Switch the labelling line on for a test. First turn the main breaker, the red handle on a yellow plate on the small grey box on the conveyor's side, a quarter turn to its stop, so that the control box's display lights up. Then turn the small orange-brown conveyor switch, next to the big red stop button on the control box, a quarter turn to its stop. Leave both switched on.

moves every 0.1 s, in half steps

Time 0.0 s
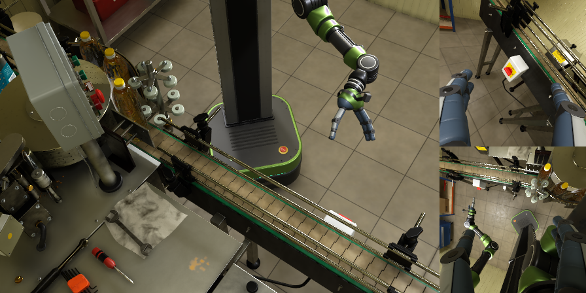C556 R448664541512596474407520531126t500425646i512574647m488574647e376667515 L576814464497551414410460480126t500575645i512426647m488426647e554779591

R501498504 L501498502t500499500i500501500m500501500
R499496503 L502496499499502496500t500491500i500509500m500509500
R497490497498500501500 L502494495498508488500t500488500i500512500m500512500
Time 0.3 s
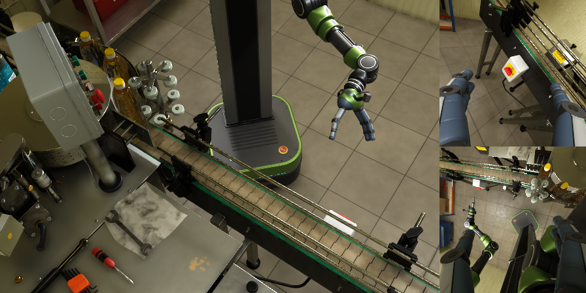C556 R448664541512596474407520531126t500425646i512574647m488574647e376667515 L576814464497551414410460480126t500573646i512429647m488429647e554779591

R491482493497500499500 L504490488496514478500t500489500i500511500m500511500
R486472486496500499500 L505484479494520466500t500489500i500511500m500511500
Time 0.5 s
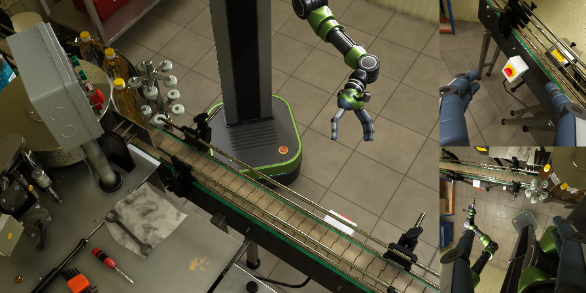C556 R447663541512596473407520531126t500425646i512574647m488574647e376667515 L576813464496550413408464483109t500564646i512437647m488437647e554779590

R483466483496500499500 L506480475494524460500t500489500i500511500m500511500
R480464480494502500500 L505480473493528456500t500489500i500511500m500511500
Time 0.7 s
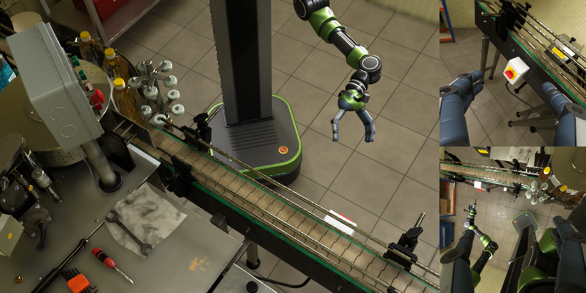C556 R446661539513595472407521531126t500425646i512574647m488574647e375667516 L577812462496549413404473489097t500558646i512444647m488444647e555779588

R478462480494502500500 L505478473492528454500t500489500i500511500m500511500
R479462482493502498500 L505478473490530455500t500489500i500511500m500511500
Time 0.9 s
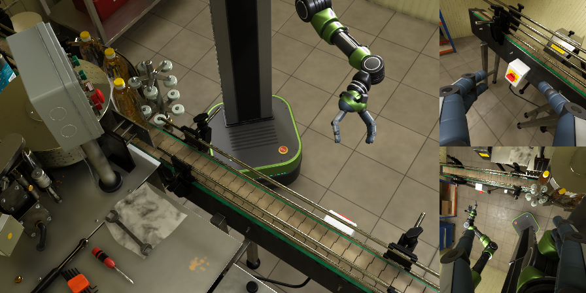C556 R444658537512595471407521531126t500425646i512574647m488574647e374667517 L577811459495547412401485497084t500551646i512450647m488450647e557779585

R478460487493504498500 L505476473488530455500t500489500i500511500m500511500
R477460489492504501500 L503476473488530455500t500489500i500511500m500511500
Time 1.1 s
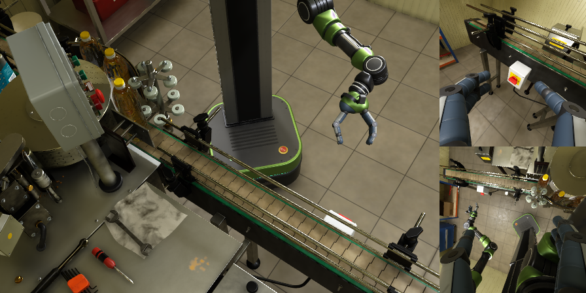C556 R442655535513594469408523531126t500425646i512574647m488574647e373667519 L577809457494545411400497505071t500544646i512457647m488457647e558778582

R478458493490506502500 L505474473488528455500t500489500i500512500m500512500
R480458497490506502500 L506474475486528456500t500496499i500503499m500503499
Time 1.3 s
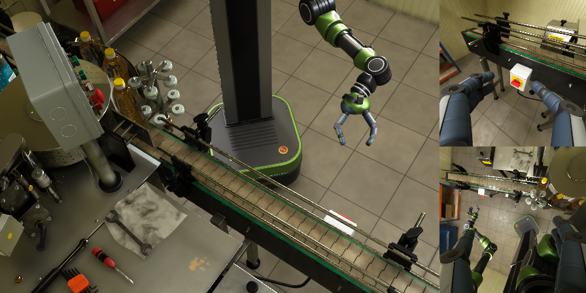C556 R440652534512594467408523532126t500425646i512574647m488574647e371665521 L577807455493543410401509513058t500538646i512463647m488463647e560778580

R482456504490508502500 L506472475486528456500t500485497i500512498m500512498
R485456512491508503500 L506472475484528457500t500497500i500502500m500502500
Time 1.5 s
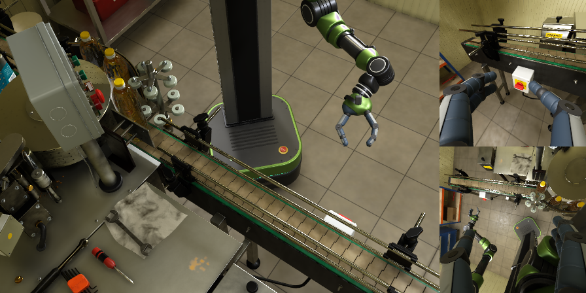C556 R439649534511593465408524533126t500425646i512574647m488574647e368663525 L578805453491541409404521519051t500534645i512466646m488466646e561777577

R490454519491510505500 L506470475484528457500t500487497i500511498m500511498
R494456524491510505500 L506470476482528456500t500503501i500499501m500499501
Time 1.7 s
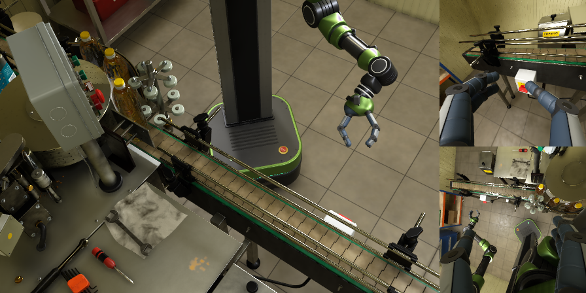C556 R437646535509592462409523534126t500425646i512574647m488574647e366660531 L578803451488538408409533525042t500529645i512470646m488470646e562777575

R498456529494512506500 L508468476480528456500
R500458530496512506500 L508468476480528456500
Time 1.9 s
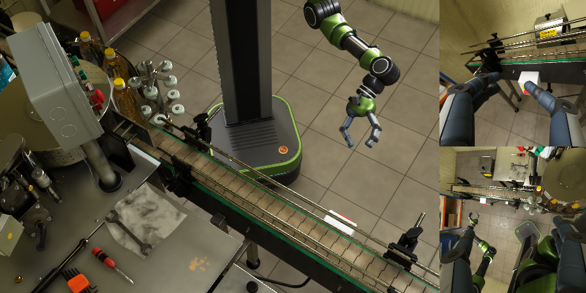C556 R437642536507591460410523536126t500425646i512574647m488574647e363655537 L578801449486535407415544530042t500529645i512471646m488471646e563776573

R500456530498512505500 L510466475479528459500
R500456530498512505500 L508466476477526459500
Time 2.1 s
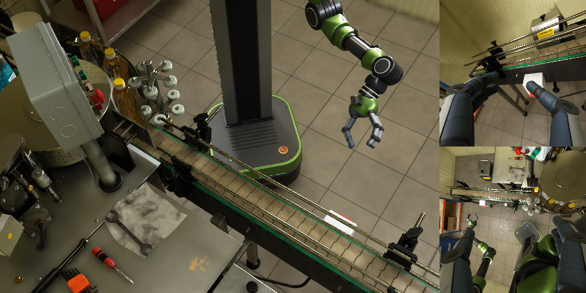C556 R437639538504591459411522539126t500425646i512574647m488574647e362651544 L579798446483531407423555533045t500532645i512469647m488469647e564775570

R499456528499512504500 L508466476475526460500
R498456529500512506500 L507464478473526461500
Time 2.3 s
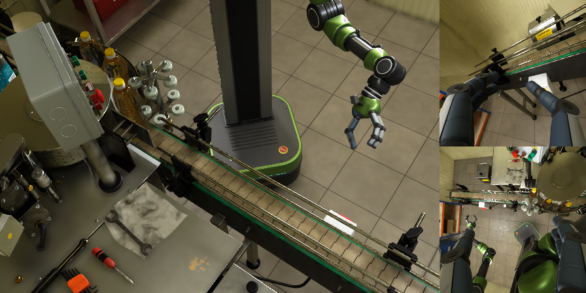C556 R437636540501591459412521542126t500425646i512574647m488574647e361647551 L579795444479527406432565534045t500532645i512469647m488469647e565775568

R498458530502510506500 L507462478473526461500
R498458530504510505500 L505462479471526461500
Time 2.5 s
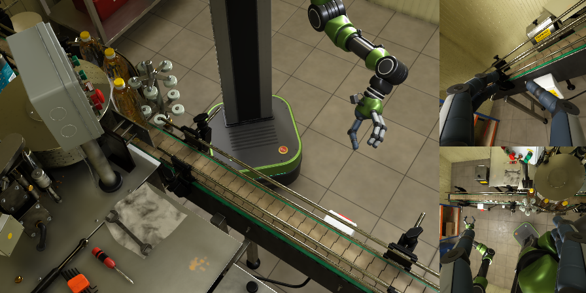C556 R436633542499591459413519545126t500425646i512574647m488574647e361643557 L579793443475523406441574533046t500532645i512469647m488469647e566774567

R501462533506512504500 L505460479469526462500
R504468535508512504500 L503462480467526463500
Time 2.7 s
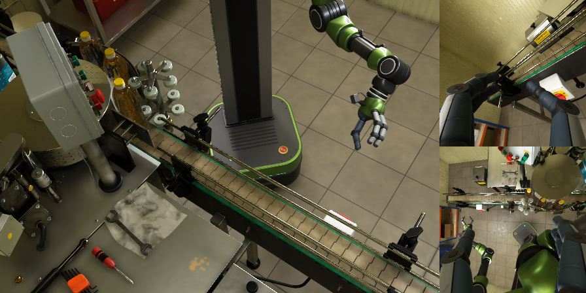C556 R436630544497592460414517547126t500425646i512574647m488574647e361640564 L580790441471518406452582531046t500532645i512469647m488469647e567773565

R511478536510514503500 L503458480464526466500
R518490538511512502500 L502458482464524466500
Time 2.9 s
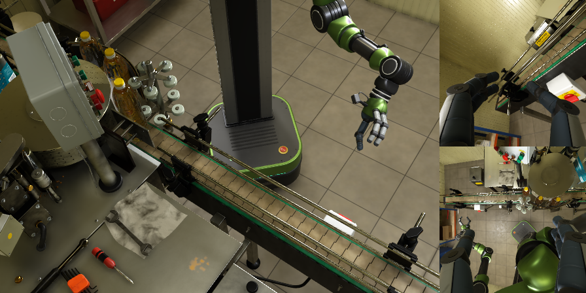C556 R436628547494593463415515551126t500425646i512574647m488574647e362637570 L580787439466513407462589526046t500532645i512469647m488469647e568772563

R521500535511512502500 L501458485463524469500
R521506529509510501500 L501456485461522469500
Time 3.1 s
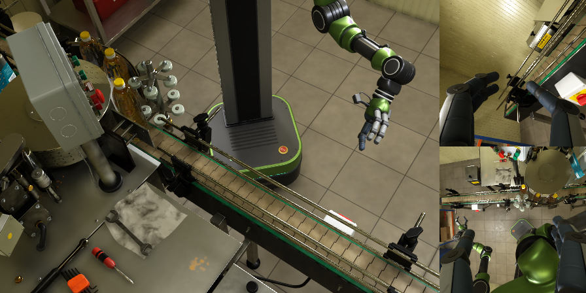C556 R438627549493594466417513554126t500425646i512574647m488574647e363634576 L580783438461507408471594520046t500532645i512469647m488469647e568772562

R516508522507506502500 L499456485459522470500
R511506513 L499456485458520471500
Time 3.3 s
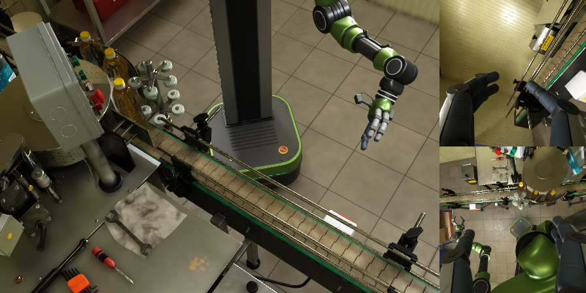C556 R439628551492594468418512556126t500425646i512574647m488574647e364633580 L579780436455501410479597511046t500532645i512469647m488469647e569771561

L500458487459518474500
L500462489465514479500
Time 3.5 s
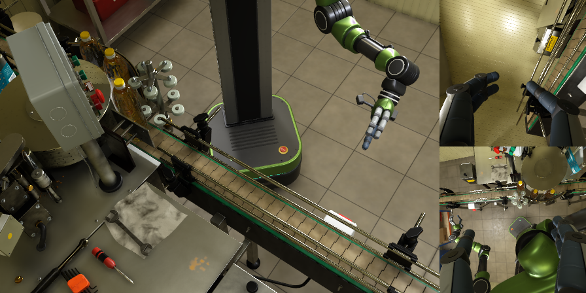C556 R440628551491595469418511556126t500425646i512574647m488574647e364633580 L579777435451495413487599501046t500532645i512469647m488469647e570771560

L500472494474510486500
hold
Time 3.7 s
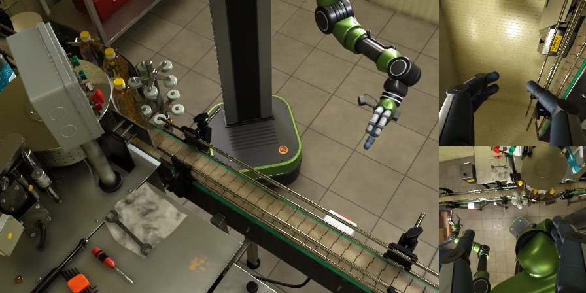C556 R440628551491595469418511556126t500425646i512574647m488574647e364633580 L579774434447490416492599493046t500532645i512469647m488469647e570770559

hold
hold
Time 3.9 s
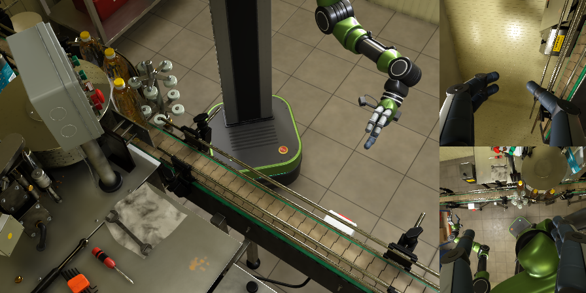C556 R440628551491595469418511556126t500425646i512574647m488574647e364633580 L579773434446488416493599491046t500532645i512469647m488469647e571770559

hold
hold
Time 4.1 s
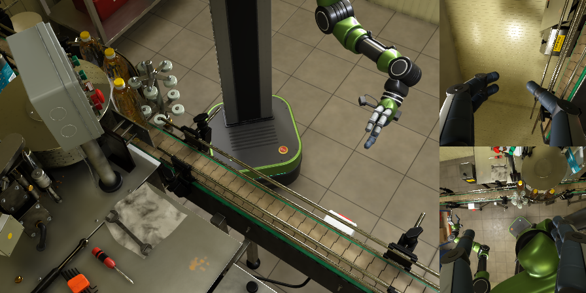C556 R440628551491595469418511556126t500425646i512574647m488574647e364633580 L579773434446488416493599490046t500532645i512469647m488469647e571770559

hold
hold
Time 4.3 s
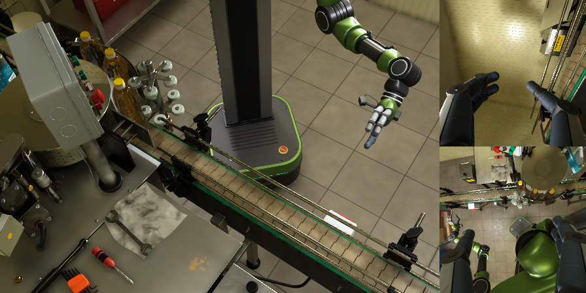C556 R440628551491595469418511556126t500425646i512574647m488574647e364633580 L579773434446488416493599490046t500532645i512469647m488469647e571770559

R502498506
R503498509 L501496504
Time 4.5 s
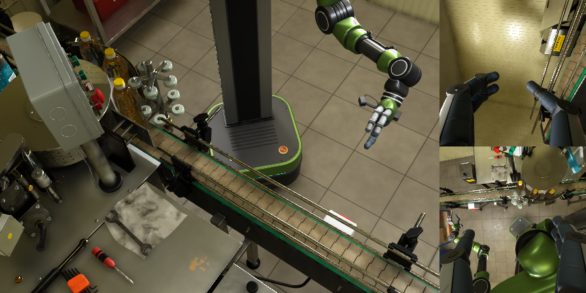C556 R440628551491595469418511556126t500425646i512574647m488574647e364633580 L579773434446488416493599490046t500532645i512469647m488469647e571770559

hold
hold
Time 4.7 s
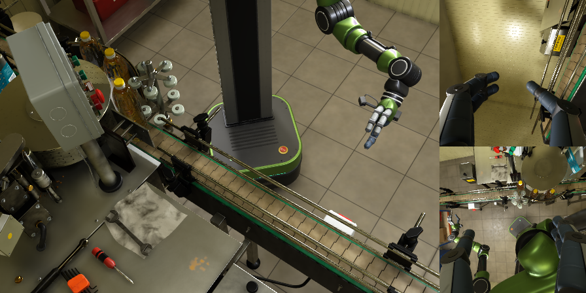C556 R440628551491595469418511556126t500425646i512574647m488574647e364632583 L579773434446488416493599490046t500532645i512469647m488469647e571770559

hold
hold
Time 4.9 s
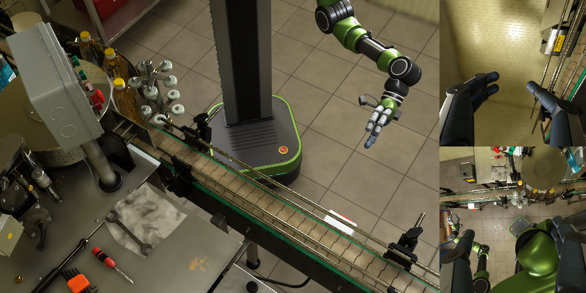C556 R440628552491595469418511556126t500425646i512574647m488574647e364632584 L579773434446488416493599490046t500532645i512469647m488469647e571770559

L501500502
hold
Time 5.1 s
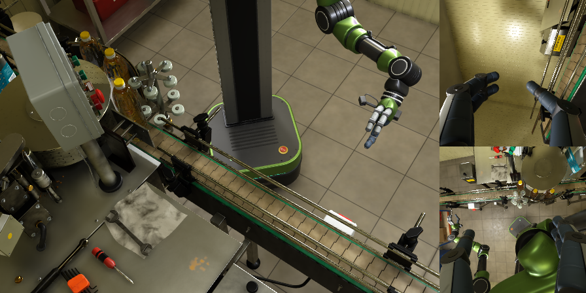C556 R440628552491595469418511556126t500425646i512574647m488574647e364632583 L579773434446488416493599490046t500532645i512469647m488469647e571770559

hold
R500502506 L501502504
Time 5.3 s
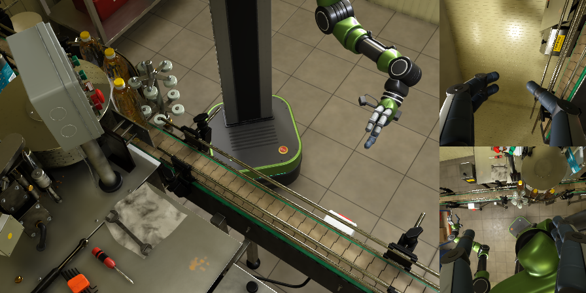C556 R440628552491595469418511556126t500425646i512574647m488574647e364632584 L579773434446488416493599490046t500532645i512469647m488469647e571770559

R501508508e500510506 L501506504e502508499
R500516506e499518504 L501516504e501516497
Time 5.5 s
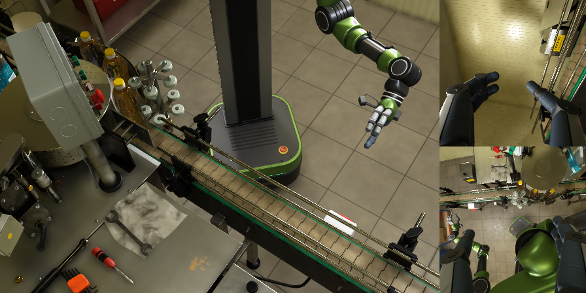C556 R440629552491595469418511556126t500425646i512574647m488574647e364633584 L579773434446488416493599490046t500532645i512469647m488469647e571770559

R502526506e501528502 L501526502e501528497
R501534504e501536497 L501534502e501536497
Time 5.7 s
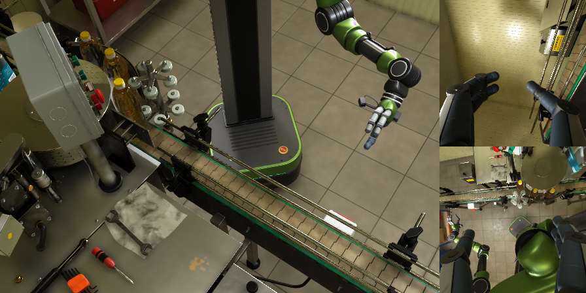C556 R440630552491595469418511556126t500425646i512574647m488574647e364634585 L579775435446488416493599490046t500532645i512469647m488469647e571772559

R501544504e501546496 L501544502e501546497
R501552504e499554496 L501552502e500552500
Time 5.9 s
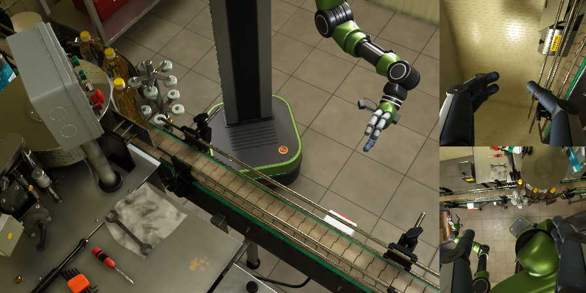C556 R440633552491595469418511556126t500425646i512574647m488574647e364638585 L579778434446488416493599490046t500532645i512469647m488469647e571775559

R501562504e497560497 L501562502e500556500
R501568504e497564497 L501566502e500558500
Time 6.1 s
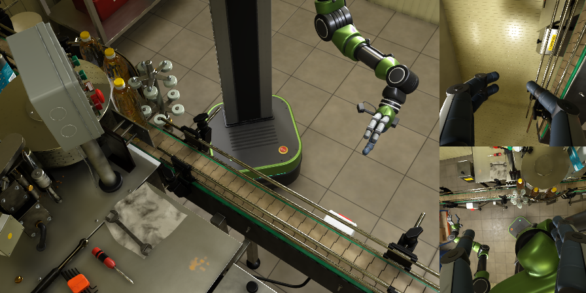C556 R440638552491595469418511556126t500425646i512574647m488574647e364642585 L579783434446488416493599490046t500532645i512469647m488469647e571779559

R502566506e497564497 L501566502e500560500
R501564504e499564496 L501564502e500560500
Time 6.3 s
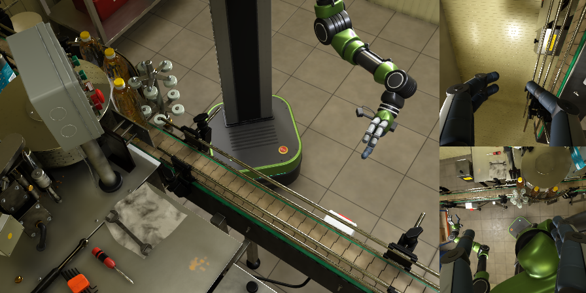C556 R440643552491595469418511556126t500425646i512574647m488574647e364647585 L579788434446488416493599490046t500532645i512469647m488469647e571784559

R501560504e499562496 L501560502e500560500
R501560504e499560496 L501558502e500560500
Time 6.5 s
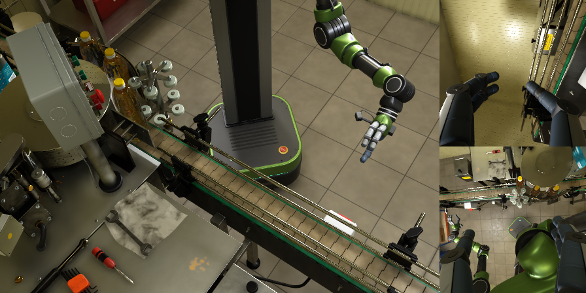C556 R440648552491595469418511556126t500425646i512574647m488574647e364652585 L579793434446488416493599490046t500532645i512469647m488469647e571788559

R501558504e499560496 L501558502e500560500
R500560506e499560496 L501558504e500560500
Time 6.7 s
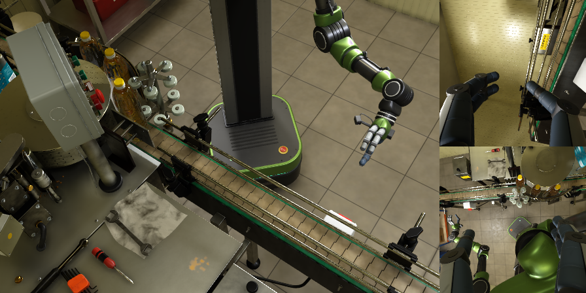C556 R440653552491595469418511556126t500425646i512574647m488574647e364656585 L579797434446488416493599490046t500532645i512469647m488469647e571793559

R500560506e499560496 L501560504e500560500
R499558504e499560496 L501558504e500558500
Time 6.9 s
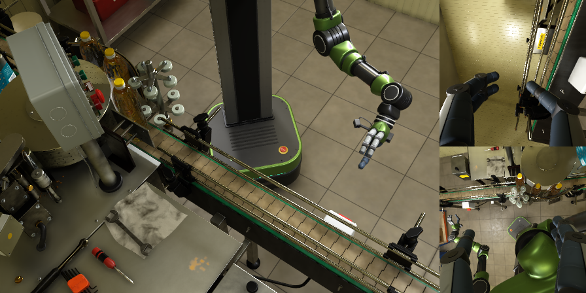C556 R440657552491595469418511556126t500425646i512574647m488574647e364661585 L579802434446488416493599490046t500532645i512469647m488469647e571797559

R501556504e501558496 L501556502e499558498
R501558504e501560496 L501558502e499558498
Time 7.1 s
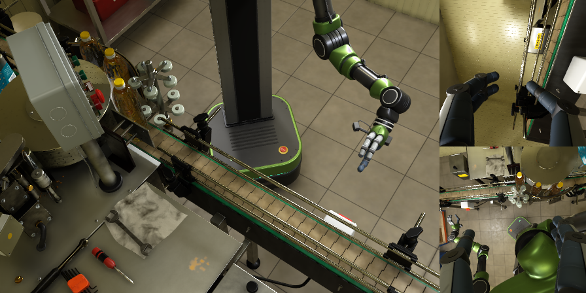C556 R440662552491595469418511556126t500425646i512574647m488574647e364665585 L579806434446488416493599490046t500532645i512469647m488469647e571802559

R501558504e501560496 L501558502e501560497
R501562504e499562496 L501560502e499560498
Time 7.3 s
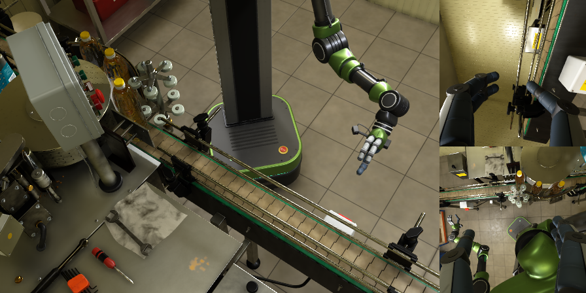C556 R440666552491595469418511556126t500425646i512574647m488574647e364670585 L579811434446488416493599490046t500532645i512469647m488469647e571806559

R501560504e499560496 L501558502e500560500
R501558504e499560496 L501558502e500558500
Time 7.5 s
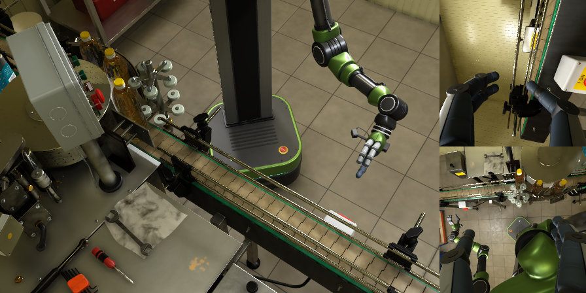C556 R440671552491595469418511556126t500425646i512574647m488574647e364674585 L579815434446488416493599490046t500532645i512469647m488469647e571811559

R501556504e501558497 L501556502e500558500
R501556504e501558497 L501556502e500558500
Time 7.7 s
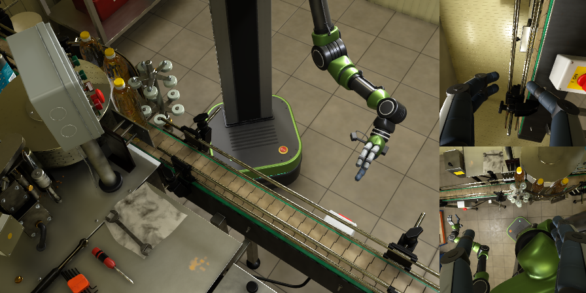C556 R440675552491595469418511556126t500425646i512574647m488574647e364679585 L579820434446488416493599490046t500532645i512469647m488469647e571815559

R501558504e499560498 L501558502e500558500
R501558504e499560496 L501558502e500558500
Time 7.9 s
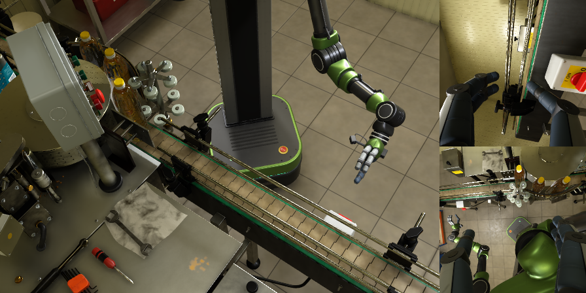C556 R440680552491595469418511556126t500425646i512574647m488574647e364683585 L579824434446488416493599490046t500532645i512469647m488469647e571820559

R501558504e499558496 L501558502e500558500
R501556504e501558496 L501556502e500558500
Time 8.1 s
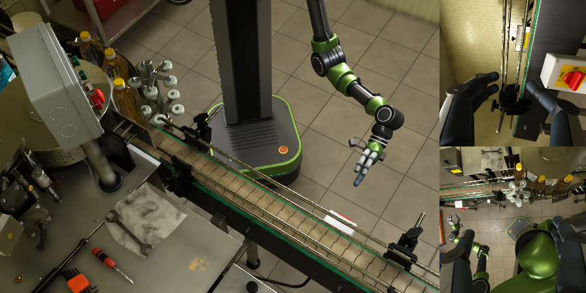C556 R440684552491595469418511556126t500425646i512574647m488574647e364688585 L579829434446488416493599490046t500532645i512469647m488469647e571824559

R501558504e499558496 L501556502e500558500
R501556504e501558497 L501556502e500558500
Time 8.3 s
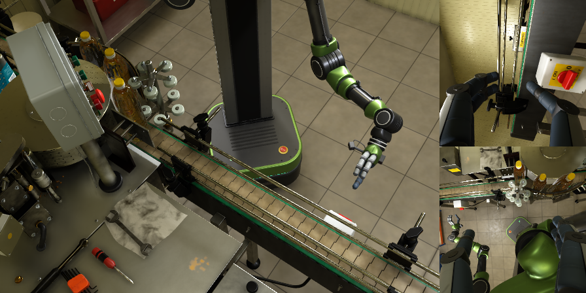C556 R440689552491595469418511556126t500425646i512574647m488574647e364692585 L579833434446488416493599490046t500532645i512469647m488469647e571829559

R501558504e499560498 L501556502e500558500
R501558504e499560498 L501558502e500558500
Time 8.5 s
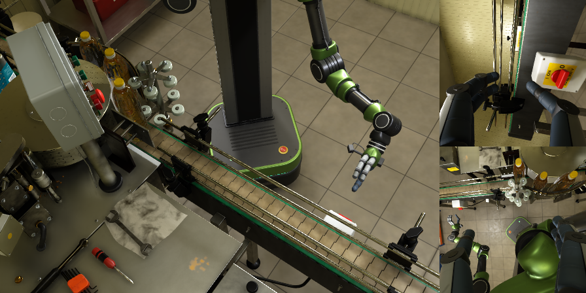C556 R440693552491595469418511556126t500425646i512574647m488574647e364696585 L579838434446488416493599490046t500532645i512469647m488469647e571833559

R499556504e501558497 L501556502e500558500
R499558504e499560496 L501558502e500558500
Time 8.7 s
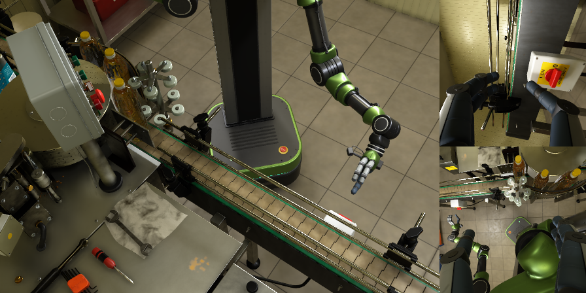C556 R440697552491595469418511556126t500425646i512574647m488574647e364701585 L579842434446488416493599490046t500532645i512469647m488469647e571838559

R501558504e499558496 L501556502e500558500
R501556504e501558496 L501556502e500558500
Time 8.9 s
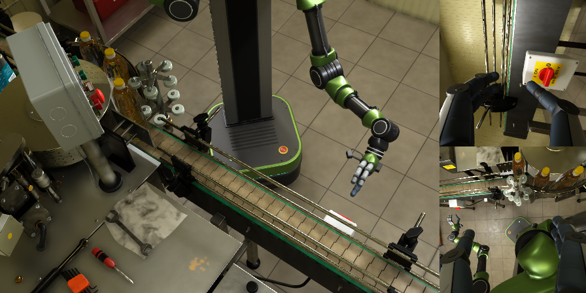C556 R440702552491595469418511556126t500425646i512574647m488574647e364705585 L579846434446488416493599490046t500532645i512469647m488469647e571842559

R501558504e501558497 L501558502e500558500
R501556504e501558497 L501556502e500558500
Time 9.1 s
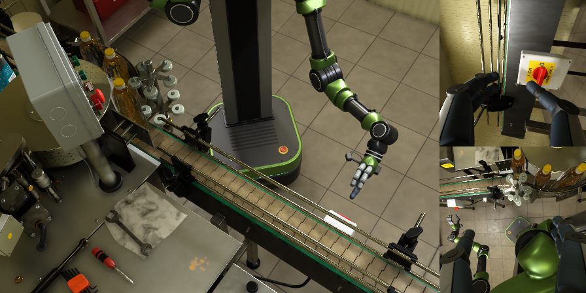C556 R440706552491595469418511556126t500425646i512574647m488574647e364710585 L579851434446488416493599490046t500532645i512469647m488469647e571846559

R501558504e499558498 L501556502e500558500
R501558504e499558498 L501556502e500558500
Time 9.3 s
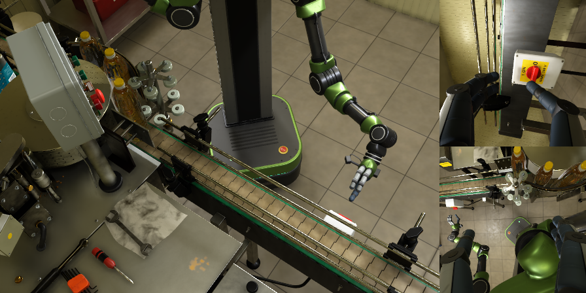C556 R440711552491595469418511556126t500425646i512574647m488574647e364714585 L579855434446488416493599490046t500532645i512469647m488469647e571851559

R501556504e501558496 L501556502e500558500
R501554504e501558496 L501554502e500558500
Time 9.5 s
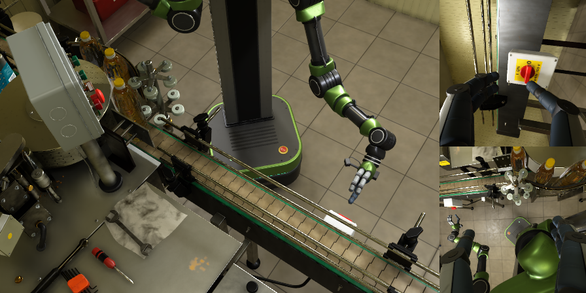C556 R440715552491595469418511556126t500425646i512574647m488574647e364718585 L579860434446488416493599490046t500532645i512469647m488469647e571855559

R501548504e503554497 L501548502e501558497
R501540504e505546496 L501538502e501552497
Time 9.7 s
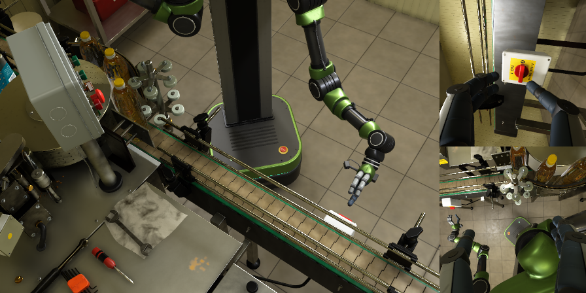C556 R440719552491595469418511556126t500425646i512574647m488574647e364723585 L579864434446488416493599490046t500532645i512469647m488469647e571860559

R501530504e503536497 L501528502e501540497
R501520504 L499518503e499526498
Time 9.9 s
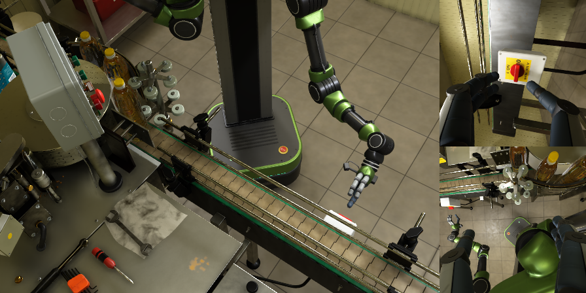C556 R440722552491595469418511556126t500425646i512574647m488574647e365726585 L579866434446488416493599490046t500532645i512469647m488469647e571863559

hold
hold
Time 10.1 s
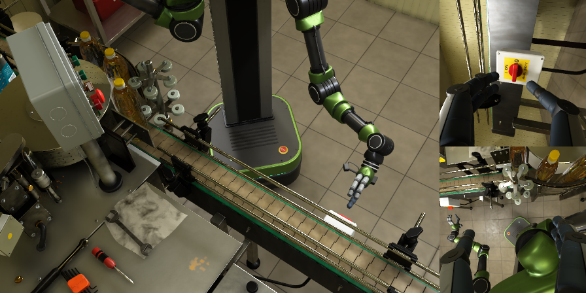C556 R440723552491595469418511556126t500425646i512574647m488574647e365727584 L579867434446488416493599490046t500532645i512469647m488469647e571865559

hold
L501502502
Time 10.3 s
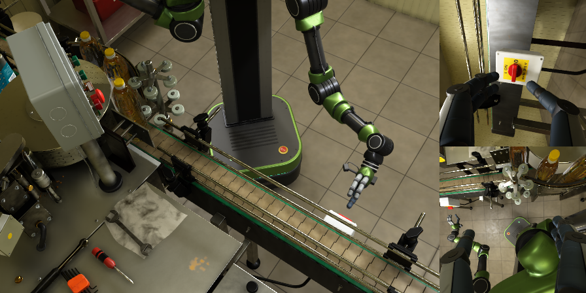C556 R440723552491595469418511556126t500425646i512574647m488574647e365727584 L579868434446488416493599490046t500532645i512469647m488469647e571865559

hold
hold
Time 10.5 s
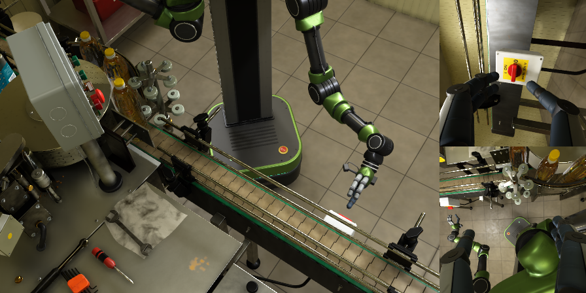C556 R440723552491595469418511556126t500425646i512574647m488574647e365727584 L579868435446488416493599490046t500532645i512469647m488469647e571865559

hold
L495498481t500495500i500505500m500505500
L488498462
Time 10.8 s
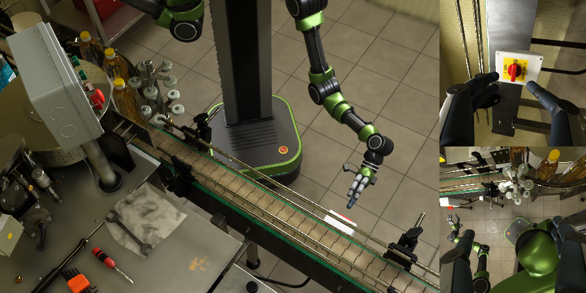C556 R440723552491595469418511556126t500425646i512574647m488574647e365727584 L579868434446488416493599490044t500531645i512470647m488470647e571865559

L480496439t500495500i500505500m500505500
L475494430t500495500i500505500m500505500
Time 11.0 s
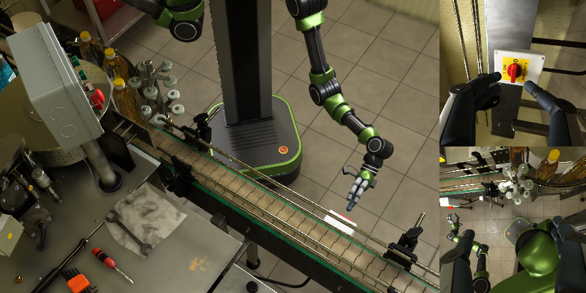C556 R440723552491595469418511556126t500425646i512574647m488574647e365727584 L578868430446488417493599490037t500527645i512474647m488474647e571863556

L471494432t500495500i500505500m500505500
L472492440t500495500i500505500m500505500
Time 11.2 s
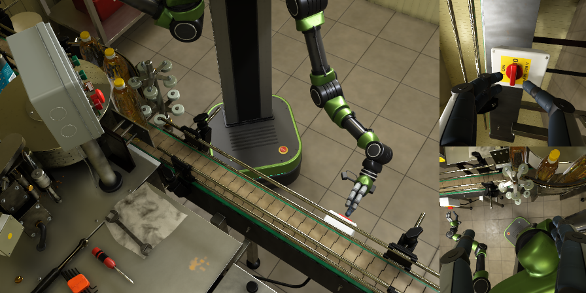C556 R440723552491595469418511556126t500425646i512574647m488574647e365727584 L576867424446488417493599490031t500524645i512476647m488476647e572861551

L475494454t500495500i500505500m500505500
L481494466t500495500i500505500m500505500
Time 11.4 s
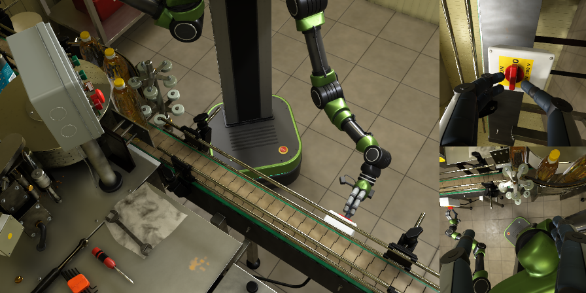C556 R440723552491595469418511556126t500425646i512574647m488574647e365727584 L573867420446488417493599490025t500522645i512479647m488479647e571859548

L487496481t500495500i500505500m500505500
L494496489t500495500i500505500m500505500
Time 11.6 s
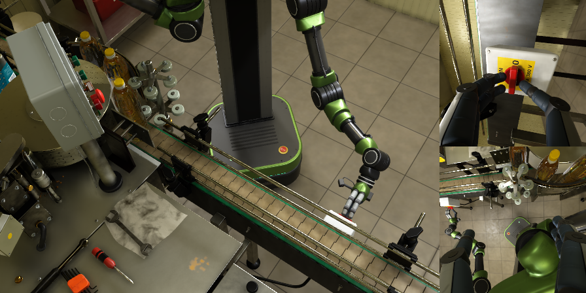C556 R440723552491595469418511556126t500425646i512574647m488574647e365727584 L572867418446488417493599490020t500519645i512482647m488482647e571858546

Lt500495500i500505500m500505500
Lt500495500i500505500m500505500
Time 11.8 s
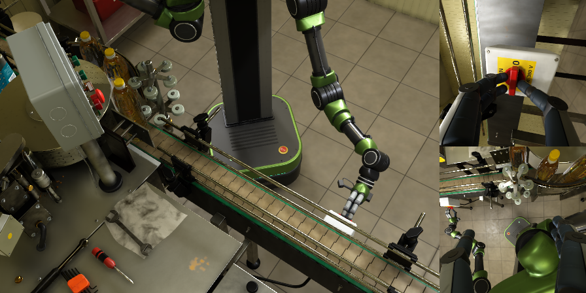C556 R440723552491595469418511556126t500425646i512574647m488574647e365727584 L572866417446488416493599490014t500516645i512485647m488485647e571858546

Lt500495500i500505500m500505500
Lt500501500i500505500m500505500
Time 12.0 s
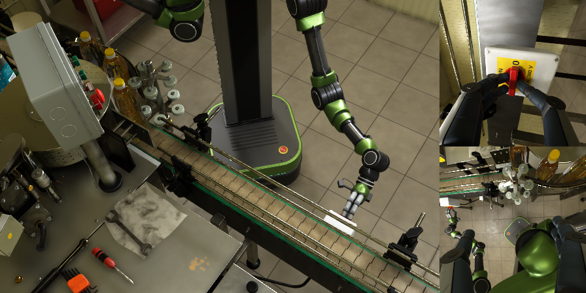C556 R440723552491595469418511556126t500425646i512574647m488574647e365727584 L572867417446488416493599490009t500514646i512487647m488487647e571858546

Lt500495498i500504498m500504498
Lt500483492i500513494m500513494
L501500502501500504500t500472485i500520490m500520490
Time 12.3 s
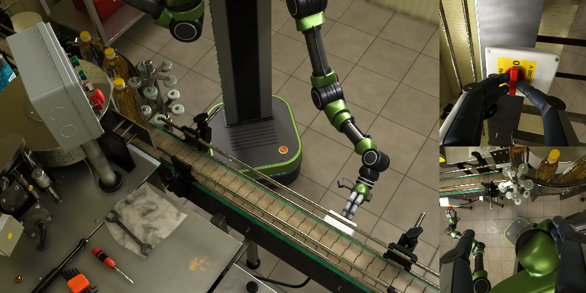C556 R440723552491595469418511556126t500425646i512574647m488574647e365727584 L572866417446488416493599490007t500513645i512489646m488488647e571858546

L501500502512500515500t500471482i500523488m500523488
L501498504524500532500
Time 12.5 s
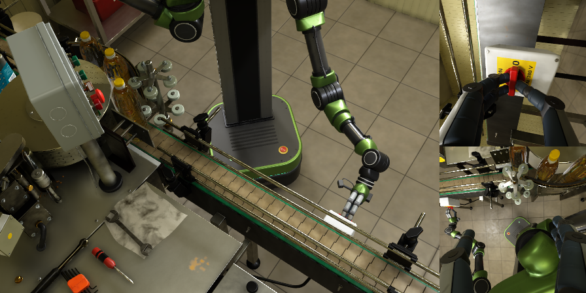C556 R440723552491595469418511556126t500425646i512574647m488574647e365727584 L572867417447488416491599491006t500511644i512489646m488488646e571858546

L501498504542500557500t500473484m500524488
L501496504558500579500
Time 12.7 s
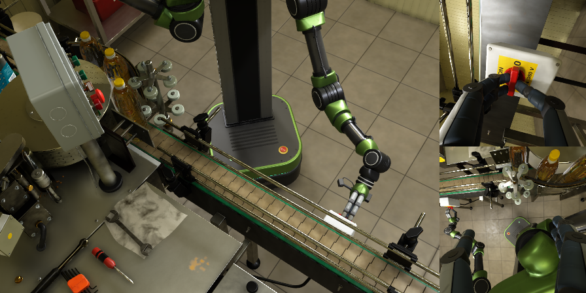C556 R440723552491595469418511556126t500425646i512574647m488574647e365727584 L572867417448489415480598500005t500511644i512490646m488488647e572857545

L501496504571500598500m500525487
L501496504579500608500
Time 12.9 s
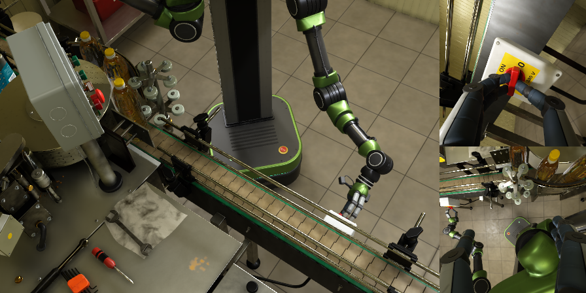C556 R440723552491595469418511556126t500425646i512574647m488574647e365727584 L571867417450492413458589516005t500511644i512490646m488488647e574855543

L503494503581500613500
L503494503581502613500
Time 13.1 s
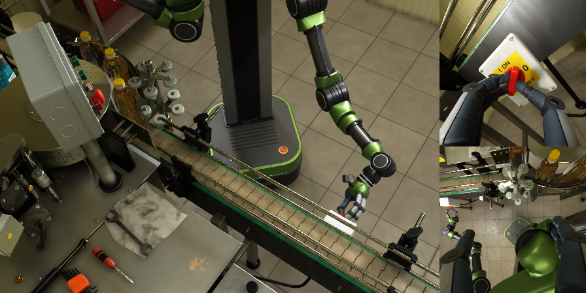C556 R440723552491595469418511556126t500425646i512574647m488574647e365727584 L571867417452497412435569533005t500511644i512490646m488488646e576852540

L503494503577502606500
L503494503569502596500
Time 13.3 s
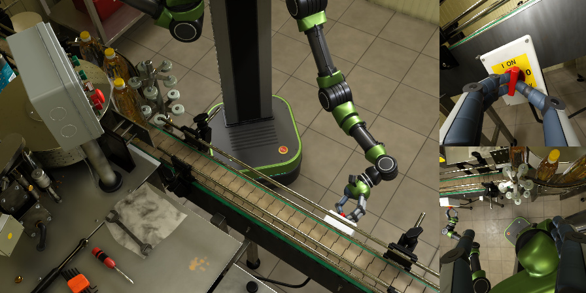C556 R440723552491595469418511556126t500425646i512574647m488574647e365727584 L571867417452502412420539544005t500511644i512490646m488488646e577849537

L505494502559500581500
L505494502547500566500
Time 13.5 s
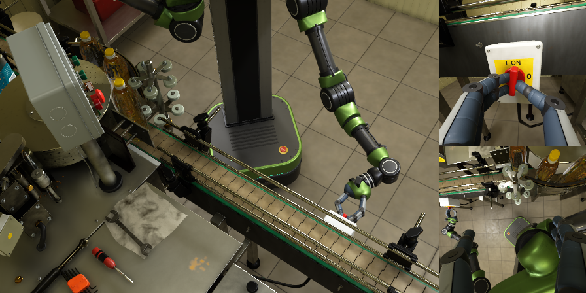C556 R440723552491595469418511556126t500425646i512574647m488574647e365727584 L571867417451506413414511549005t500512644i512489646m488489646e579847535

L504496501531500544500m500522489
hold
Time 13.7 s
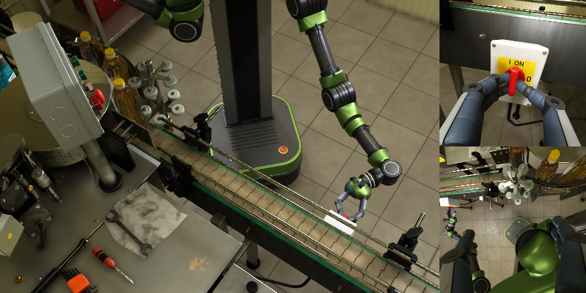C556 R440723552491595469418511556126t500425646i512574647m488574647e365727584 L571867417450508414413494550005t500512644i512490646m488488646e580846534

Li500521489m500524488
hold
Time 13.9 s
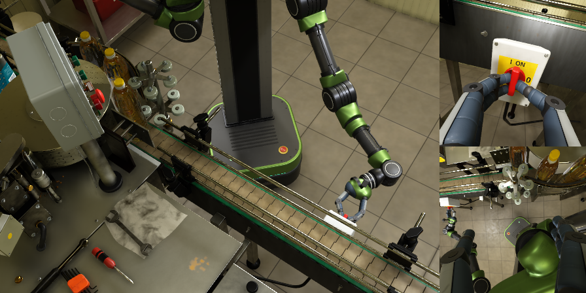C556 R440723552491595469418511556126t500425646i512574647m488574647e365727584 L571867417450508414414489549005t500512644i512490646m488488646e580845534

L505496502
hold
hold
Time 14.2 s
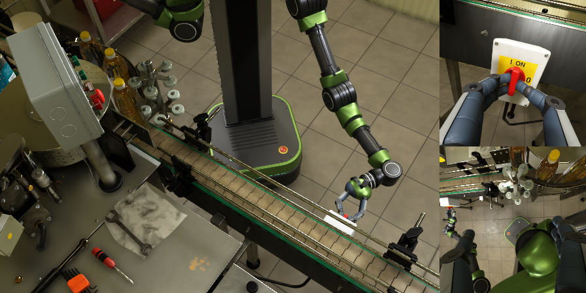C556 R440723552491595469418511556126t500425646i512574647m488574647e365727584 L571867417450508414414488549006t500512644i512490646m488488646e580845534

L510496511t500479489i500516493m500519491
L518494526t500492497i500505498m500507498
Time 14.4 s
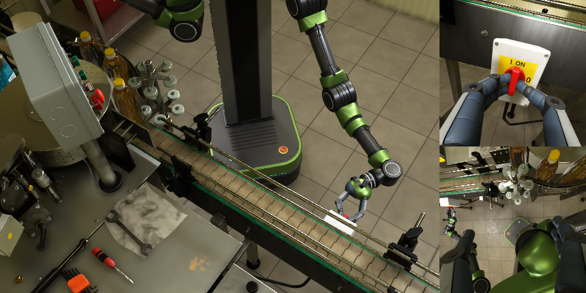C556 R440723552491595469418511556126t500425646i512574647m488574647e365727584 L571867418450508414414488549006t500512644i512490646m488487647e580845534

L532492548t500501500i500499500m500499500
L543486572500500500500t500502500i500498500m500498500
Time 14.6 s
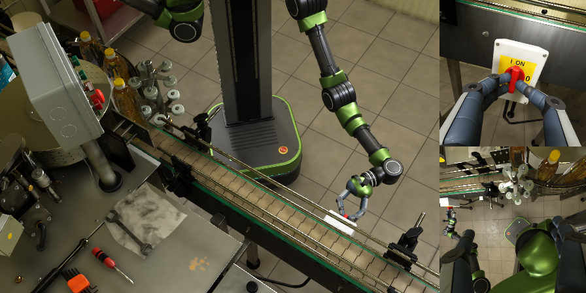C556 R440723551491595469418511556126t500425646i512574647m488574647e365727585 L573866421450509414414488549007t500512644i512489646m488487647e580847535

L535466592502506493500t500503499i500497499m500497499
R503498508 L512440593503514484500t500511501i500489501m500490500
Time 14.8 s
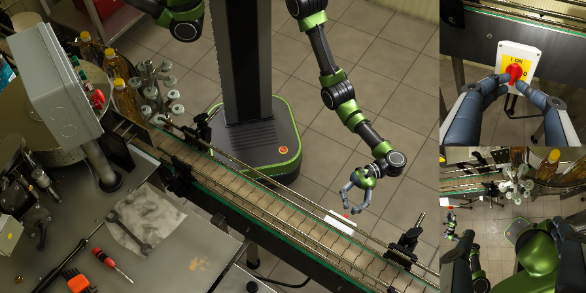C556 R440723552491595469418511556126t500425646i512574647m488574647e365727585 L577864428449510415414489550011t500514644i512487646m488485647e580852541

L487410583502518476500t500515501i500485501m500486500
L470386570501518474500i500487501
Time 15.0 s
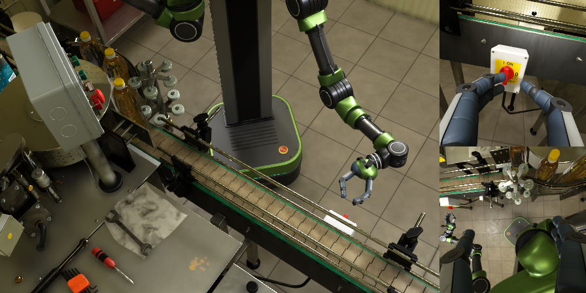C556 R440723552491595469418511556126t500425646i512574647m488574647e365727584 L576857434445514417416494554029t500524645i512478647m488477647e579855545

L455370557499516475500
L444360546496516476500t500503500i500496500
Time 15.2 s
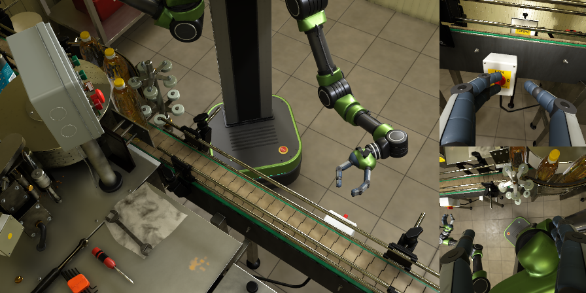C556 R440723552491595469418511556126t500425646i512574647m488574647e365727584 L572848438443518419418500558038t500528645i512474647m488472647e578856547

L434360536494514479500
L428360530491512482500
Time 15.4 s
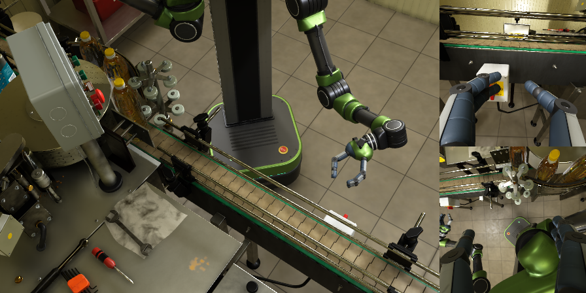C556 R440723552491595469418511556126t500425646i512574647m488574647e365727584 L567837441441520421421506560039t500529645i512473647m488472647e577856546

L422364526492512484500
L416366522490512484500
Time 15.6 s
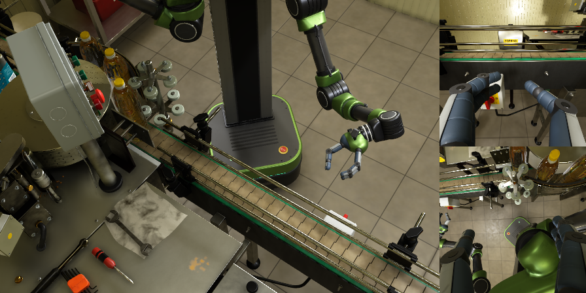C556 R440723552491595469418511556126t500425646i512574647m488574647e365727584 L561827443440521423423510562040t500529645i512472647m488472647e576855544

L412368521489512487500
L405372519487512488500
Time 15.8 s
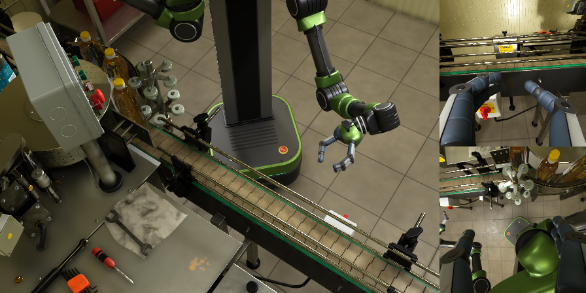C556 R440723552491595469418511556126t500425646i512574647m488574647e365727584 L555817444439521424425515564040t500529645i512472647m488472647e575853541

L401376521487512488500
L399380520485512488500
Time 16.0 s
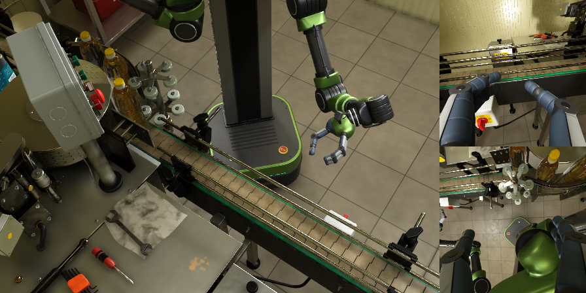C556 R440723552491595469418511556126t500425646i512574647m488574647e365727584 L547808445437521425428520566040t500529645i512472647m488472647e574851537

L395382516486512490500
L391384516486512490500
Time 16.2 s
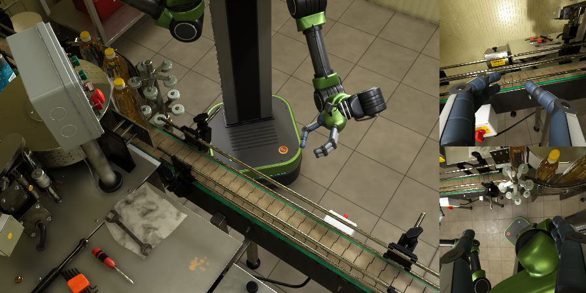C556 R440723552491595469418511556126t500425646i512574647m488574647e365727584 L539799447436520426430524567040t500529645i512472647m488472647e571848533

L388388515484514491500
L386390514484514491500
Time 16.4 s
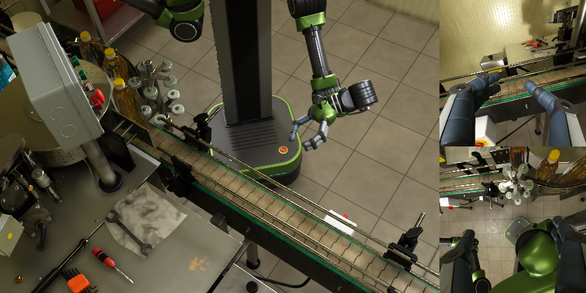C556 R440723552491595469418511556126t500425646i512574647m488574647e365727584 L530790448434519428433529569040t500529645i512472647m488472647e568844528

L383394512484514491500
L383394510484512491500
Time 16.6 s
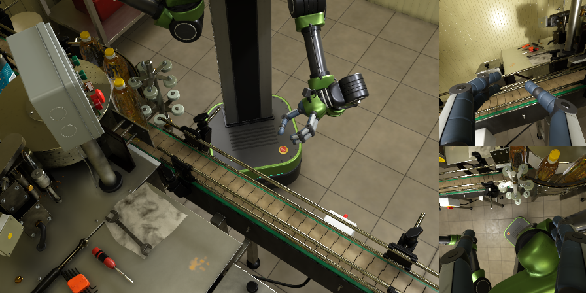C556 R440723552491595469418511556126t500425646i512574647m488574647e365727584 L521782448431518429437533570040t500529645i512472647m488472647e565840524

L379398507482512492500
L377400506483512493500
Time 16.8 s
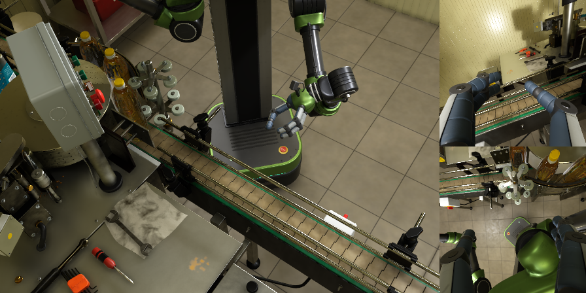C556 R440723552491595469418511556126t500425646i512574647m488574647e365727584 L512775449430516431440538570040t500529645i512472647m488472647e560835519

L374404503483512493500
L374408503483512493500
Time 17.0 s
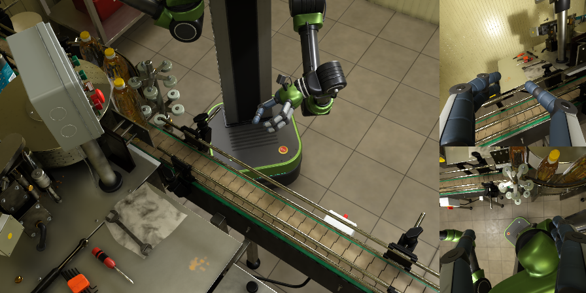C556 R440723552491595469418511556126t500425646i512574647m488574647e365727584 L502768449428515432442542570040t500529645i512472647m488472647e554829515

L371410502482512492500
L371414502482510492500
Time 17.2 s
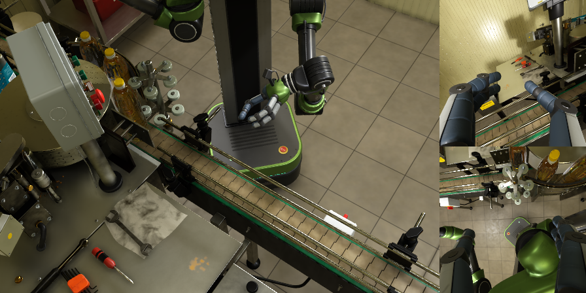C556 R440723552491595469418511556126t500425646i512574647m488574647e365727584 L492761449426513434446546570040t500529645i512472647m488472647e548824512

L367416501481510490500
L365420502480510490500
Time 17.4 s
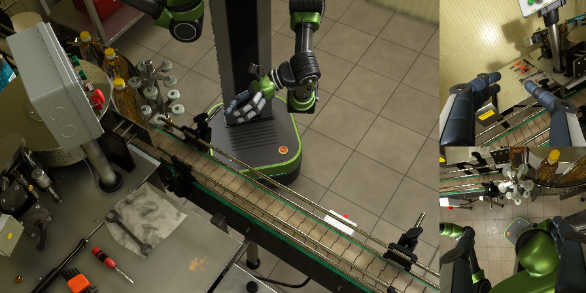C556 R440723552491595469418511556126t500425646i512574647m488574647e365727584 L482755449425512435449551569040t500529645i512472647m488472647e541818510

L363424503479510488500
L362428505479510488500
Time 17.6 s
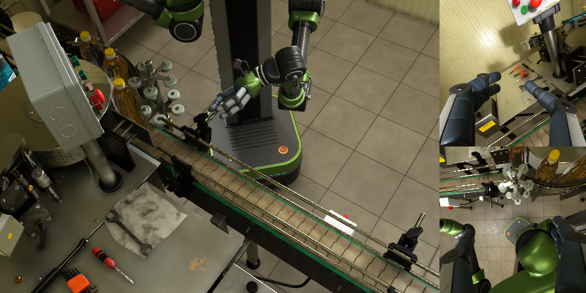C556 R440723552491595469418511556126t500425646i512574647m488574647e365727584 L471749448423511437452556568040t500529645i512472647m488472647e533812509

L359434510479510488500
L358438513476510487500
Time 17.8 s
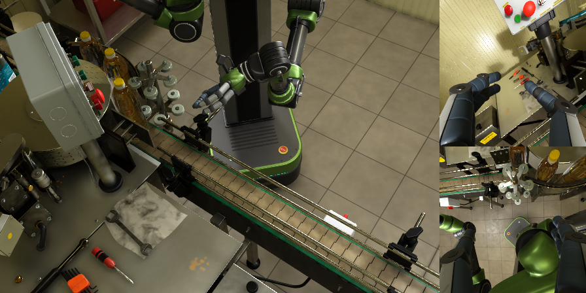C556 R440723552491595469418511556126t500425646i512574647m488574647e365727584 L461744449422510439456561566040t500529645i512472647m488472647e526806509

L356442520474510488500
L356444524474510486500
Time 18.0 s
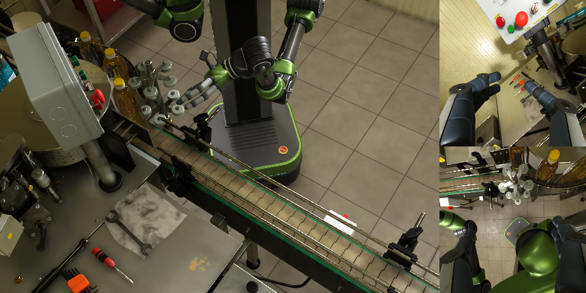C556 R440723552491595469418511556126t500425646i512574647m488574647e365727584 L449740450420509440460567563040t500529645i512472647m488472647e518800510

L357446533472510487500
L359446538470512487500
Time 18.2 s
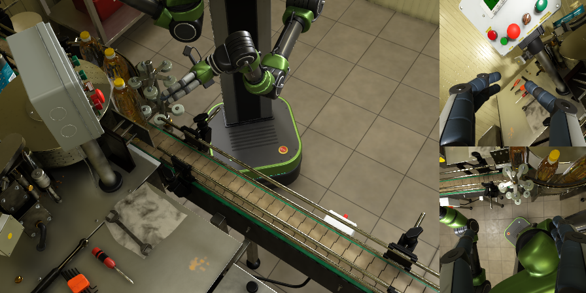C556 R440723552491595469418511556126t500425646i512574647m488574647e365727584 L438736452419507442464573559040t500529645i512472647m488472647e511795512

L361444546467512491500
L367444550466512493500
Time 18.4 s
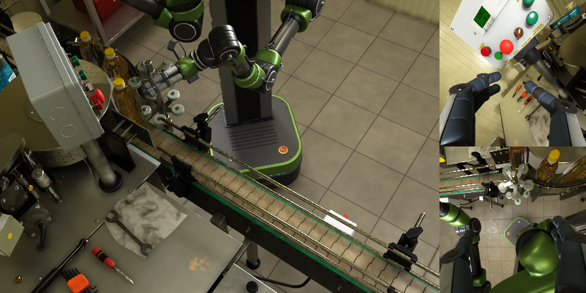C556 R440723552491595469418511556126t500425646i512574647m488574647e365727584 L427732455417505444468578554040t500529645i512472647m488472647e504790515

L385446552469510496500
L405450549472508499500
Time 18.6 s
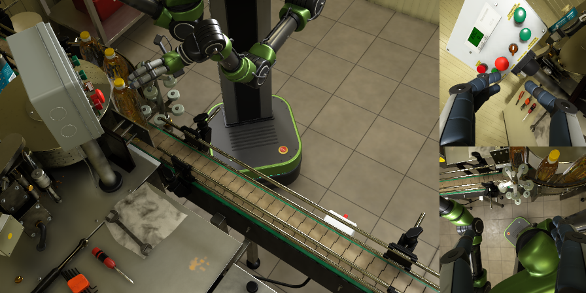C556 R440723552491595469418511556126t500425646i512574647m488574647e365727584 L418728459416501446470583548040t500529645i512472647m488472647e498786518

L434460541477506502500
L456470531484504504500
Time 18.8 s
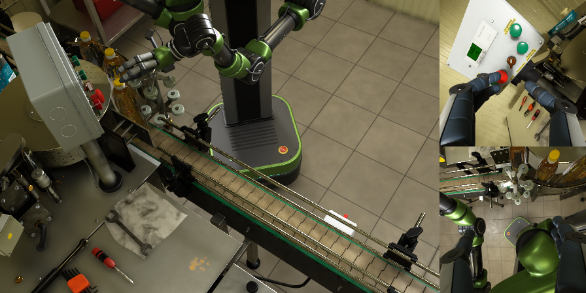C556 R440723552491595469418511556126t500425646i512574647m488574647e365727584 L413725462415497448471585543040t500529645i512472647m488472647e495784521

L477480519
L487488511494502502500
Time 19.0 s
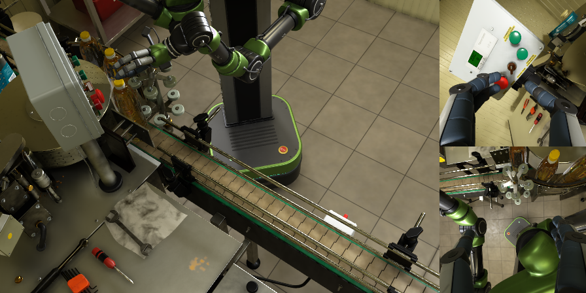C556 R440723552491595469418511556126t500425646i512574647m488574647e365727584 L411723464415495448470586541040t500529645i512472647m488472647e493783522

hold
L499496504
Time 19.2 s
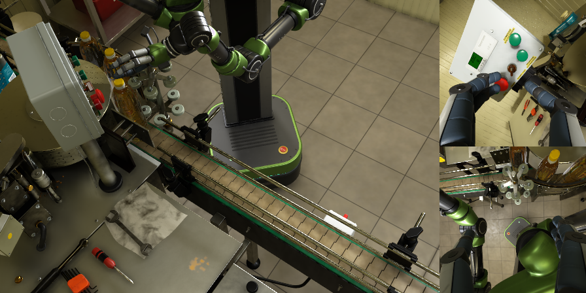C556 R440723552491595469418511556126t500425646i512574647m488574647e365727584 L410723464414495449470586541040t500529645i512472647m488472647e493783522

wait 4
L504498505
L506498504
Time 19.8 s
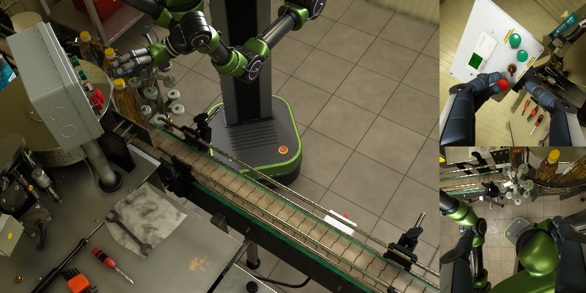C556 R440723552491595469418511556126t500425646i512574647m488574647e365727584 L410723464414495449470587540040t500529645i512472647m488472647e493783522

hold
hold
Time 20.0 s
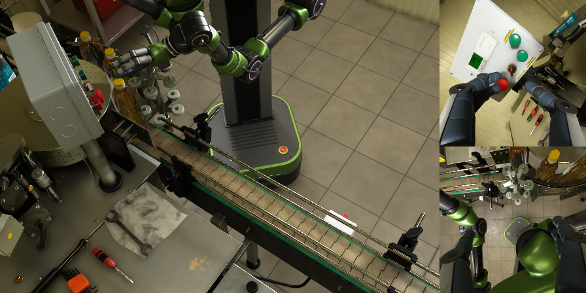C556 R440723552491595469418511556126t500425646i512574647m488574647e365727584 L410723464414495449470587540040t500529645i512472647m488472647e493783522

hold
hold
L485496488501502497500t500495500i500506500m500505500
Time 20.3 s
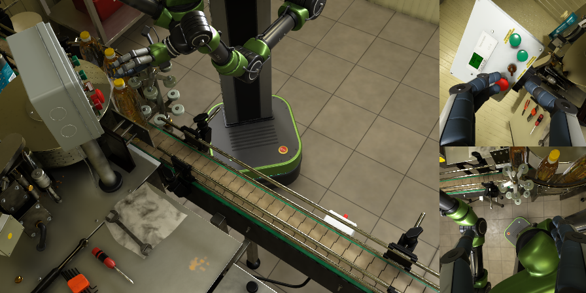C556 R440723552491595469418511556126t500425646i512574647m488574647e365727584 L410723464414495449470587540039t500529645i512472647m488472647e493783522

L467494474502504495500
L448490461504506494500t500495500i500506500m500505500
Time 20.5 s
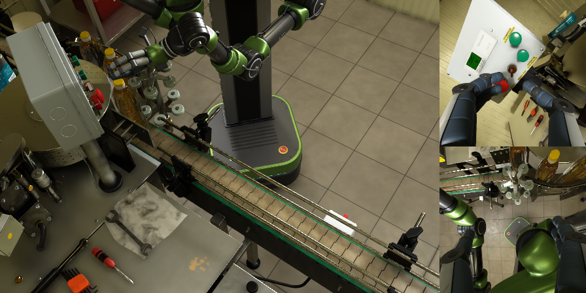C556 R440723552491595469418511556126t500425646i512574647m488574647e365727584 L408722461414496450472587541031t500525645i512477647m488476647e493780522

L437490455504506492500t500495500i500506500m500505500
L438492457504504494500t500495500i500506500m500505500
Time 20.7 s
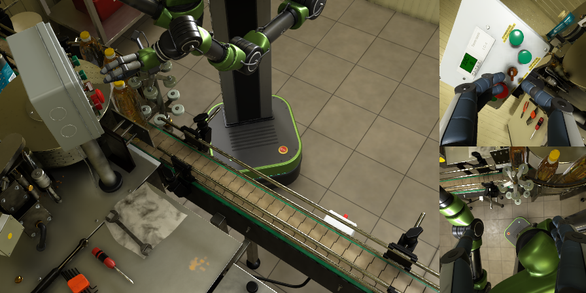C556 R440723552491595469418511556126t500425646i512574647m488574647e365727584 L402722458413499451474587543026t500522645i512480647m488478647e493773522

L441494462t500495500i500506500m500505500
L454496472t500495500i500506500m500505500
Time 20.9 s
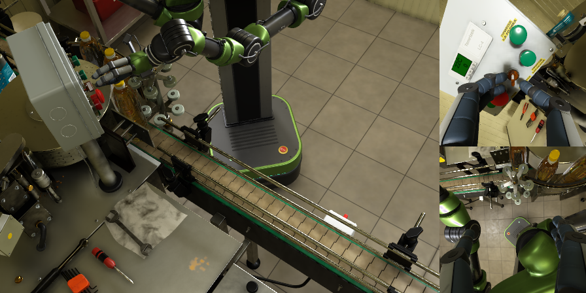C556 R440723552491595469418511556126t500425646i512574647m488574647e365727584 L398721454412500452476586544020t500519645i512483647m488481647e493765524

R502498506 L466496482t500495500i500506500m500505500
L480498492t500495500i500506500m500505500
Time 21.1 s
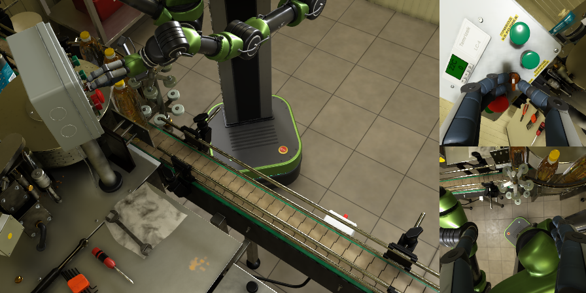C556 R440723552491595469418511556126t500425646i512574647m488574647e365727584 L395721453412500452476586544014t500516645i512487647m488484647e493758525

Lt500495500i500506500m500505500
Lt500495500i500506500m500505500
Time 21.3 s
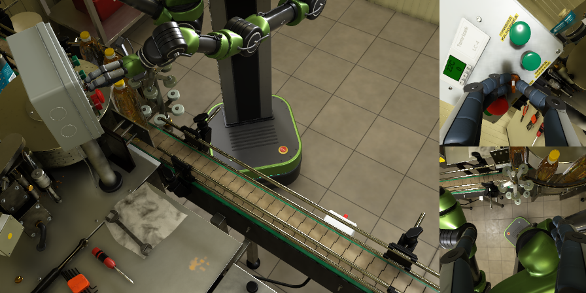C556 R440723552491595469418511556126t500425646i512574647m488574647e365727584 L394721452413500452476586544008t500513645i512489647m488487647e493756526

Lt500495500i500501499m500505500
Lt500501500i500501499m500506500
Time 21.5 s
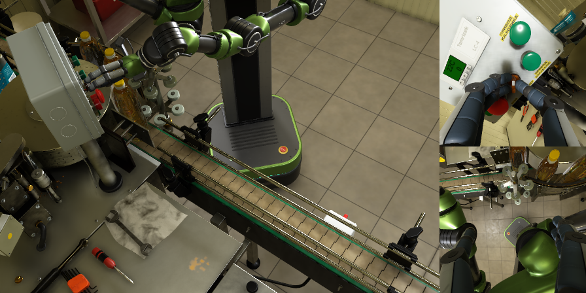C556 R440723552491595469418511556126t500425646i512574647m488574647e365727584 L394721453413500452476586544006t500512646i512489647m488489647e493756526

Lt500501500m500506500
Lm500506500
Lt500488495i500509496m500508496
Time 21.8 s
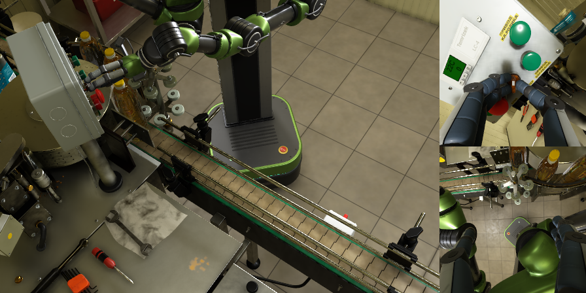C556 R440723552491595469418511556126t500425646i512574647m488574647e365727584 L394721452413500451476586544005t500513646i512489647m488492648e493756526

L501500504497500497500t500479490i500516493m500514492
L501500504483500489500t500477488i500518492m500516490
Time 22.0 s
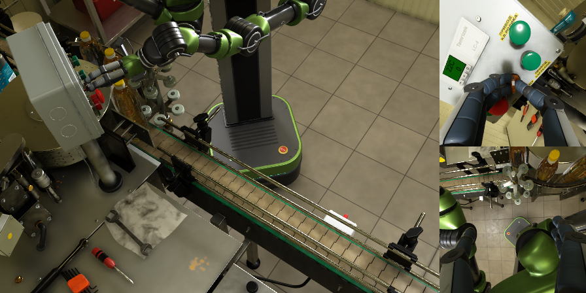C556 R440723552491595469418511556126t500425646i512574647m488574647e365727584 L394721452413500451476587543003t500511645i512490647m488492647e493755526

L501498504465500479500
L501498504437500465500
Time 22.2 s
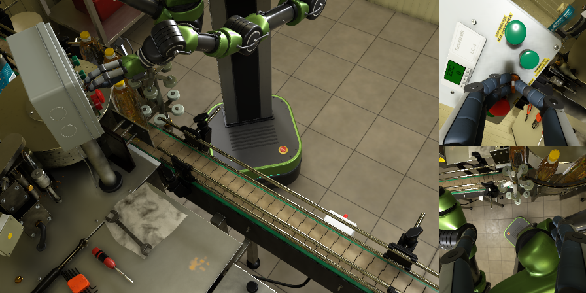C556 R440723552491595469418511556126t500425646i512574647m488574647e365727584 L394721452413500451481592535003t500511645i512490647m488492647e493755527

L501498504413502453500t500477488i500519491m500518491
L501498504394502442500t500474485i500521489m500520489
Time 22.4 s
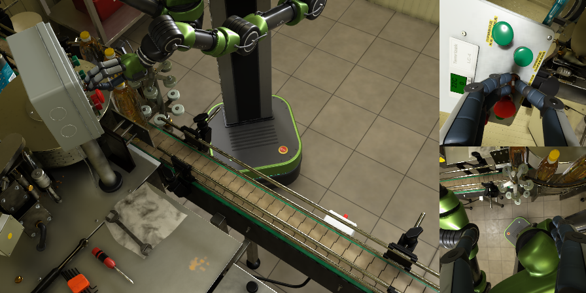C556 R440723552491595469418511556126t500425646i512574647m488574647e365727584 L394721452412500452493599513003t500511645i512490647m488492647e491756528

L501498504383500436500t500472483i500523488m500522488
L501498504377500431500t500471482i500524487m500523487
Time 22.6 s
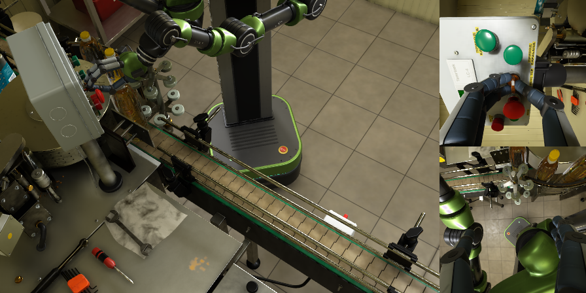C556 R440723552491595469418511556126t500425646i512574647m488574647e365727584 L394721452412499452509598483003t500511645i512490647m488492647e488759529

L501498504377498430500
L501500504384498433500
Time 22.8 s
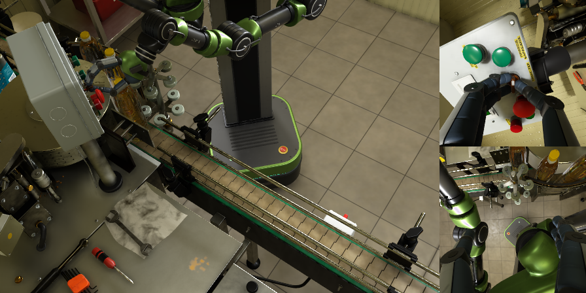C556 R440723552491595469418511556126t500425646i512574647m488574647e365727584 L394721452412500452525585453003t500511645i512490647m488492647e485764531

L503500503395498440500
L503500503411498449500
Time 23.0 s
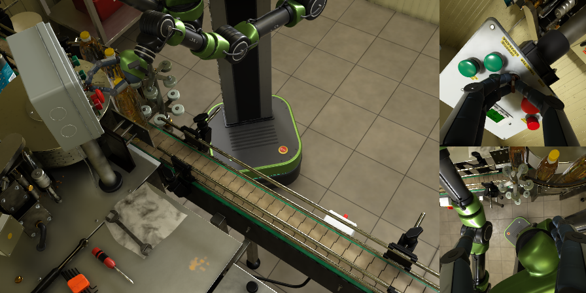C556 R440723552491595469418511556126t500425646i512574647m488574647e365727584 L394721453412500452537564433003t500511645i512490647m488492647e483769532

L503500503428500460500
L503500503452500473500
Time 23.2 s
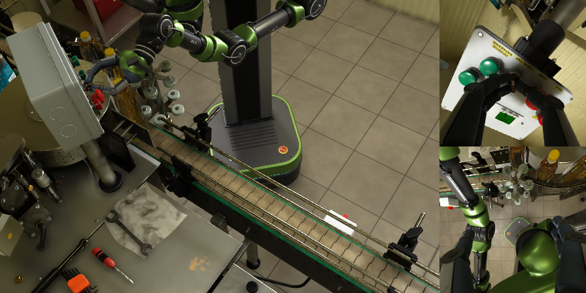C556 R440723552491595469418511556126t500425646i512574647m488574647e365727584 L394721453412500452543546422003t500511645i512489647m488492647e481774533

hold
hold
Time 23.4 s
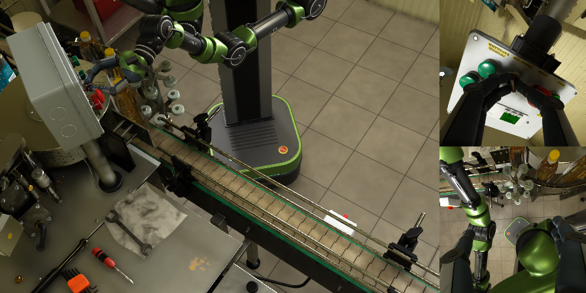C556 R440723552491595469418511556126t500425646i512574647m488574647e365727584 L394721452412500452544539419003t500511645i512489647m488492647e481775533

hold
hold
L503502503497500499500
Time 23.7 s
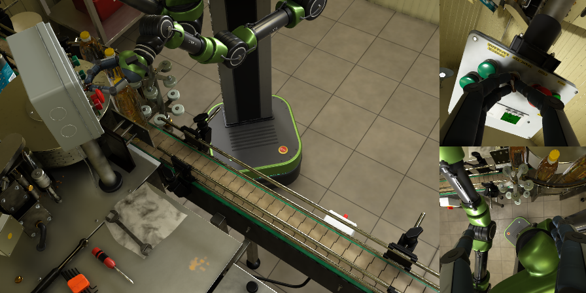C556 R440723552491595469418511556126t500425646i512574647m488574647e365727584 L394721452412500452545538419003t500511645i512489647m488492647e481776534

hold
hold
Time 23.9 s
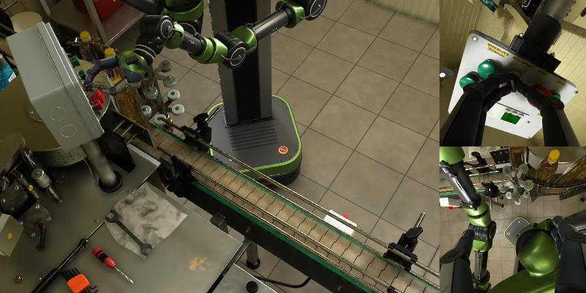C556 R440723552491595469418511556126t500425646i512574647m488574647e365727584 L394721452412500452545538419003t500511645i512489647m488492647e481776534

L514502510t500479488i500519491m500516491
L528502518t500494497i500506497m500503497
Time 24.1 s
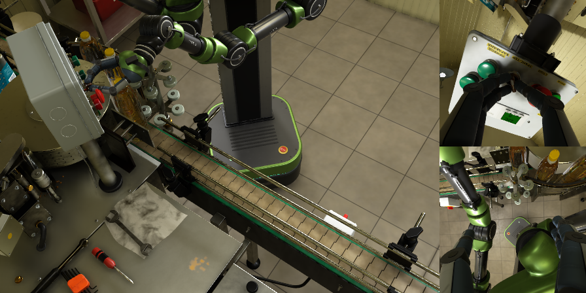C556 R440723552491595469418511556126t500425646i512574647m488574647e365727584 L394721452412500452545538419003t500511645i512489647m488492647e481776534

L554502532t500505500i500497499m500493499
L583500547t500507501i500495499m500491500
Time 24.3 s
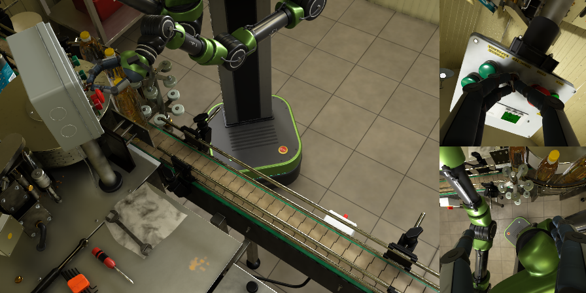C556 R439723552492595469418511556126t500425646i512574647m488574647e365727584 L396722454412501452545538419003t500510644i512488646m488492645e481779533

L606494559t500509502i500494500m500491501
L607496561t500504501i500496501m500495501
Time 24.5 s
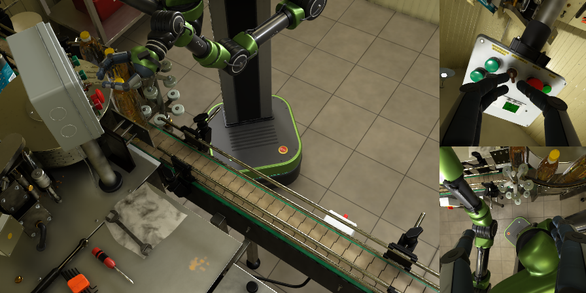C556 R440723552491595469418511556126t500425646i512574647m488574647e365727584 L404721458413500451545537419014t500516645i512485646m488485646e482785532

L582498549m500499500
hold
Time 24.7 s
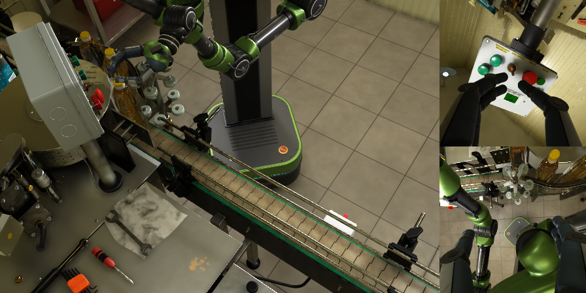C556 R440723552491595469418511556126t500425646i512574647m488574647e365727584 L411721462413500451545537419017t500517645i512483647m488484646e483790532

Li500501500
L509498507
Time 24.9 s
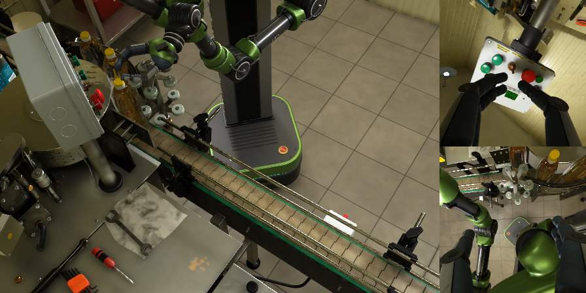C556 R440723552491595469418511556126t500425646i512574647m488574647e365727584 L413721463412500452545537419017t500517645i512483647m488484646e483791532

hold
hold
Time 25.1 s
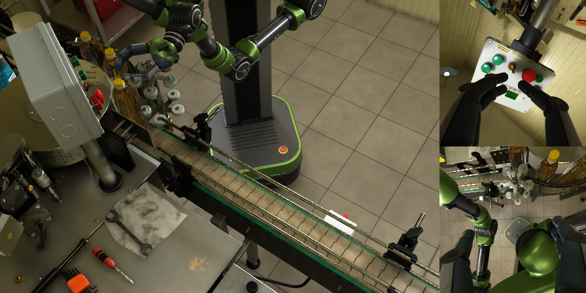C556 R440723552491595469418511556126t500425646i512574647m488574647e365727584 L414721463412500452545537419016t500517645i512484647m488484646e483791531

L522498513t500504500i500495500m500495500
L538498522t500513500i500487500m500487500
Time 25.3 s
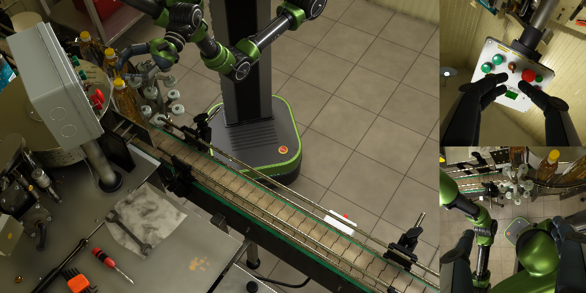C556 R440723552491595469418511556126t500425646i512574647m488574647e365727584 L414721463412500452545537419018t500518645i512483647m488483646e483792531

L544498527t500521500i500479500m500479500
L539498524t500525500i500474500m500474500
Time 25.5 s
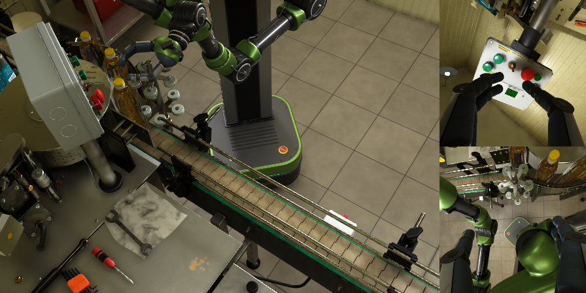C556 R440723552491595469418511556126t500425646i512574647m488574647e365727584 L417721465412500452545537419038t500528646i512473647m488473646e484793531

L525498516t500527500i500472500m500472500
Lt500528500i500472500m500472500
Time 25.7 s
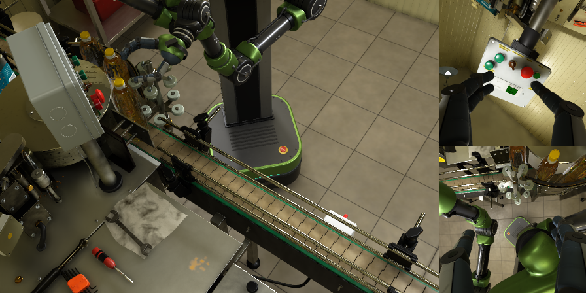C556 R440723552491595469418511556126t500425646i512574647m488574647e365727584 L420721467412500452545537419070t500544646i512457647m488457647e484794531

Lt500528499i500472499m500477500
Lt500519500i500478499m500482500
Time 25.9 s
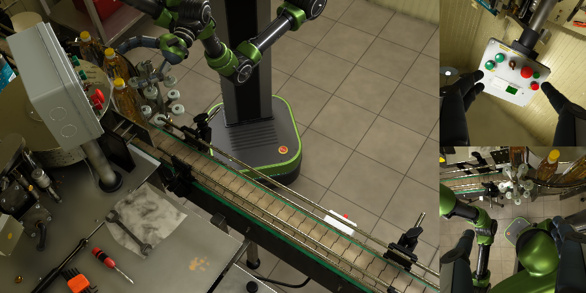C556 R440723552491595469418511556126t500425646i512574647m488574647e365727584 L420721467412500452545537419105t500562646i512440648m488440647e485794531

Lt500512500m500488500
Lt500506500m500491500
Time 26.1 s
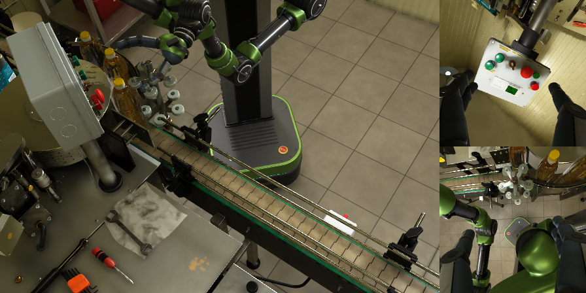C556 R440723552491595469418511556126t500425646i512574647m488574647e365727584 L420721467412500452545537419126t500572646i512427647m488431647e485794531

hold
hold
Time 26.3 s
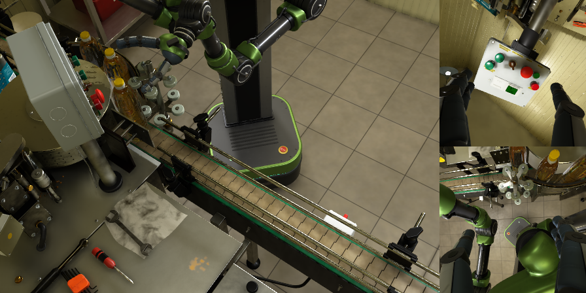C556 R440723552491595469418511556126t500425646i512574647m488574647e365727584 L420721467412500452545537419126t500575646i512426646m488426647e485794531

hold
hold
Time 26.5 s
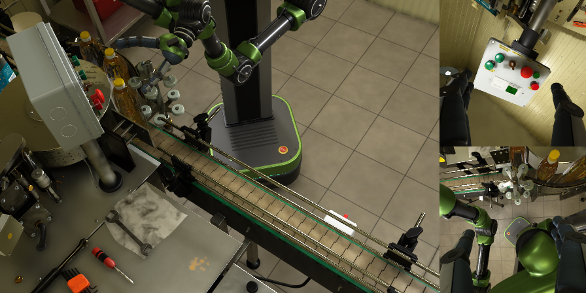C556 R440723552491595469418511556126t500425646i512574647m488574647e365727584 L420721467412500452545537419126t500575646i512426646m488426647e485794531

hold
hold
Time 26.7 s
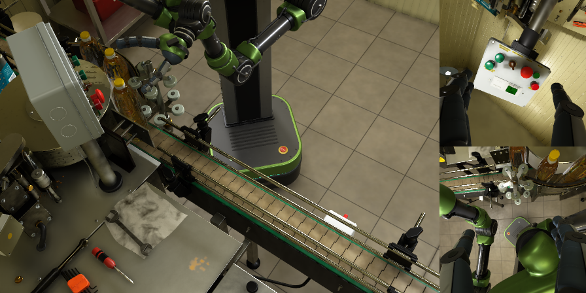C556 R440723552491595469418511556126t500425646i512574647m488574647e365727584 L420721467412500452545537419126t500575646i512426646m488426647e485794531

hold
hold
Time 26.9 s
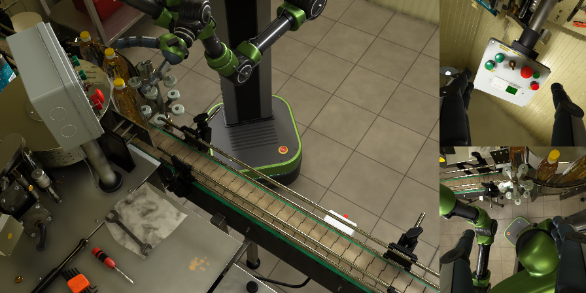C556 R440723552491595469418511556126t500425646i512574647m488574647e365727584 L420721467412500452545537419126t500575646i512426646m488426647e485794531

done
